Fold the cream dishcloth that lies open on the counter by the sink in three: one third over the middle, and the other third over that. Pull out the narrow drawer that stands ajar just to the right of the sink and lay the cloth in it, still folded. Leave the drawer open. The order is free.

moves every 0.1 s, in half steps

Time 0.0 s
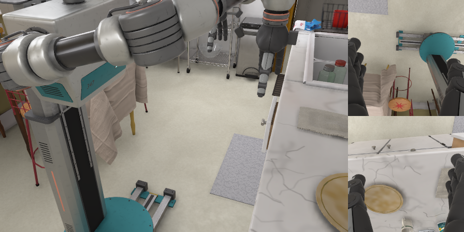C532 R560588435500600500538500592126t500425645i523574647m500574647r477574647e489541387 L539599547500600500462500407126t500576645i523426647m500426647r477426647e503559619

Lt500499500i500501500m500501500r500501500
L504512498497500493500t500494500i500506500m500506500r500506500
L509528497494500484500t500488500i500512500m500512500r500512500
L517546497491500477500t500488500i500512500m500512500r500512500
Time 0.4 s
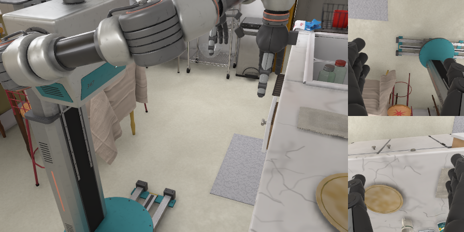C532 R560588435500600500538500592126t500425645i523574647m500574647r477574647e489541387 L540604546508600497462500407115t500568645i523435647m500435647r477435647e501562620

L522560496488500471500t500490500i500511500m500511500r500511500
L518550495489500476500t500493500i500511500m500511500r500511500
L507522497494500487500t500494500i500511500m500511500r500511500
Lt500494500i500511500m500511500r500511500
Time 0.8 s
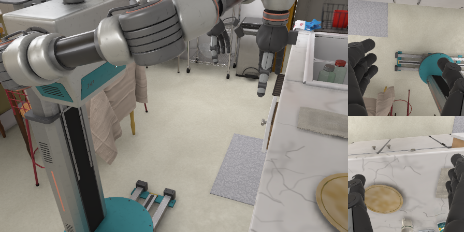C532 R560587435500600500538500592126t500425645i523574647m500574647r477574647e489541387 L544612545521597492462500407096t500560646i523446647m500446647r477446647e495569623

Lt500493500i500511500m500511500r500511500
Lt500492499i500511500m500511500r500511500
Lt500491499i500511500m500511500r500511500
Lt500491500i500512500m500512500r500512500
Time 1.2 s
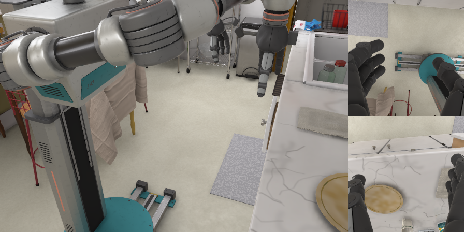C532 R560588435500600500538500592126t500425645i523574647m500574647r477574647e489541387 L544612545522597491462500407073t500551645i523460647m500460647r477460647e495569624

Lt500490500i500510500m500510500r500510500
L501500498t500490500i500505500m500505500r500505500
L502500497t500490500i500504500m500504500r500504500
L505502496497502501500t500490500
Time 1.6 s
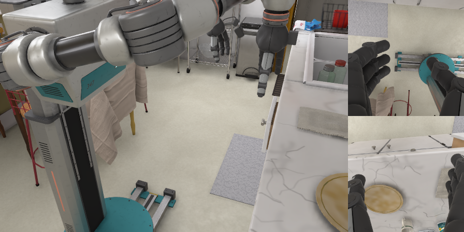C532 R559588435500600500538500592126t500425645i523574647m500574647r477574647e489541387 L544612545522597491462500408055t500541645i523468647m500468647r477468647e495568623

L508504491496504499500t500498499i500503499m500503499r500503499
L512506486496506499500t500490499i500507499m500507499r500507499
L514508483495506497500t500496500i500500499m500500499r500500499
L519510479493508496500t500495500i500501500m500501500r500501500
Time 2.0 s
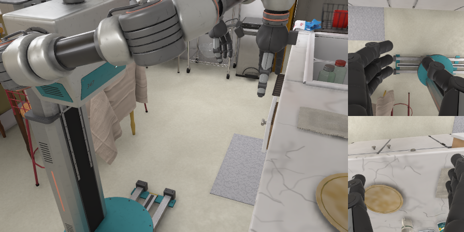C532 R560588435500600500538500592126t500425645i523574647m500574647r477574647e489541387 L547613541523596487458497409045t500534645i523472646m500472646r477472646e496567623

L521512476491510496500i500497500m500497500r500497500
L524514471489510495500t500499500
L528516466487512494500
L530518462486514493500
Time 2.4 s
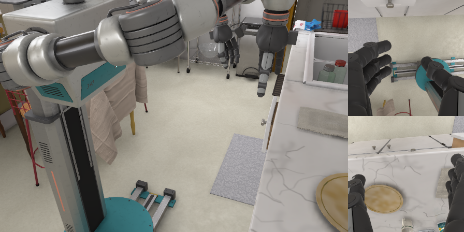C532 R559588435500600500538500592126t500425645i523574647m500574647r477574647e489541387 L553617534524594476450491414046t500533645i523469646m500469646r477469646e499565621

Re500498500 L532520459484514492500e516502491
L534522456484514492500e521504490
Re500498500 L535526451482514491500e520508487
L536526449480514487500e520508487
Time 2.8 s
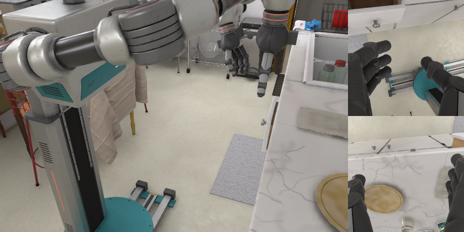C532 R560587435500600500538500592126t500425645i523574647m500574647r477574647e489540387 L560622523526589462440485421046t500533645i523469646m500469646r477469646e504566618

L534530448478514486500e522510488
Re500500500 L534530446478514486500e522518486
L534534446476512486500e521524483
L534536446475510483500e521528483
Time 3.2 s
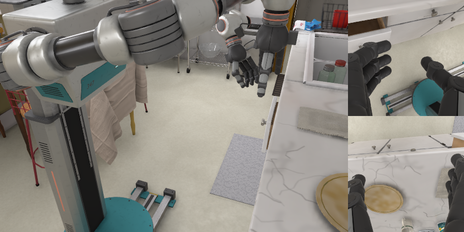C532 R559587435500600500538500592126t500425645i523574647m500574647r477574647e489540387 L567628512530580448432479430046t500533645i523469646m500469646r477469646e510569615

L533536450476508482500e518534483
L531538453474506481500e514540486
L528540458474504481500e512542486
L526542464474500481500e509546487
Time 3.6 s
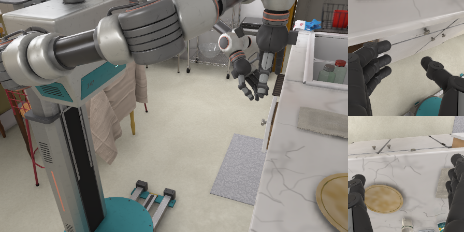C532 R560587435500600500538500592126t500425645i523574647m500574647r477574647e489540387 L574636501536565433425477438046t500533645i523469646m500469646r477469646e514577611

L525544473477496480500e503554488
L524546482477492480500e497556491
L522548493480490480500e491556492
L519548503483486479500e486556496
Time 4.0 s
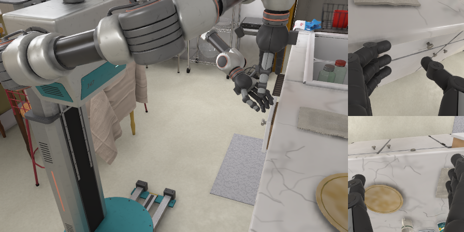C532 R560587435500600500538500592126t500425645i523574647m500574647r477574647e489540387 L579647497549545425425478437046t500533645i523469646m500469646r477469646e514589608

L516550516483484479500e481556497
L514552526486482481500e475554498
L515554539491476482500e469554499
L507554543493476481500e467552500
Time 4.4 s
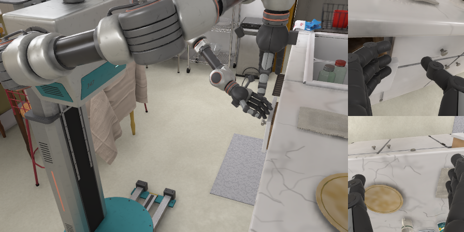C532 R560587435500600500538500592126t500425645i523574647m500574647r477574647e489540387 L582656501563531429430481431046t500533645i523469646m500469646r477469646e509601608

L501554549495476482500e466548501
L496550553498476484500e463544502
L493548558500476486500e462538503
L489544560502476487500e462534503
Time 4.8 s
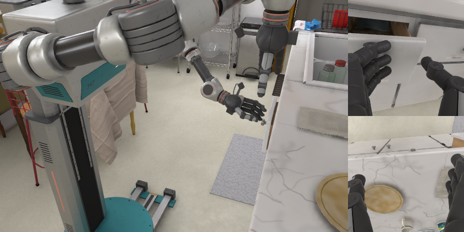C532 R560587435500600500538500592126t500425645i523574647m500574647r477574647e489540387 L582668515579521442443488419046t500533645i523469646m500469646r477469646e501610608

L486540558503478488500e463530505
L485538555505480489500e465526503
L485532552506482492500e467522502
L483528547506484492500e471518504
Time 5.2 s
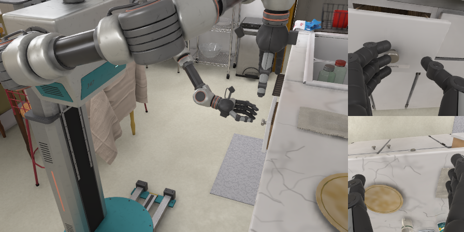C532 R560588435500600500538500592126t500425645i523574647m500574647r477574647e489540387 L578676527588516455455495411046t500533645i523469646m500469646r477469646e493615610

L485524541504486493500e476516503
L488518533503488495500e480512501
L491512525502490497500e484508502
L493508517504494498500e490506501
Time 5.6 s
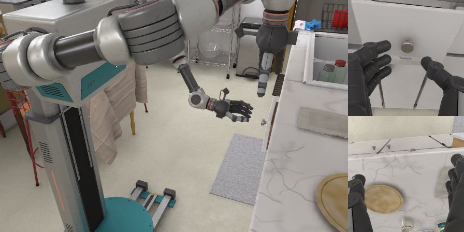C532 R559588435500600500538500592126t500425645i523574647m500574647r477574647e489540387 L576679534592514462462499408046t500533645i523469646m500469646r477469646e489618610

L497504508
hold
hold
L516504491
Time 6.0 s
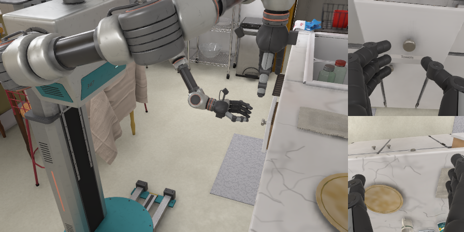C532 R559588435500600500538500592126t500425645i523574647m500574647r477574647e489540387 L576680535592514463462500407046t500533645i523469646m500469646r477469646e488618610

L531506482
L540506479
L542506480t500498500i500502500m500502500r500502500
L540506479t500496499i500501500m500501500r500501500
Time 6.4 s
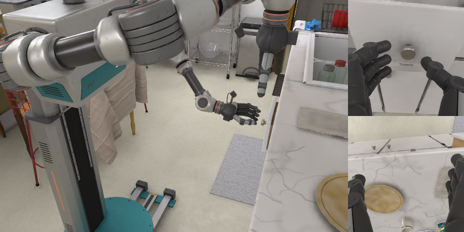C532 R560588435500600500538500592126t500425645i523574647m500574647r477574647e489540387 L585681530592514463462500407045t500532645i523470646m500470646r477470646e491623606

L539506478t500498500
L538506479
L533506483t500491498i500504499m500504499r500504499
L518504491t500498500i500501500m500501500r500501500
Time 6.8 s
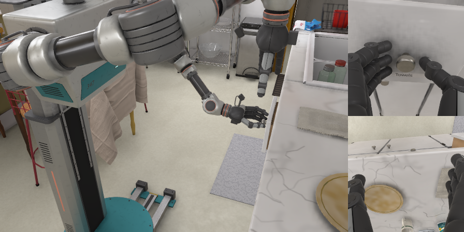C532 R560588435500600500538500592126t500425645i523574647m500574647r477574647e489540387 L593682526592514463462500407038t500528644i523471646m500472646r477472646e495627600

Lt500496499i500502500m500502500r500502500
Lt500489497i500506499m500506499r500506499
L503500499t500487496i500508499m500508499r500508499
Lt500481494i500511498m500511498r500511498
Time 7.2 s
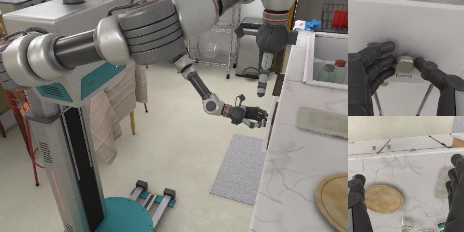C532 R559587435500600500538500592126t500425645i523574647m500574647r477574647e489540387 L593682526592514463462500407028t500521643i523476645m500476645r477476645e495627599

Li500509499
Lt500488496m500507499r500506499
Lt500492498i500502501m500505499r500502500
L501500506t500491497m500508498r500502500
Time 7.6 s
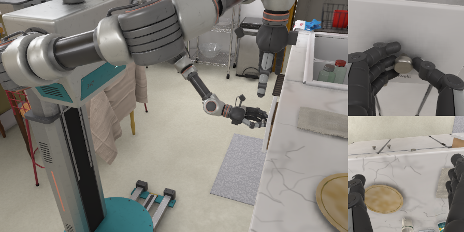C532 R559588435500600500538500592126t500425645i523574647m500574647r477574647e489540387 L593682525592514463462500407021t500518642i523484644m500479645r477484644e495627599

Lt500490497m500508498
Lt500483494i500503500m500511497r500505499
Lt500481492i500504500m500512497r500506499
Lt500479491i500505499m500513496r500506498
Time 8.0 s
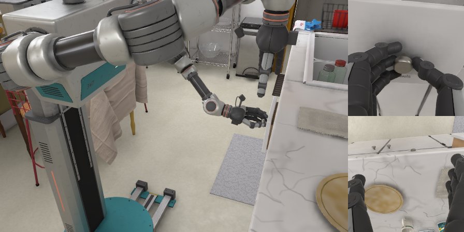C532 R559588435500600500538500592126t500425645i523574647m500574647r477574647e489540387 L593682525592514463462500407019t500516643i523486644m500480646r477488643e495627599

Li500505499m500515495r500505499
Lt500479491m500516495
hold
Li500501501m500516495
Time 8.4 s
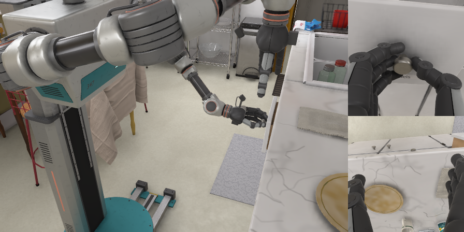C532 R559588435500600500538500592126t500425645i523574647m500574647r477574647e489540387 L593682525592514463462500407016t500515643i523489643m500481646r477490643e495627599

Lt500480490i500500501r500503499
hold
hold
L476500518
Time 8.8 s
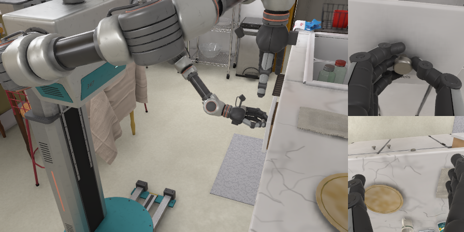C532 R559588435500600500538500592126t500425645i523574647m500574647r477574647e489540387 L593682525592514463462500407016t500515643i523490643m500481646r477491643e495627599

L450500529
L430502537
L420502541t500479490i500498502m500516494
L415502542
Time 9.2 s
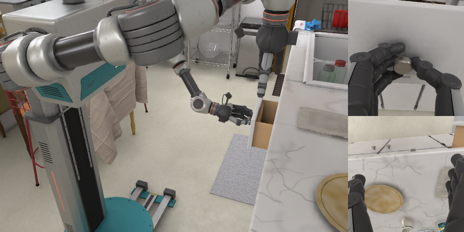C532 R559588435500600500538500592126t500425645i523574647m500574647r477574647e489540387 L576682531592514463462500407016t500515643i523490643m500482646r477491643e489623606

L416502543
L417502541
L417502541
L415502542
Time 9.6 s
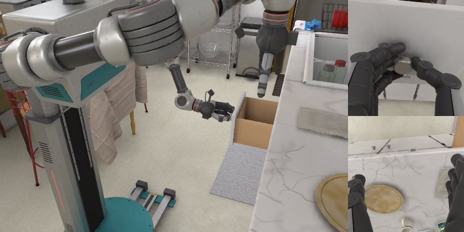C532 R560588435500600500538500592126t500425645i523574647m500574647r477574647e489540387 L558682539592514463462500407016t500515643i523490644m500482646r477491643e482617614

L415502542
L415502542t500479489i500497502r500501500
L417502541
L431502536
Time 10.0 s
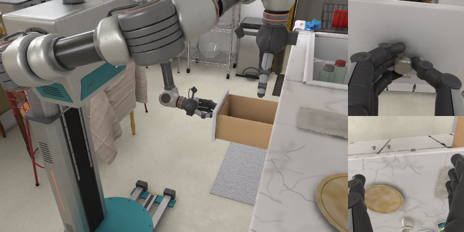C532 R559588435500600500538500592126t500425645i523574647m500574647r477574647e489540387 L540682546592514463462500407016t500515643i523490644m500482646r477491644e477611619

L447502530
L471502519
hold
L499502509
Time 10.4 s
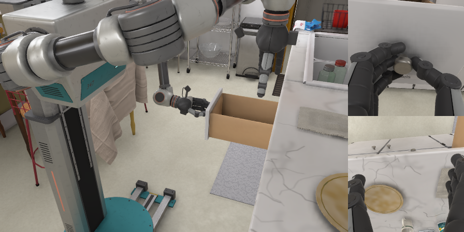C532 R559588435500600500538500592126t500425645i523574647m500574647r477574647e489540387 L535682548592513463462500407016t500515643i523490644m500482646r477491644e475609621

Li500496502m500516493
R500500500500502500500t500502500i500498500m500498500r500498500 Lt500483492i500497502m500513495
R495502489500510500500t500508500i500492500m500492500r500492500 Lt500494498i500499501m500504499r500501500
R489506473500520500500t500512500i500488500m500488500r500488500 Lt500501500i500499500m500499500r500499500
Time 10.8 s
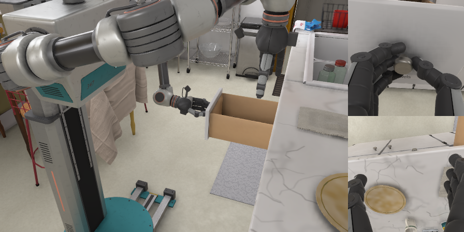C532 R559588433500600500543500590121t500429646i523568647m500568647r477568647e489540386 L535682548592513463462500407017t500516644i523491644m500482646r477491644e476609621

R485510461500528500500t500511500i500489500m500489500r500489500 Lt500501500i500498500r500498500
R482512452500534500500t500509499i500490499m500490499r500490499 Lt500499499i500499500r500499500
R479512448500536500500t500507499i500489499m500489499r500489499 Lt500498499i500499500m500499500r500499500
R480512446500536500500t500506500i500489500m500489500r500489500 Lt500499499i500497500m500497500r500497500
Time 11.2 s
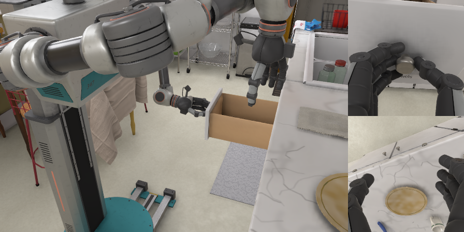C532 R554591422501600500565500576097t500440645i523554646m500554646r477554646e484541375 L535682549592514463462500407021t500520644i523489644m500480646r477490644e476608621

R480512446499536502500t500506500i500488500m500488500r500488500 Lt500506499i500489501m500492500r500489501
R482512447499536502500t500507500i500487500m500487500r500487500 Lt500503500i500493502m500497500r500493502
R481510449500536500500t500508500i500488500m500488500r500488500e472496460 Lt500509500i500488502m500493500r500488502
R479510448500536500500t500509500i500488500m500488500r500488500 L496498502t500506501i500492502m500498500r500493502
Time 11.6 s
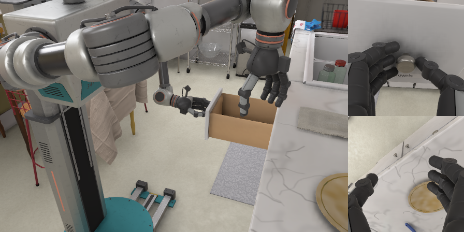C532 R550593411500600500583500555076t500447645i523541647m500541647r477541647e478541366 L535682549592514463462500407033t500525644i523480645m500474647r477479645e476608621

R479512445500536500500t500510500i500488500m500488500r500488500 L480498508t500509501i500485502m500492500r500489501
R480512446500536500500t500510500i500488500m500488500r500488500 L461496515i500490501m500496500r500491501
R482512447502536501500t500511500i500489500m500489500r500489500 L451494520i500494500e497484508
R481510449500536500500t500510500i500495500m500495500r500495500 L450488525m500499500
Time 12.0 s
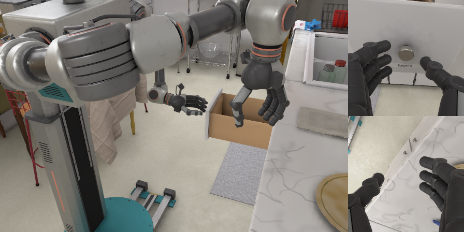C532 R546596399500600500595500530052t500457645i523527647m500527647r477527647e472542357 L526681553592514463462500407044t500532645i523469646m500470647r477470647e475605622

R479512448500536500500t500511500i500496500m500496500r500496500 L467468531
R479512448500536500500t500512499e468498469 L489448538
R480512446499536502500t500509500i500499500m500499500r500499500 L511434541
R480512446499536502500t500507498i500496499m500496499r500496499 L526426544
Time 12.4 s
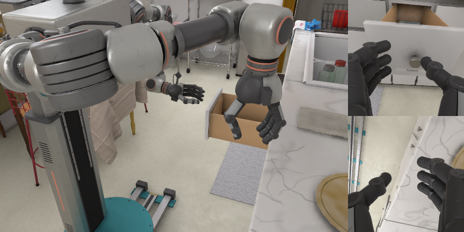C532 R541598387500600500600500502039t500469645i523525647m500525647r477525647e465542350 L525669562592515463462500407045t500532645i523469646m500469647r477469647e480592626

R482512447500538500500t500502500i500499500m500499500r500499500 L531422544
R482512447500538500500t500502500 L532420543
R480512446500536500500t500509498i500496499m500496499r500496499 L530420542
R479512448500536500500t500502500i500501500m500501500r500501500 L529422543
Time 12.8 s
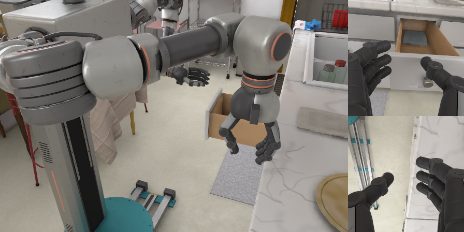C532 R537601375500600500596500474031t500474644i523523646m500523646r477523646e458544344 L532651571591515462462500408045t500532645i523469646m500469647r477469647e494570624

R479512448500536500500t500503500i500499500m500499500r500499500e467502478 L531422544
R479512445500536500500t500499501i500503501m500503501r500503501e468502479 L530426542
R480514443500536500500e468506479 L524438533
R480516443500536500500e470508480 L518456524
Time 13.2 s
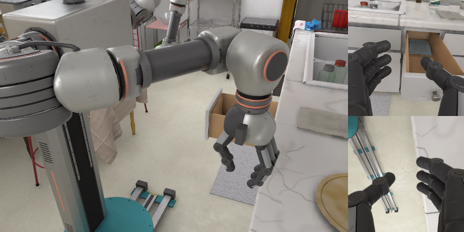C532 R532604363500600500585500448033t500474645i523525647m500525647r477525647e450545339 L537637579591515462462500408045t500532645i523469646m500469647r477469647e505550616

R478516442500536500500e467508481 L510478514
R476518438500536500500
R475520436499536502500
R475522433497536501500 L500500500
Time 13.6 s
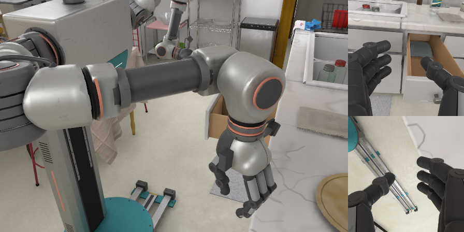C532 R527608351500600500570500429034t500473645i523525647m500525647r477525647e443548335 L538635580592514463462500407045t500532645i523469646m500469647r477469647e506547615

R473528429498536499500
R472532426500534500500
R475528436500528500500e474510488
R483520450500522500500
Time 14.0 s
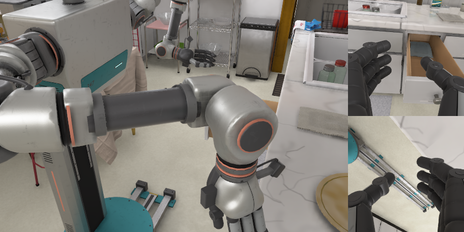C532 R521615334500600500548500412034t500473645i523525647m500525647r477525647e436551331 L538635580592514463462500407045t500532645i523469646m500469647r477469647e506547615

R491510475
hold
R500500500 L500500500
hold
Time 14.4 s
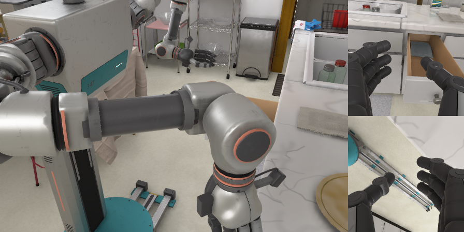C532 R520615332500600500546500411034t500473645i523525647m500525647r477525647e434552331 L538635580592514463462500407045t500532645i523469646m500469647r477469647e506547615

hold
R500500500500502500500 B500503506
B500507517
B500512530
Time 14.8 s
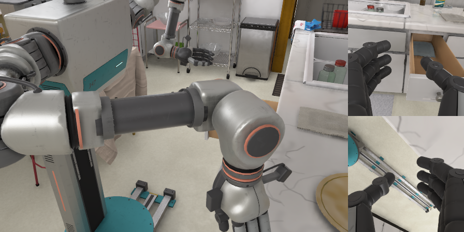C532 R524616335500600501547501412034t500473645i523525647m500525647r477525647e438552332 L536634584593514465464500407045t500532645i523469646m500469647r477469647e504547618

B500518541
B501523551
B502526559
B504528566
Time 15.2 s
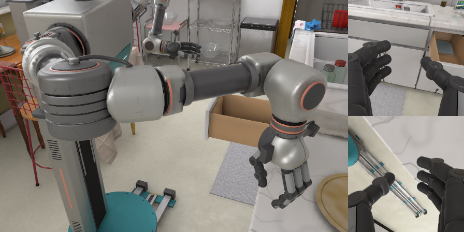C532 R549615363500600500560500420034t500473645i523525647m500525647r477525647e465552347 L524635610597514479479500402045t500532645i523469646m500469647r477469647e486547639

B506531571
B507533574
B509533575
B511531575
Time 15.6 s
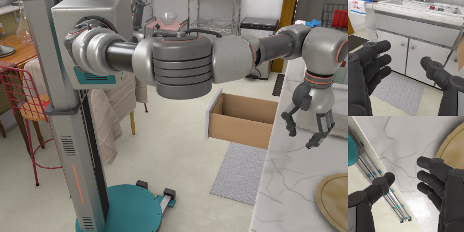C532 R584615416500600500578500437034t500473645i523525647m500525647r477525647e503552374 L498635649599514504504500400045t500532645i523469646m500469647r477469647e458547664

B512529572
B512526566
B513523560
B512519552
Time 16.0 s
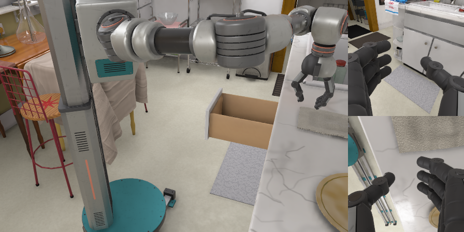C532 R605615461500600500589500454034t500473645i523525647m500525647r477525647e534552406 L473635672596514524524500403045t500532645i523469646m500469647r477469647e430547680

B510515542
B508510531
B505506519
B502502508
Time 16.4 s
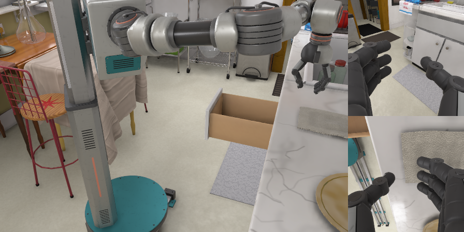C532 R611615481500600500592500462034t500473645i523525647m500525647r477525647e547552423 L463635680594514532532500405045t500532645i523469646m500469647r477469647e416547685

hold
hold
hold
hold
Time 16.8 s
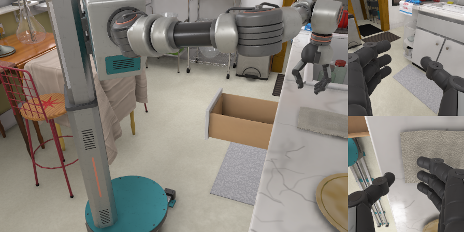C532 R611615480500600500592500462034t500473645i523525647m500525647r477525647e547552423 L463635679594514532532500405045t500532645i523469646m500469647r477469647e416547685

hold
hold
hold
R499520494
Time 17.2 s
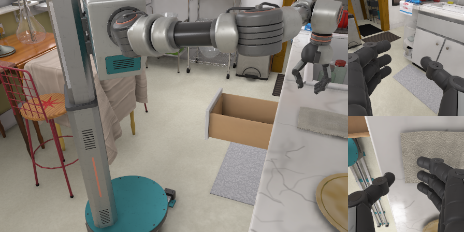C532 R611616480500600500592500462034t500473645i523525647m500525647r477525647e547552423 L463635679594514532532500405045t500532645i523469646m500469647r477469647e416547685

R497542491
R496562485
R497570483
R498564484
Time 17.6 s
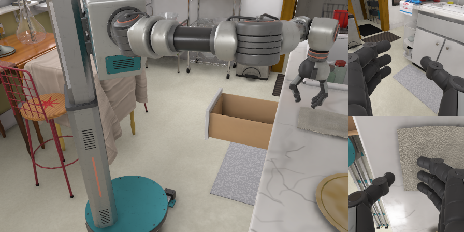C532 R610629477499600500592501462034t500473645i523525647m500525647r477525647e547557421 L463635680594514532532500405045t500532645i523469646m500469647r477469647e416547685

R498550489
R497538493e498508496
R499532497
R502526501
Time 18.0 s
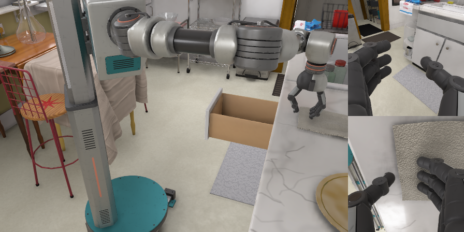C532 R610638475500600500592500462034t500473645i523525647m500525647r477525647e547560420 L463635680594514532532500405045t500532645i523469646m500469647r477469647e416547685

R500524500
R500516500
hold
hold
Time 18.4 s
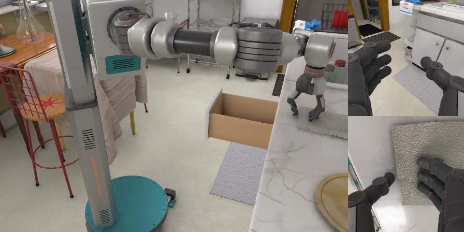C532 R610640476500600500592500462034t500473645i523525647m500525647r477525647e547562421 L463635680594514532532500405045t500532645i523469646m500469647r477469647e416547685

R489504505
R477504509 L503500499
R469504511500498500500
R465504513
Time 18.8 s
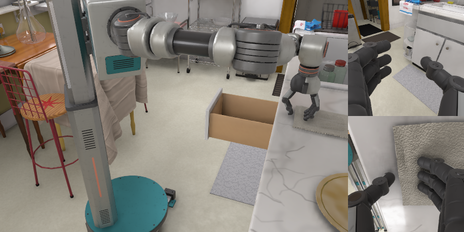C532 R606640477501600500593499462034t500473645i523526647m500526647r477526647e546562419 L463635680594514532532500405045t500532645i523469646m500469647r477469647e416547685

R461504515
R458504516
R456504516m500499500
R456504516500500500500i500499500r500499500
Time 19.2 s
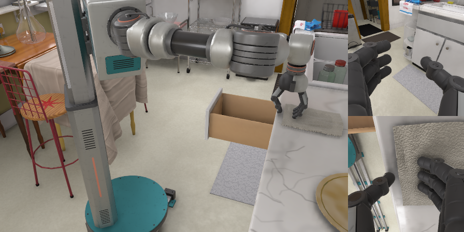C532 R598640481501600500593499463034t500473645i523526647m500526647r477526647e544562416 L463635680594514532532500405045t500532645i523469646m500469647r477469647e416547685

R462508513493500488500
R468512512489500473500e492498490
R471514512486500464500 L500500500
R472516510483500457500i500499499
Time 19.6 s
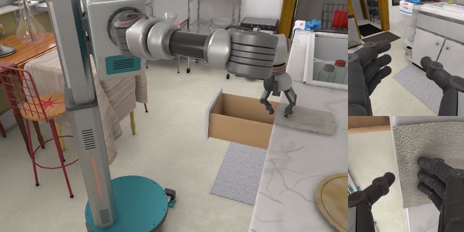C532 R591642483519598492591479463034t500473645i523526647m500526647r477526647e543562414 L463635680594514532532500405045t500532645i523469646m500469647r477469647e416547685

R475516509482500455500r500498499
R478516507482500455500r500499500
R484516506482500455500t500504499i500498500m500497499r500497499
R488514507482500455500t500502500m500497500r500498500e519552529
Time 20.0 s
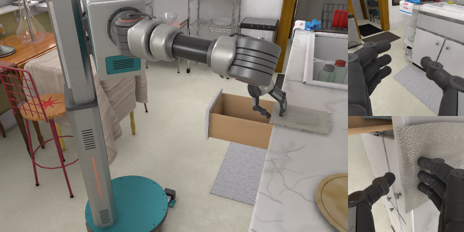C532 R587644484551583479577445469034t500474645i523525646m500526647r477525647e545568417 L463635679594514532532500405045t500532645i523469646m500469647r477469647e416547685

R492510504484500456500t500503500i500496501m500495500r500496500e518552531
R496508502485500461500t500501500i500500501m500499500r500499500e516540527
R499502502491500477500t500505499i500498499m500497499r500497499
R500496500t500504500i500496500m500495500r500496500
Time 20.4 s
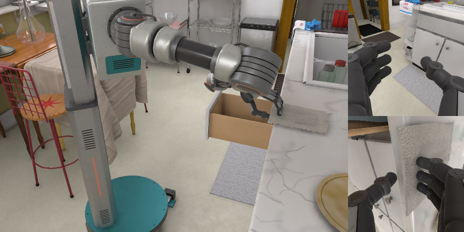C532 R587645485571565471560424476027t500477644i523523646m500523646r477523646e548577422 L463635679594514532532500405045t500532645i523469646m500469647r477469647e416547685

R503494499i500494500r500495500
R504494498t500503500i500493500m500495500r500494500
R504496498t500504501m500495500
R504496498i500495500m500495500r500495500
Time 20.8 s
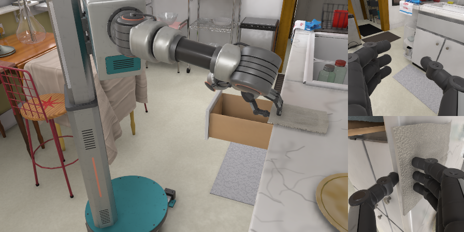C532 R588644485571565471560424476018t500481645i523517647m500517647r477517646e548576422 L463635679594514532532500405045t500532645i523469646m500469647r477469647e416547685

R503496499t500504500i500495500m500495500r500496500
R503496499t500505500i500495500m500495500r500496500
Rt500505500i500495500m500494500r500495500
Rt500505500i500495500m500494500
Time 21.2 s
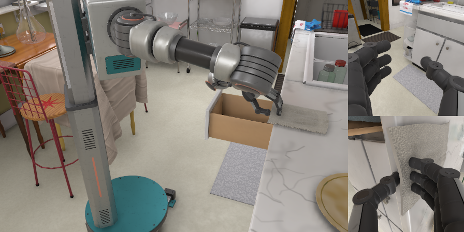C532 R588643484571564471560424476009t500485645i523512647m500512647r477513646e548576422 L463635679594514532532500405045t500532645i523469646m500469647r477469647e416547685

Rt500503500i500495500m500494500r500496500
R500500500t500500499i500494500m500493499r500495500
Ri500493499m500492499r500495500
Ri500493499m500492499r500494500
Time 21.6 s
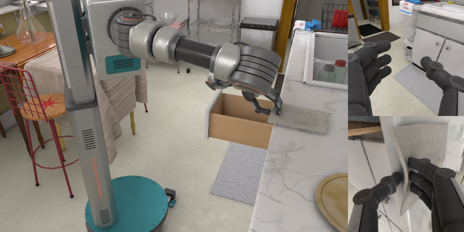C532 R588643484571564471559423476005t500486645i523508648m500508648r477509647e548576422 L463635679594514532532500405045t500532645i523469646m500469647r477469647e416547685

Ri500492499m500492499r500494500
Ri500492499m500497498r500493499
Rr500492499
Rt500503499i500495497m500493497r500495498
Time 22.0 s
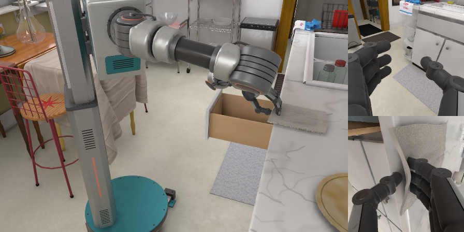C532 R588642484571564471559423476004t500485645i523506649m500507648r477507649e548576422 L463635680594514532532500405045t500532645i523469646m500469647r477469647e416547685

Rt500505498i500494496m500492497r500495497
Rr500495497
hold
Rm500493498
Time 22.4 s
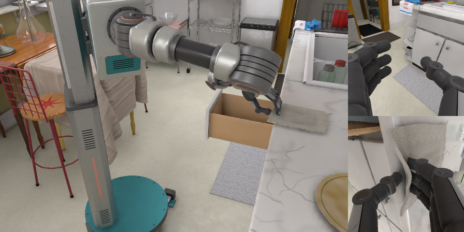C532 R588642484571564471559423476003t500486644i523506647m500506648r477507648e548576422 L463635679594514532532500405045t500532645i523469646m500469647r477469647e416547685

R504500498503500507500
R511486495507500519500
R521474490511500531500
R529464486515500539500i500497499
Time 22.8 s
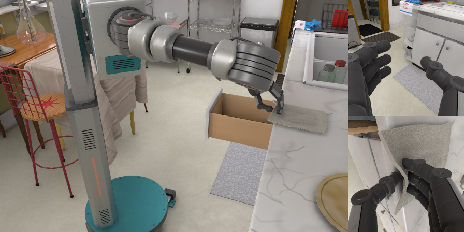C532 R590639484559577475571436472003t500482645i523501645m500503647r477503646e546572418 L463635680594514532532500405045t500532645i523469646m500469647r477469647e416547685

R534464484519500544500
R536474486520500547500e482456476
R530482487520500547500t500509497i500499500m500495498r500499499
R528486490518500545500
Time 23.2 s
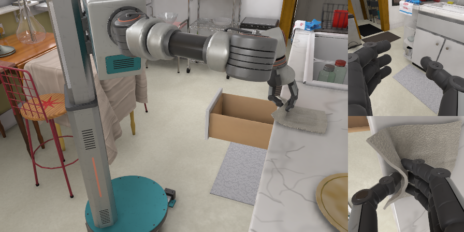C532 R597634480529595488588469464002t500484645i523500645m500504647r477502645e542563412 L463635679594514532532500405045t500532645i523469646m500469647r477469647e416547685

R525492491518500545500t500510496r500498499
R524500489520500547500t500510496i500498499m500493497
R525508488520500547500t500511496
R528514487518500545500i500498499r500498500
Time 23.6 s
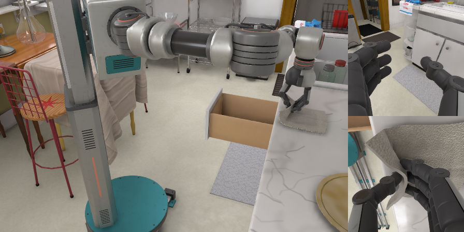C532 R602635478494600502593506463001t500485645i523499645m500504647r477500645e544561416 L463635679594514532532500405045t500532645i523469646m500469647r477469647e416547685

R525516491515500539500
R523518491512500529500
R516514494507500519500t500511496m500492497
R507506497503500509500i500499500
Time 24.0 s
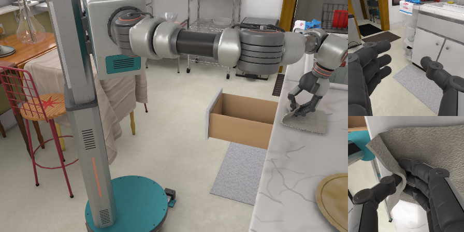C532 R606638477474596510589528464001t500485645i523499644m500505647r477499645e550564424 L463635680594514532532500405045t500532645i523469646m500469647r477469647e416547685

Rm500491497
Rt500511495
Ri500498499
Rt500511495r500499499
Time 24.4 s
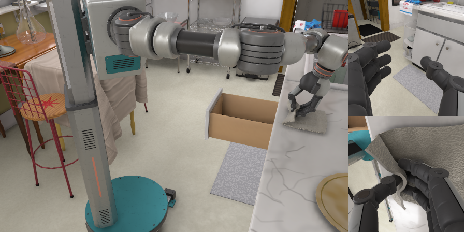C532 R605638477474596511589528464001t500486645i523498644m500505648r477499645e550564425 L463635679594514532532500405045t500532645i523469646m500469647r477469647e416547685

Rm500490496
Ri500499500
hold
hold
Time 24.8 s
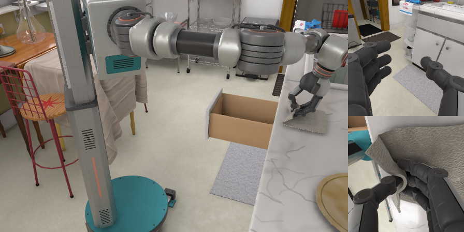C532 R605638477474596511589528464001t500486645i523497644m500505648r477498644e550564425 L463635679594514532532500405045t500532645i523469646m500469647r477469647e416547685

hold
hold
Rm500491496r500501501
Rt500508497i500504501m500495497r500505501
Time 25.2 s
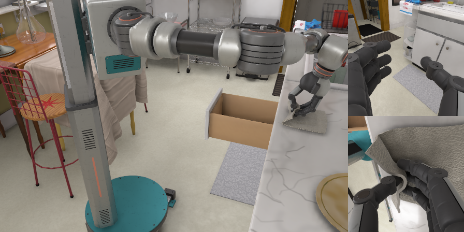C532 R605638477474596511589528464001t500486645i523497644m500505648r477498644e550564425 L463635679594514532532500405045t500532645i523469646m500469647r477469647e416547685

R501500498t500503499i500511502m500502498r500510502
Rt500501500i500514502m500506499r500512502
Rm500505499r500510502
Rm500504499
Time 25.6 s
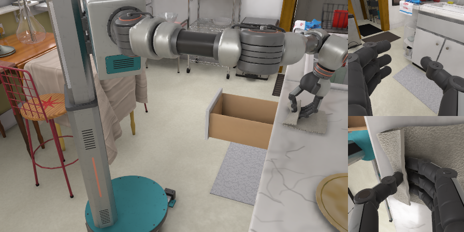C532 R606638477474596511589528464005t500487645i523509646m500510647r477509646e550564425 L463635679594514532532500405045t500532645i523469646m500469647r477469647e416547685

Rt500497500i500505500m500504499r500505500
R503498499t500496500i500504500m500504500r500504500
R506498499i500504500r500504500
R507498497t500495500i500505500m500504500r500505500
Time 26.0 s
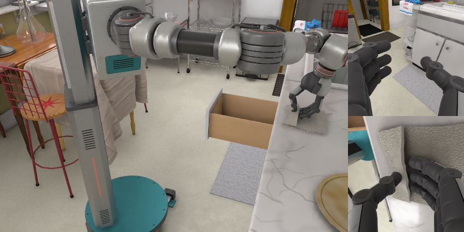C532 R606637476474596511589528464013t500484645i523514646m500514646r477514646e550564425 L463635679594514532532500405045t500532645i523469646m500469647r477469647e416547685

R507498497499500497500
R509496497497500493500t500494500i500506500m500506500r500506500
R513494494496500488500t500496500i500504500m500504500r500503500
R514496493494500484500t500494500i500506500m500506500r500506500
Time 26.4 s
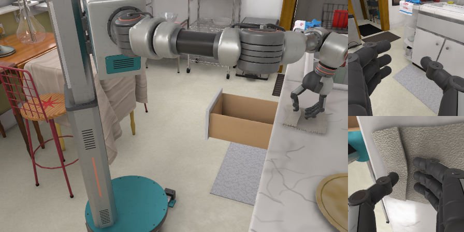C532 R609637475481598508591521463023t500479645i523520646m500519646r477519646e550564424 L463635679594514532532500405045t500532645i523469646m500469647r477469647e416547685

R514502493494500484500t500496500i500503500m500503500r500503500
R514506493493500486500t500493500i500506500m500506500r500507500
R514510493493500486500t500496500i500503500m500503500r500503500e498494496
R512512493496500488500t500493500i500507500m500507500r500507500
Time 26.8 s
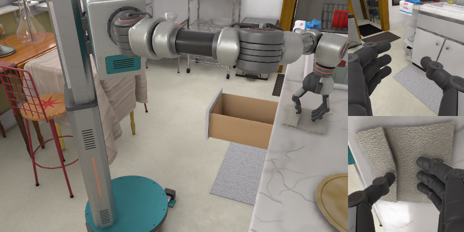C532 R612638474490599503592510463033t500474645i523524646m500524646r477525646e549563423 L463635679594514532532500405045t500532645i523469646m500469647r477469647e416547685

R509512497498500492500t500497500i500503500m500503500r500503500
R503510499t500495500i500506500m500506500r500506500
R500508500499500497500t500496500
hold
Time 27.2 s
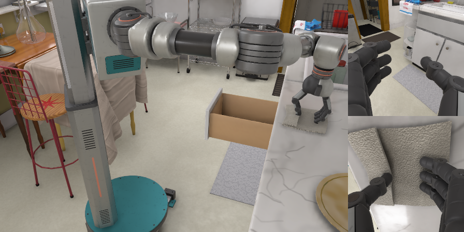C532 R613640473495600503593506463042t500469645i523529646m500529646r477529646e548563422 L463635679594514532532500405045t500532645i523469646m500469647r477469647e416547685

Rt500497500i500503500
Rm500502501r500503501
Rt500498500
Rt500498500i500502501m500502501
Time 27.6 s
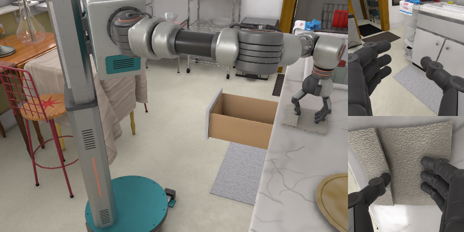C532 R613640473495600502593505463045t500467645i523531646m500530647r477531647e548563422 L463635680594514532532500405045t500532645i523469646m500469647r477469647e416547685

Ri500502501r500502500
R501504498499494502500
R502504501499474502500
R502504501500456500500m500502500
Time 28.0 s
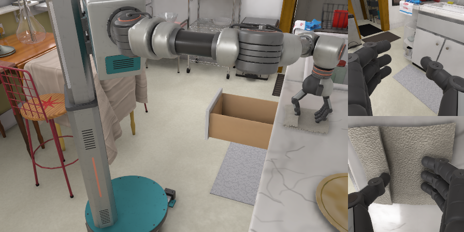C532 R613640473495600501595506471047t500466645i523532647m500531647r477531646e549564423 L463635679594514532532500405045t500532645i523469646m500469647r477469647e416547685

R501504503502444501500
R501504503501434503500e507500512
R499504504499426502500t500501500m500501500
R499504504500420500500
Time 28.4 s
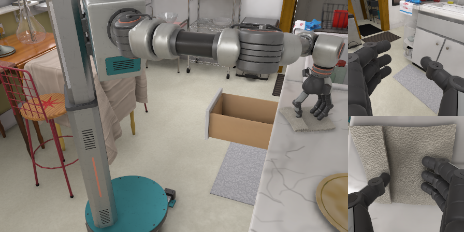C532 R613640474494600499598506518048t500466645i523532647m500532647r477531646e549564424 L463635679594514532532500405045t500532645i523469646m500469647r477469647e417547684

R499504504500414500500i500499500e504500505
R498504503499410502500
R495504504499406502500m500500499
R496504502499404502500m500499500e498498499
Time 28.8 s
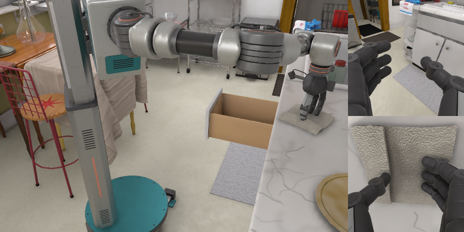C532 R613640475497600495558506581047t500467645i523532647m500532646r477532646e550564424 L463635680594514532532500405045t500532645i523469646m500469647r477469647e416547685

R496504502500404500500i500499500
R496504502500404500500r500500501
R494504501499402502500
R496504499499404502500i500499500e494498491
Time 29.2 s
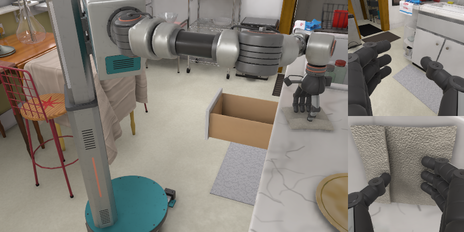C532 R612640475501600494489506599046t500467645i523531647m500531646r477531647e549565423 L463635679594514532532500405045t500532645i523469646m500469647r477469647e416547685

R496504499500406500500
R497504498498410499500
R497504498498416499500
R497504498499420502500e494498491
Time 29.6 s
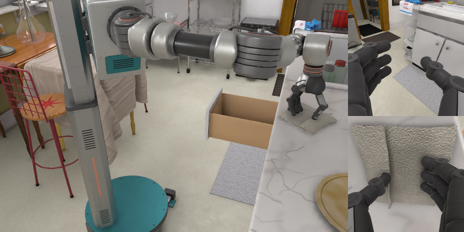C532 R612640475505600496430506572046t500467645i523531647m500531646r477530647e547565420 L463635680594514532532500405045t500532645i523469646m500469647r477469647e416547685

R499504497499426502500
R499504497500432500500r500502500
R498504499500442500500t500501501
R499502497500454500500t500498501i500502500m500503501r500504500
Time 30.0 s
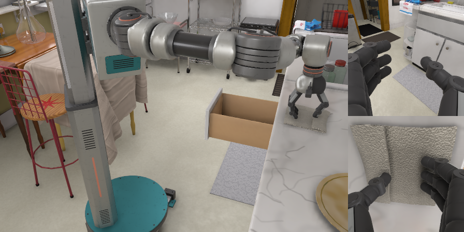C532 R611640475506600499405506532046t500467645i523531647m500531647r477531647e546565419 L463635680594514532532500405045t500532645i523469646m500469647r477469647e416547685

R501494498498476499500r500505500
R501482498499498502500t500504500i500496500m500496500r500496500
R500466500501522506500t500506500m500494500e501482503
R499456502504544508500t500506499i500495500m500494499r500495500e503474507
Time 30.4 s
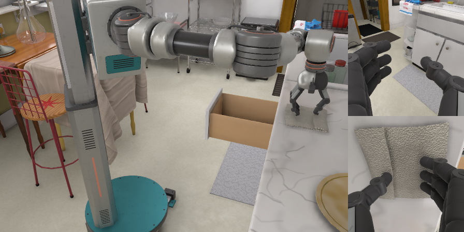C532 R612636475504600499406504532043t500469646i523529647m500529647r477530647e546563419 L463635679594514532532500405045t500532645i523469646m500469647r477469647e416547685

R494456506504568508500t500502500i500499500m500499500
R490464508503584507500t500506498i500497499m500497499r500497499
R489472509501592503500t500502500i500498500m500498500r500497500
R489476509500594500500t500505499e498488499
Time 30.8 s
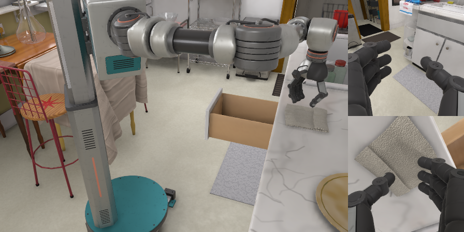C532 R610628476500600500440500580035t500474645i523526646m500526646r477527646e546560419 L463635679594514532532500405045t500532645i523469646m500469647r477469647e416547685

R488478511500594500500t500500501i500500501r500499500e497486498
R488478511500594500500t500499500i500499500r500499500e499484502
R488480511500594500500e499484502
R488482511502594501500
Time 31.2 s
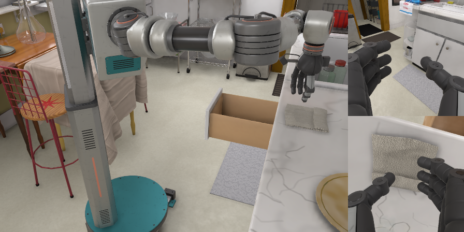C532 R607622479501600500517500599034t500474645i523525647m500525647r477525647e546556419 L463635680594514532532500405045t500532645i523469646m500469647r477469647e416547685

R489486509502596501500
R487488508500596500500
R487490508500594500500e497490498
R489492509502594501500e499486502
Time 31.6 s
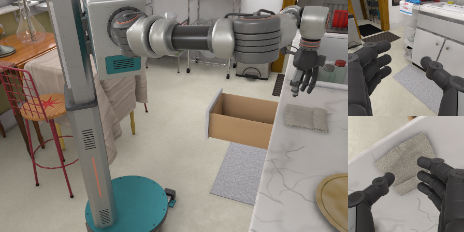C532 R604620481501600500578500562034t500473645i523525646m500525647r477525647e545555419 L463635679594514532532500405045t500532645i523469646m500469647r477469647e416547685

R489494509502594501500
R489492509500594500500
R489492509500594500500
R489494509500590500500e499490502
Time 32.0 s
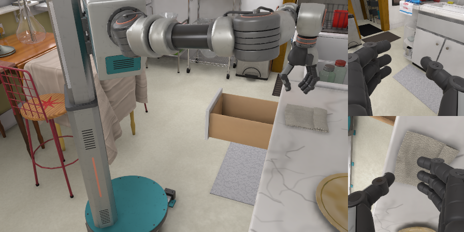C532 R602618483500600500600500496034t500473645i523525646m500525647r477525647e545553419 L463635679594514532532500405045t500532645i523469646m500469647r477469647e416547685

R490496508500576500500e499488502
R494494506500556500500
R498498503502528501500
hold
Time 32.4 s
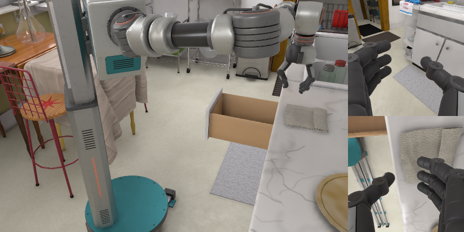C532 R600617484500600500593500463034t500473645i523525646m500525647r477525647e545552419 L463635680594514532532500405045t500532645i523469646m500469647r477469647e416547685

hold
R500500500500500500500
hold
R499508497
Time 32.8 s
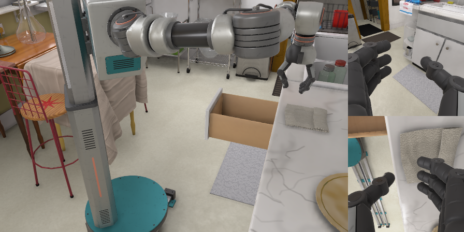C532 R600617484500600500593500463034t500473645i523525646m500525647r477525647e545552419 L463635680594514532532500405045t500532645i523469646m500469647r477469647e416547685

R497532491500496500500
R496556485500494500500
R495570482500494500500
R494572484500492500500
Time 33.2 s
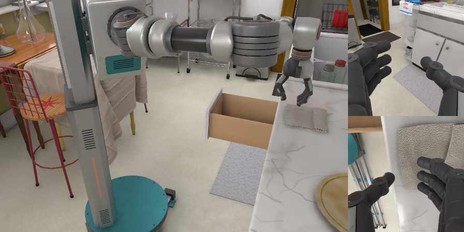C532 R599630481500600500594500466034t500473645i523525646m500525647r477525647e544557417 L463635679594514532532500405045t500532645i523469646m500469647r477469647e416547685

R497558491e501516498
R498542496
R500532500
R500528500
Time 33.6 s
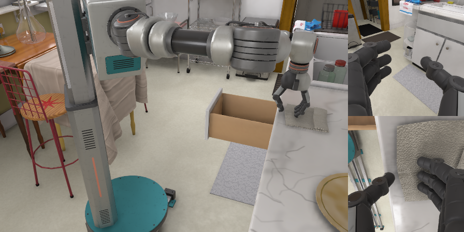C532 R599639480500600500595500468034t500473645i523525646m500525647r477525647e545560417 L463635680594514532532500405045t500532645i523469646m500469647r477469647e416547685

R500516500
hold
hold
R493504503500502500500
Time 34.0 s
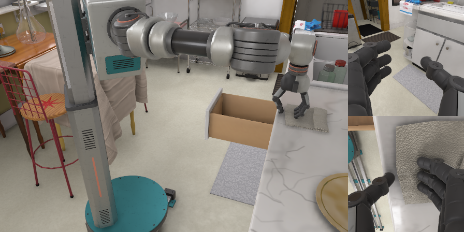C532 R599640480501600500595500468034t500473645i523525646m500525647r477525647e545561417 L463635680594514532532500405045t500532645i523469646m500469647r477469647e416547685

R486504507500506500500
R479502510499508502500
R475504512498508499500i500500501
R475508512494506487500
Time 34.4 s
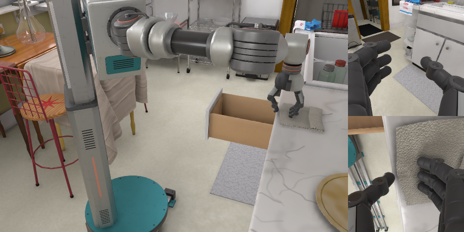C532 R595641483503600499593496463035t500473645i523526647m500525647r477526647e544561416 L463635680594514532532500405045t500532645i523469646m500469647r477469647e416547685

R472510510489502473500r500499500
R470514509486500464500
R472516510483500457500
R475516509482500455500i500498499
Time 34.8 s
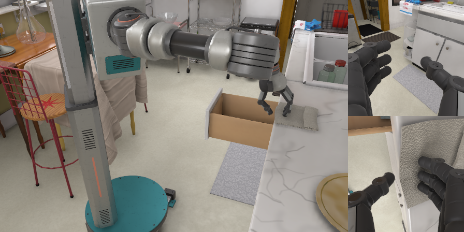C532 R590643485532594487587465465035t500473645i523527647m500526647r477526647e543563415 L463635679594514532532500405045t500532645i523469646m500469647r477469647e416547685

R479516510482500455500t500502500i500496499m500498500r500498500e515520517
R483516508482500455500t500503500e520530528
R488514507482500455500t500502500m500497500e517552528 Le500500500
R493510503484500456500i500498500m500498500
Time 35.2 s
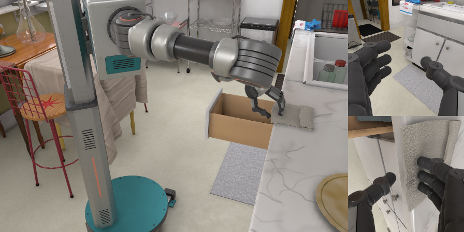C532 R587645486558578476572437471032t500475645i523525647m500525647r477525647e547571419 L463635680594514532532500405045t500532645i523469646m500469647r477469647e416547685

R497508501485500461500t500504499i500496499m500496499r500496499
R499502502491500477500t500504500i500495500m500495500r500495500
R500496500t500504500i500495500m500494500r500495500
R501494498t500504501i500495500m500495500r500495500
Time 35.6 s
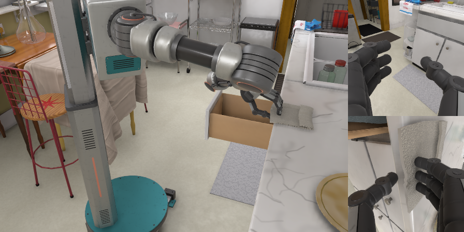C532 R587645486571565471560424476024t500479645i523520647m500520647r477521647e549576424 L463635680594514532532500405045t500532645i523469646m500469647r477469647e416547685

R504494498t500504501i500495500m500494500r500495500
R506496499t500504500i500495500m500494500r500495500
R504496498t500505500i500495500m500494500r500495500
R503494499t500506500i500495500m500494500r500495500
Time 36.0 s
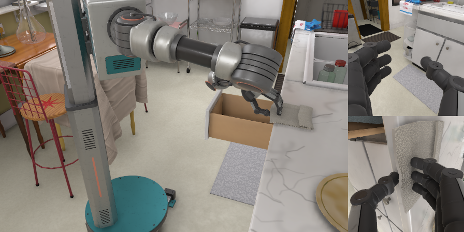C532 R588644485571564471560424476014t500483645i523515647m500514647r477515647e549575423 L463635680594514532532500405045t500532645i523469646m500469647r477469647e416547685

R503496499i500495500m500494500r500495500
Rt500505500i500495500m500494500r500495500
Rt500506500i500495500m500493500r500495500
Rt500501500i500494500m500493499r500494500
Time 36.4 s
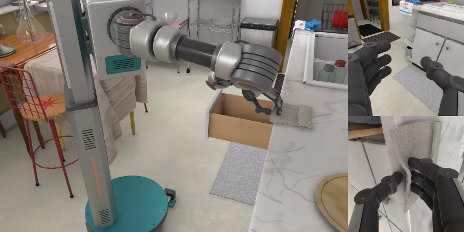C532 R588643485571564471560424476007t500487646i523510647m500511648r477511647e549575423 L463635680594514532532500405045t500532645i523469646m500469647r477469647e416547685

Rt500500499i500494499m500491498r500494499
Ri500493499m500496498r500493499
Ri500493499r500493499
Ri500493499r500493499
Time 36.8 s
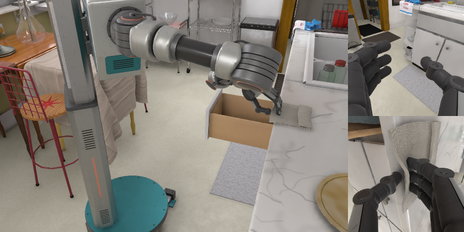C532 R588643485571564471559423476006t500485645i523507648m500509648r477508648e549575423 L463635679594514532532500405045t500532645i523469646m500469647r477469647e416547685

Ri500495499m500497499r500497499
R501502498501500503500t500506498i500495497m500495498r500495497
R509488494504500512500t500507497m500494498
R518472491508500524500r500495498
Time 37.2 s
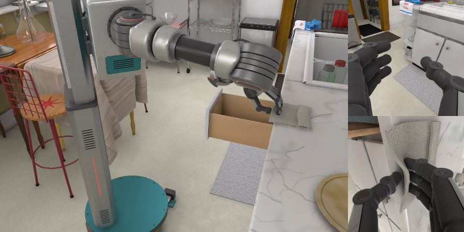C532 R589641485567569473564428474005t500484645i523504646m500507647r477504646e548573421 L463635680594514532532500405045t500532645i523469646m500469647r477469647e416547685

R528458490514500533500
R536454486517500540500
R540464483518500545500i500499500e478454468
R539474485520500547500t500508498e487460487
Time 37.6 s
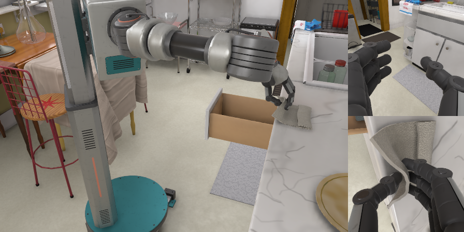C532 R596633482542589483583455467003t500485645i523502645m500506647r477503646e543564414 L463635679594514532532500405045t500532645i523469646m500469647r477469647e416547685

R538480487520500547500t500509497i500498500m500496498r500499499
R536486486520500547500i500498499m500495498r500498499
R536496486518500548500t500510496m500494498
R536506486518500548500t500510496i500498499
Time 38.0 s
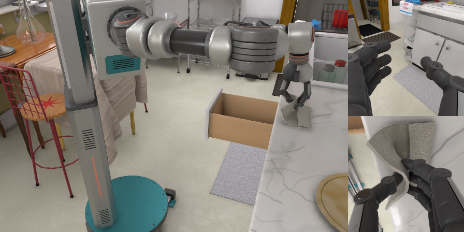C532 R604631479507600497592492463003t500487645i523501645m500507647r477501645e544560415 L463635679594514532532500405045t500532645i523469646m500469647r477469647e416547685

R536514486518500545500t500511495i500498499m500493497r500498499
R535518487516500542500
R528520490513500535500m500492497
R523520491509500525500i500498499
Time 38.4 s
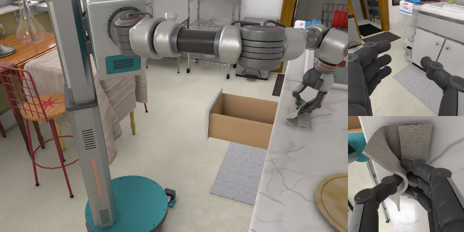C532 R610635477478597509590524464003t500487645i523501645m500508647r477500644e550562426 L463635680594514532532500405045t500532645i523469646m500469647r477469647e416547685

R513512494506500513500
hold
hold
hold
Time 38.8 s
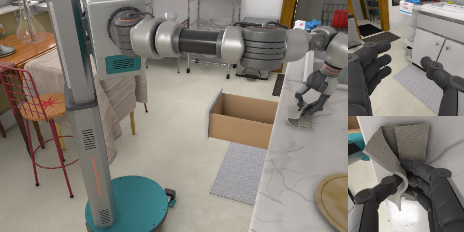C532 R611636476474596510589528464003t500487645i523501645m500508647r477500644e552564429 L463635679594514532532500405045t500532645i523469646m500469647r477469647e416547685

hold
hold
R500502500
hold
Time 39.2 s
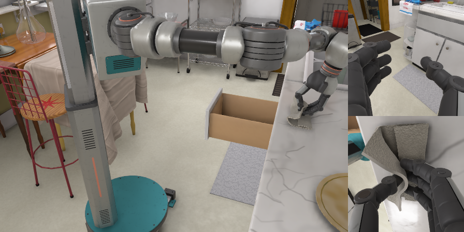C532 R611636476474596510589528464003t500487645i523501645m500508647r477500644e552564429 L463635679594514532532500405045t500532645i523469646m500469647r477469647e416547685

hold
hold
hold
Rt500510496i500499500m500493498r500501500
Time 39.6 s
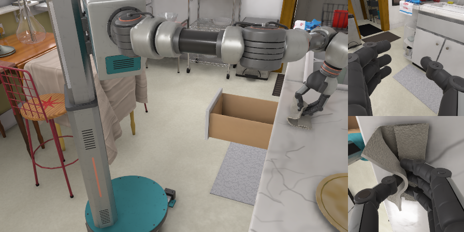C532 R611636476474596510589528464003t500487645i523501645m500508647r477500644e552564429 L463635679594514532532500405045t500532645i523469646m500469647r477469647e416547685

R501498498t500506498i500503501m500497499r500504501
Rt500501499i500508501m500502499r500509502
Rt500499500i500510501m500503499r500511502
Rm500503499
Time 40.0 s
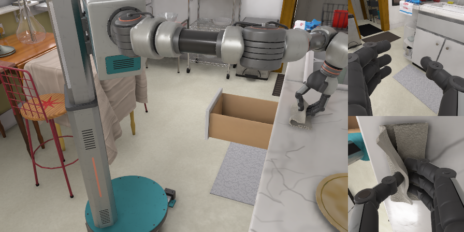C532 R611636476474596510589528464004t500488644i523507646m500510647r477507646e552564429 L463635679594514532532500405045t500532645i523469646m500469647r477469647e416547685

Ri500505501m500502500
Rt500496500i500505500m500504500r500505500
R503500499i500504500
R506498499t500495500i500505500m500505500r500505500
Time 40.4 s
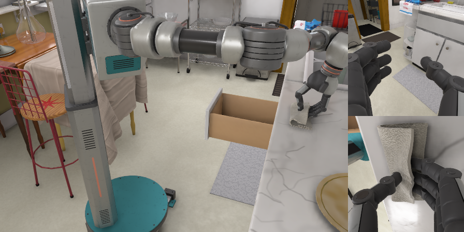C532 R611636476474596510589528464010t500485645i523513646m500513646r477513646e552564429 L463635679594514532532500405045t500532645i523469646m500469647r477469647e416547685

R507498497t500495500i500504500m500504500r500504500
R507498497t500495500i500505500m500505500r500505500
R508498498t500495500i500505500m500505500r500505500
R509488497497496493500t500495500i500505500m500505500r500505500
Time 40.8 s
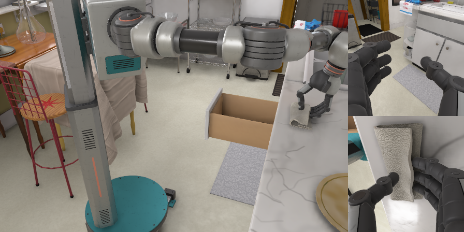C532 R613635475475596510589527464022t500480645i523519646m500519646r477519646e553564430 L463635679594514532532500405045t500532645i523469646m500469647r477469647e416547685

R512470496493490481500t500491500i500509500m500509500r500509500
R511458495494474472500t500487500i500513500m500513500r500513500e486468474
R504458498496452473500t500483500i500517500m500517500r500517500
R496466502497432479500t500481500i500519500m500518500r500518500
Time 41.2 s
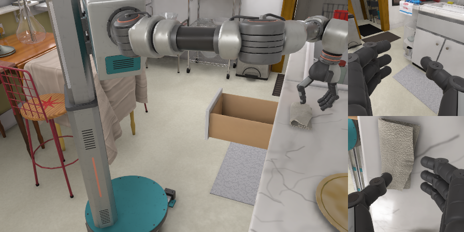C532 R615627475492600502599508490049t500467645i523533646m500533646r477533646e550559426 L463635679594514532532500405045t500532645i523469646m500469647r477469647e416547685

R491476503502420487500t500480500i500519500m500518500r500518500
R487482506502414494500i500513500m500513500
R484486506501410496500e492496487
R481486507502410497500e492494487
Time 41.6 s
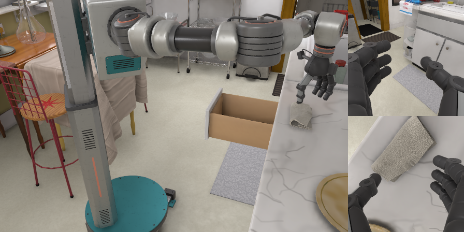C532 R613623476497600499589503546079t500451645i523548646m500548647r477548647e548558422 L463635679594514532532500405045t500532645i523469646m500469647r477469647e416547685

R481484507502410497500e492494487
R484484506502418497500e492496487
R488488504501434498500e494498491
R492494502501454498500
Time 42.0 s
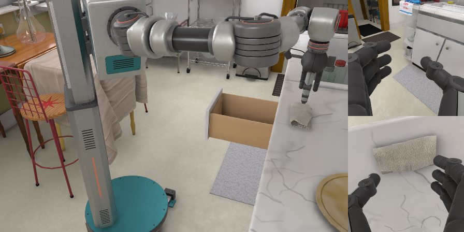C532 R609620477500600500546500589081t500449645i523549646m500549647r477548646e546557419 L463635679594514532532500405045t500532645i523469646m500469647r477469647e416547685

R496496502500478500500
hold
hold
hold
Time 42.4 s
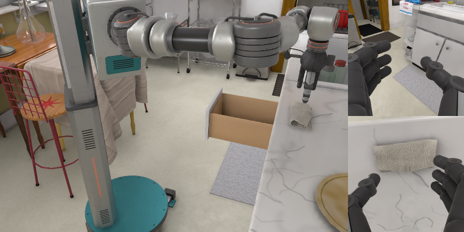C532 R608620477500600500537500593081t500449645i523549646m500549647r477548646e546557419 L463635680594514532532500405045t500532645i523469646m500469647r477469647e416547685

R501526498500498500500
R501550498
R501558498500496500500
R500558500
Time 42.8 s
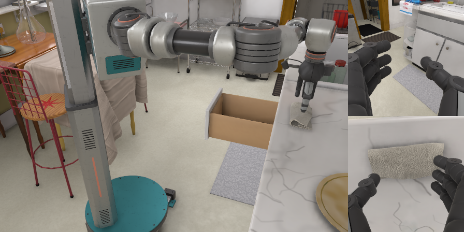C532 R609630477500600500535500594081t500449645i523549646m500549647r477548646e546561419 L463635679594514532532500405045t500532645i523469646m500469647r477469647e416547685

R500548500
R500536500501498498500
R500530500e500504500
R500526500500500500500
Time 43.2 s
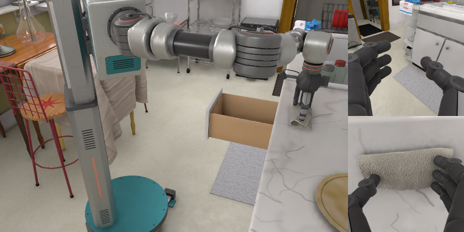C532 R609638477500600500534500594082t500449645i523549646m500549647r477548646e547564419 L463635679594514532532500405045t500532645i523469646m500469647r477469647e416547685

R499516502
hold
hold
Rt500503500i500498500m500498500r500498500
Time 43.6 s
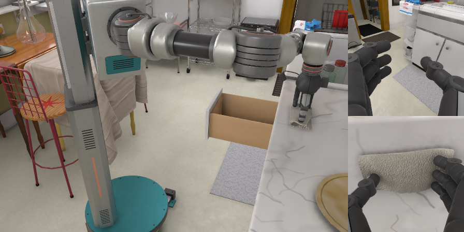C532 R609639477500600500534500594082t500449645i523549646m500548646r477548646e547564419 L463635679594514532532500405045t500532645i523469646m500469647r477469647e416547685

Rt500506500
Rt500509500i500496500m500496500r500496500
Rt500512500i500495500m500495500r500495500
Rt500512500i500495500m500494500r500494500
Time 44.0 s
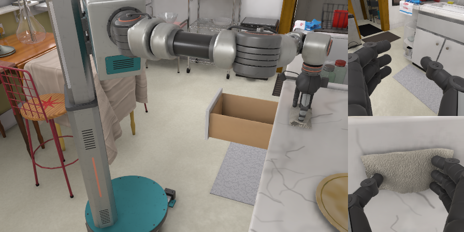C532 R609639477500600500534500594072t500456645i523545646m500546646r477545646e547564419 L463635680594514532532500405045t500532645i523469646m500469647r477469647e416547685

Rt500512499i500494500m500493500r500493500
Rt500513499i500492500m500490500r500491500
Rt500511499i500492500m500490500r500491500
Ri500493500m500491500r500492500
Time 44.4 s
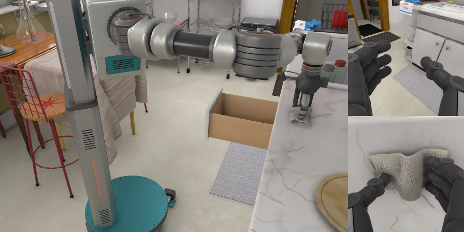C532 R609639477500600500534500594053t500467644i523537646m500538646r477537646e547564419 L463635680594514532532500405045t500532645i523469646m500469647r477469647e416547685

Ri500495500m500493500r500494500
Ri500496500
Rt500500501i500498500m500497500
Rt500496501i500501500m500499500r500500501
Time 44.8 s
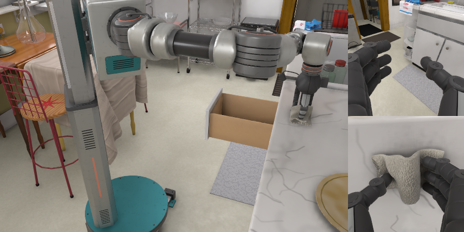C532 R609639477500600500534500594047t500469644i523533646m500535646r477534646e547564419 L463635680594514532532500405045t500532645i523469646m500469647r477469647e416547685

Rt500494501i500502500m500500501r500501500
Rt500494501
Rt500494501r500502500
Rt500498500i500498500m500498500r500499500
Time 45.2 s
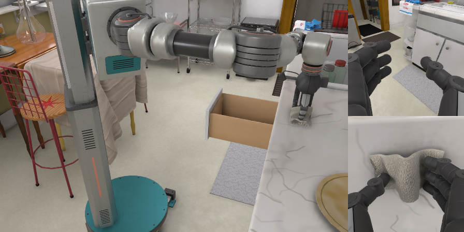C532 R609639477501600500534500594051t500465645i523534646m500534647r477534646e547564419 L463635680594514532532500405045t500532645i523469646m500469647r477469647e416547685

Rt500503500i500498500r500498500
Rt500508499i500496500m500496499r500496500
Rt500511498i500495499m500495499r500495499
Rt500512498i500495499m500494499r500494499
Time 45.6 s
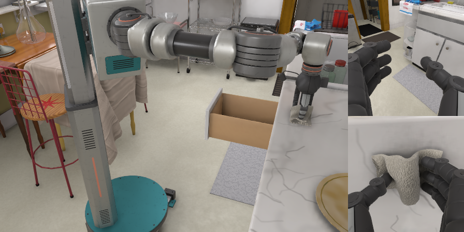C532 R609639477500600500534500594043t500471644i523530646m500532646r477531646e547564419 L463635680594514532532500405045t500532645i523469646m500469647r477469647e416547685

Rt500512497i500494499m500493499r500493499
Rt500510498i500494499m500493499r500493499
Rt500508499i500494500m500493500r500494500
Rt500507499i500495500m500494500r500494500
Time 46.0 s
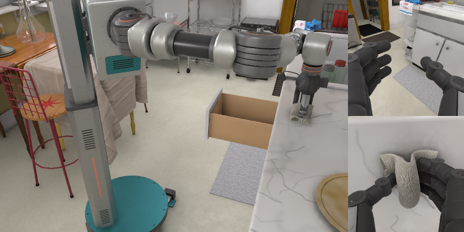C532 R609639477500600500534500594028t500480642i523524645m500526645r477525645e547564419 L463635680594514532532500405045t500532645i523469646m500469647r477469647e416547685

Rt500506499i500495500m500494500r500494500
Rt500507499i500496500m500494500r500494500
R501504498i500496499m500494499r500494499
Rt500506498i500496499m500494499
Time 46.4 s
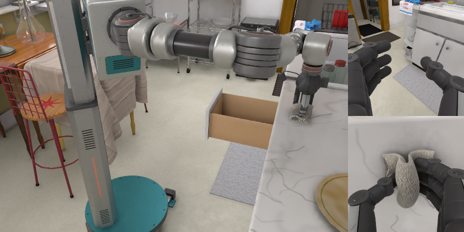C532 R609639477500600500534500594022t500483642i523520645m500523646r477521646e547564419 L463635680594514532532500405045t500532645i523469646m500469647r477469647e416547685

Rt500507498i500496499m500493499r500494499
Ri500496500
hold
Rt500507498i500496500r500495499
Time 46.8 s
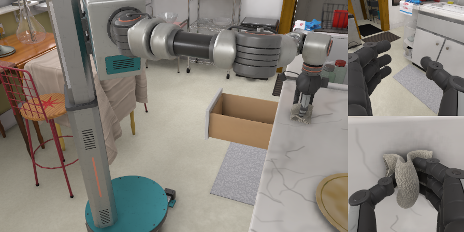C532 R609639477500600500534500594020t500484642i523518646m500522646r477520646e547564419 L463635680594514532532500405045t500532645i523469646m500469647r477469647e416547685

Rm500494499
Rr500495499
Rt500508498m500493499r500494499
hold
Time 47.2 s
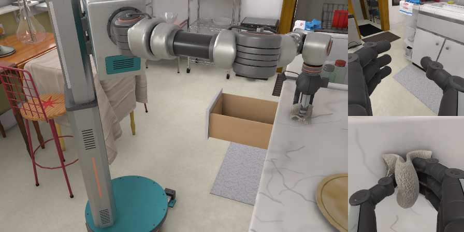C532 R609639477501600500534499594019t500484643i523518646m500521646r477520646e547564419 L463635680594514532532500405045t500532645i523469646m500469647r477469647e416547685

Ri500496499
Rm500493498
Rt500509497i500495499m500492498r500494498
hold
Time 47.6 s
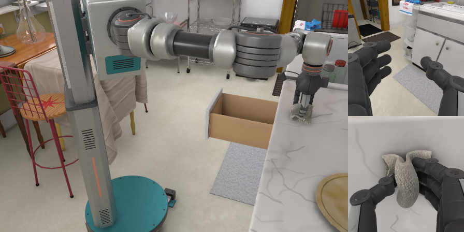C532 R609639477501600500534500594019t500484643i523517646m500521646r477519646e547564419 L463635680594514532532500405045t500532645i523469646m500469647r477469647e416547685

R500502500
R500482507
R499460519r500494499
R499446531r500494499
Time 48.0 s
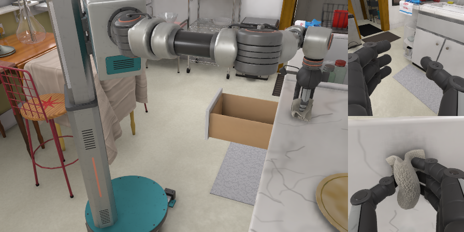C532 R609633480500600500534500594017t500485643i523516646m500520646r477518646e547563420 L463635679594514532532500405045t500532645i523469646m500469647r477469647e416547685

R492444541
R476460561503502499500
R462480578t500509497m500492498r500494498e512484525
R454494584504502498500e514486529
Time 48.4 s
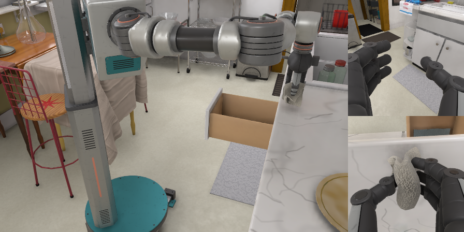C532 R604626492501600501535498594017t500485643i523516646m500520646r477517646e550559425 L463635679594514532532500405045t500532645i523469646m500469647r477469647e416547685

R450500587506502499500i500495498
R449502588506502499500
R449504588506502499500
R450514587506502499500i500495499
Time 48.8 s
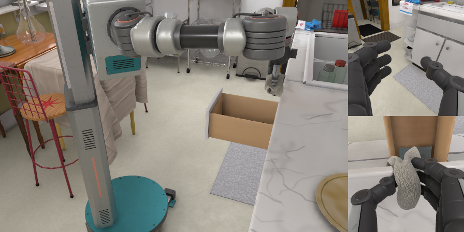C532 R592627514503600505537494593016t500486643i523516646m500520647r477517646e553558432 L463635679594514532532500405045t500532645i523469646m500469647r477469647e416547685

R452528583506502499500e520508547
R459552569506500499500e517518540
R467574550e514534533
R477592528e510548521
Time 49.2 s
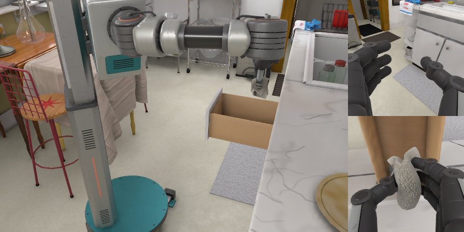C532 R583640528503600507537492593016t500486643i523516646m500520647r477517646e557563442 L463635680594514532532500405045t500532645i523469646m500469647r477469647e416547685

R487600513503502499500e506550516
R492602504
R491602503
R492602504
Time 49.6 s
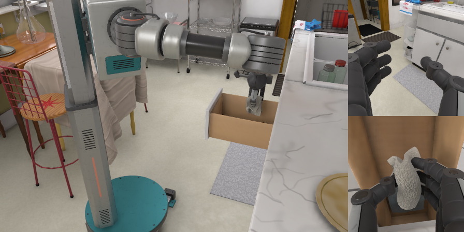C532 R581662529503600508538492592016t500486643i523516646m500520647r477517646e558574446 L463635679594514532532500405045t500532645i523469646m500469647r477469647e416547685

R493602503
R493592503e498546518
R493582500500500500500
R496564499
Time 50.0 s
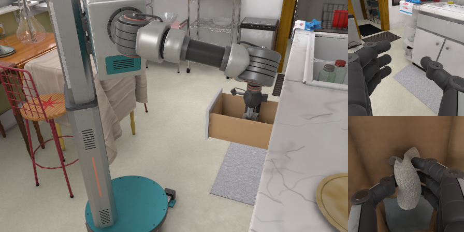C532 R579682530503600507537492592016t500486643i523516646m500520647r477517646e558586450 L463635679594514532532500405045t500532645i523469646m500469647r477469647e416547685

R498548499497500501500
R500540500
R500536500497500501500
R501520498497500501500
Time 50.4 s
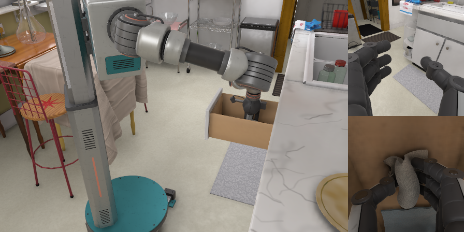C532 R579690530502600505537495593016t500486643i523516646m500520647r477517646e557591454 L463635680594514532532500405045t500532645i523469646m500469647r477469647e416547685

R498508499
hold
hold
R500504500499500502500i500495498
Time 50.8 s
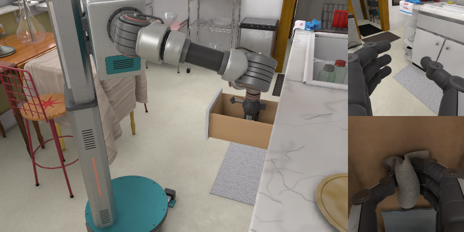C532 R579690530502600505537495593016t500486643i523516646m500520647r477517646e557591454 L463635679594514532532500405045t500532645i523469646m500469647r477469647e416547685

R500506500496500502500t500505498i500497499m500494498r500496499
R500506500496500502500t500496500i500503499m500499499r500502500
R500506500496500502500t500493502i500504500m500501500r500503501
R500506500494500501500t500487502i500509500m500506500r500509501
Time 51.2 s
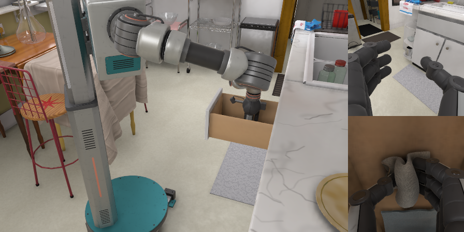C532 R579691530501600502537498593021t500482644i523519646m500521646r477519646e558592456 L463635679594514532532500405045t500532645i523469646m500469647r477469647e416547685

R501506498494500501500t500491502i500505501m500503501r500506501
Rt500486501i500508500m500508500r500511500
R498506499499500502500t500486500m500509500r500511500
Rt500487500m500510500r500511500
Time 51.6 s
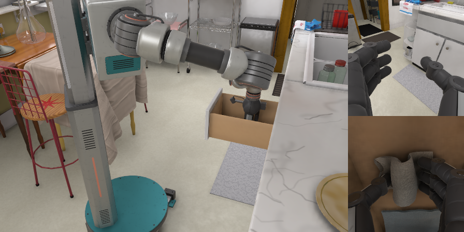C532 R579691530500600500537500593039t500470644i523527646m500527646r477529646e558592457 L463635679594514532532500405045t500532645i523469646m500469647r477469647e416547685

Rt500490500i500502500m500509500
Rt500493501m500506501
Rt500502500i500499500m500500501r500499500
Rt500510499i500496500m500495500r500494500
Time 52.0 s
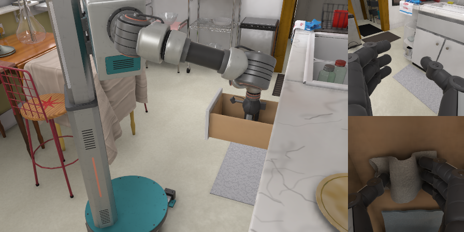C532 R579691530500600500537500593047t500465645i523528646m500531646r477532646e558592457 L463635679594514532532500405045t500532645i523469646m500469647r477469647e416547685

Rt500516497i500494499m500492499r500491499
hold
Ri500496499
Rt500502500i500501500m500499500r500499500
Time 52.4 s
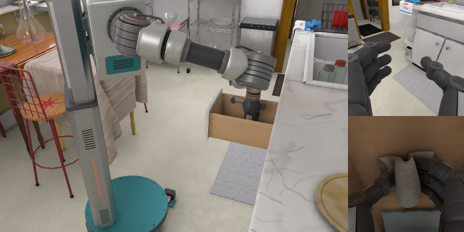C532 R579691530500600500537500593029t500479642i523522645m500525645r477525645e558592457 L463635680594514532532500405045t500532645i523469646m500469647r477469647e416547685

Rt500494502i500506501m500503501r500504501
Rt500489502i500509501m500506501r500506501
Rt500488502m500507501r500506501
Rt500488502m500507501r500506501
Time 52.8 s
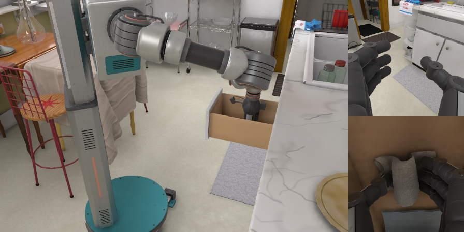C532 R579691530500600500537500593039t500471644i523530646m500528645r477529646e558592457 L463635679594514532532500405045t500532645i523469646m500469647r477469647e416547685

Rt500490502m500507502r500505501
Rt500492502r500505501
Rt500491501i500503500m500508501r500507500
Rt500491501i500504500m500508501r500507500
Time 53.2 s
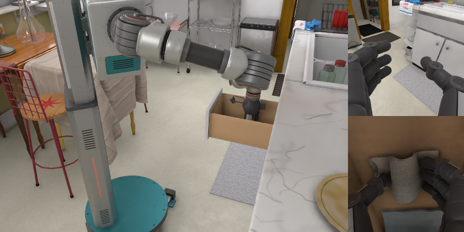C532 R579691530500600500537500593051t500464645i523532646m500533646r477534647e558592457 L463635679594514532532500405045t500532645i523469646m500469647r477469647e416547685

Rm500508501
hold
Rt500493500i500504500m500508500r500505500
hold
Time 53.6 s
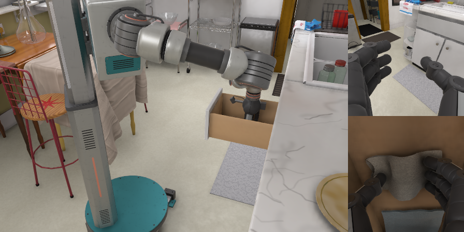C532 R579691530500600500537500593061t500459645i523536646m500538647r477539646e558592457 L463635679594514532532500405045t500532645i523469646m500469647r477469647e416547685

Rt500492499i500505500m500510500r500507500
hold
Rt500492499i500506500m500510500r500507500
Rt500493500r500506500
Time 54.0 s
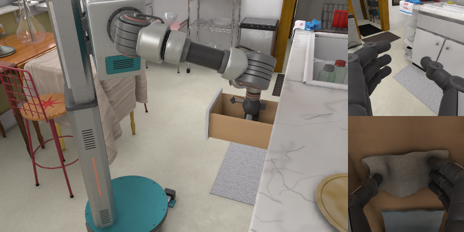C532 R579691530500600500537500593072t500454645i523540646m500544647r477544646e558592457 L463635679594514532532500405045t500532645i523469646m500469647r477469647e416547685

Rt500492500i500506500m500509500r500507500
Rt500493500m500508500
Rt500492500i500506501m500508500r500506500
Rt500493500m500507500r500505500
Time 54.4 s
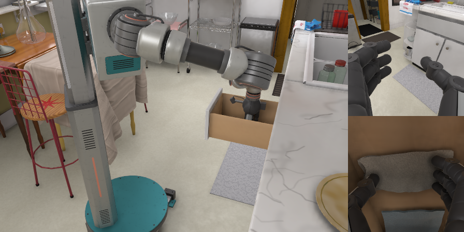C532 R579691530500600500537500593085t500448645i523547647m500550647r477551646e558592457 L463635679594514532532500405045t500532645i523469646m500469647r477469647e416547685

Rt500493500i500505500m500508499r500506500
Rt500492499i500504499m500509499r500506499
Rm500509499
Ri500502500r500503500
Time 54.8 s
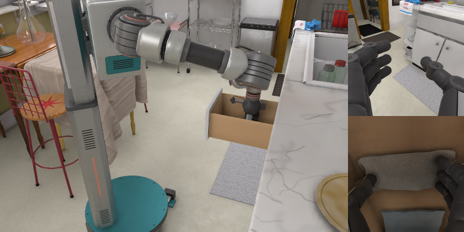C532 R579691530500600500537500593094t500443644i523551646m500556646r477556646e558592457 L463635680594514532532500405045t500532645i523469646m500469647r477469647e416547685

Rt500493499i500504500m500507499r500504500
Rt500493500m500506500
R500500500i500504500m500507500r500503500
R502482501t500489499i500507500m500511499r500508500
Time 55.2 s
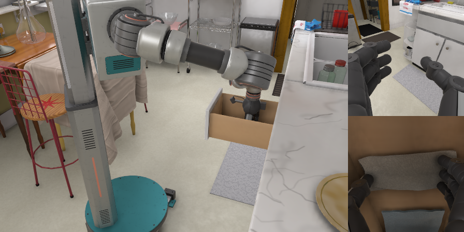C532 R579690530500600500537500593105t500438644i523555647m500561646r477559646e558592457 L463635679594514532532500405045t500532645i523469646m500469647r477469647e416547685

R502462504
R501444503t500495500m500503500r500502500e507462493
R499428504t500503501m500496501r500498500
R498410503t500505501m500494501r500496500
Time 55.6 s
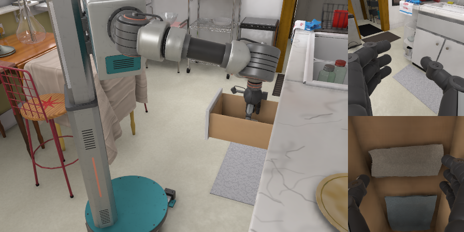C532 R579679530500600500537500593116t500432644i523560647m500566646r477563646e559584455 L463635679594514532532500405045t500532645i523469646m500469647r477469647e416547685

R495398504t500505501
R495392504e504438486
R496390502e503434488
R495390504
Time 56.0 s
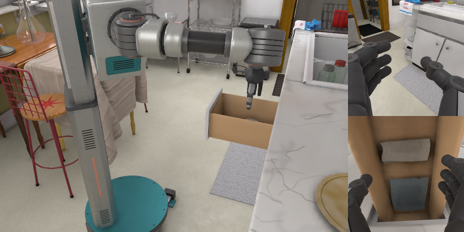C532 R578653531501600500537499593107t500437645i523560647m500561646r477561646e560571451 L463635679594514532532500405045t500532645i523469646m500469647r477469647e417547684

R495394504
R498412503
R496436502
R499466502
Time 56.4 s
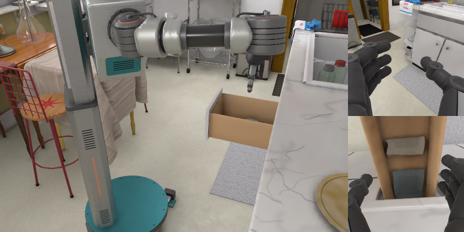C532 R577636532500600500537500593107t500437645i523560647m500561646r477561646e559562449 L463635679594514532532500405045t500532645i523469646m500469647r477469647e417547684

hold
R502500501
hold
hold
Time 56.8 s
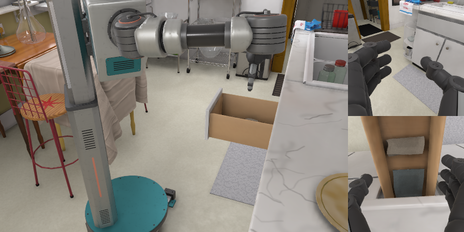C532 R578635532500600500537500593107t500437645i523560647m500561646r477561646e559561449 L463635679594514532532500405045t500532645i523469646m500469647r477469647e417547684

hold
hold
hold
hold
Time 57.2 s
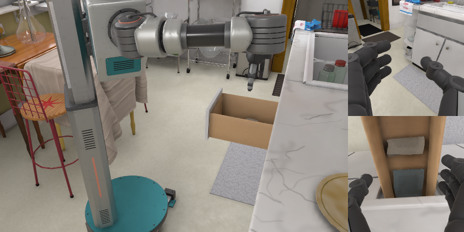C532 R578635532500600500537500593107t500437645i523560647m500561646r477561646e559561449 L463635679594514532532500405045t500532645i523469646m500469647r477469647e417547684

hold
hold
hold
hold
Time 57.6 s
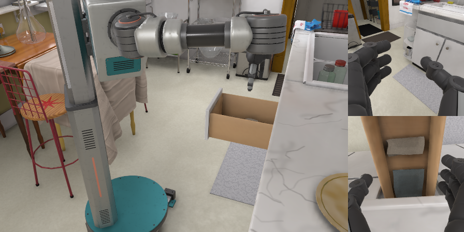C532 R578635532500600500537500593107t500437645i523560647m500561646r477561646e559561449 L463635679594514532532500405045t500532645i523469646m500469647r477469647e417547684

hold
hold
hold
hold
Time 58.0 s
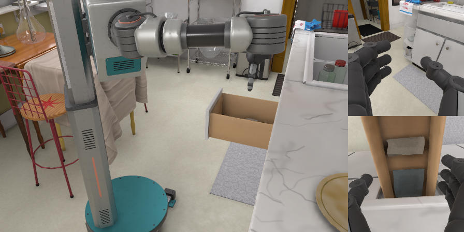C532 R578635532500600500537500593107t500437645i523560647m500561646r477561646e559561449 L463635679594514532532500405045t500532645i523469646m500469647r477469647e417547684

done
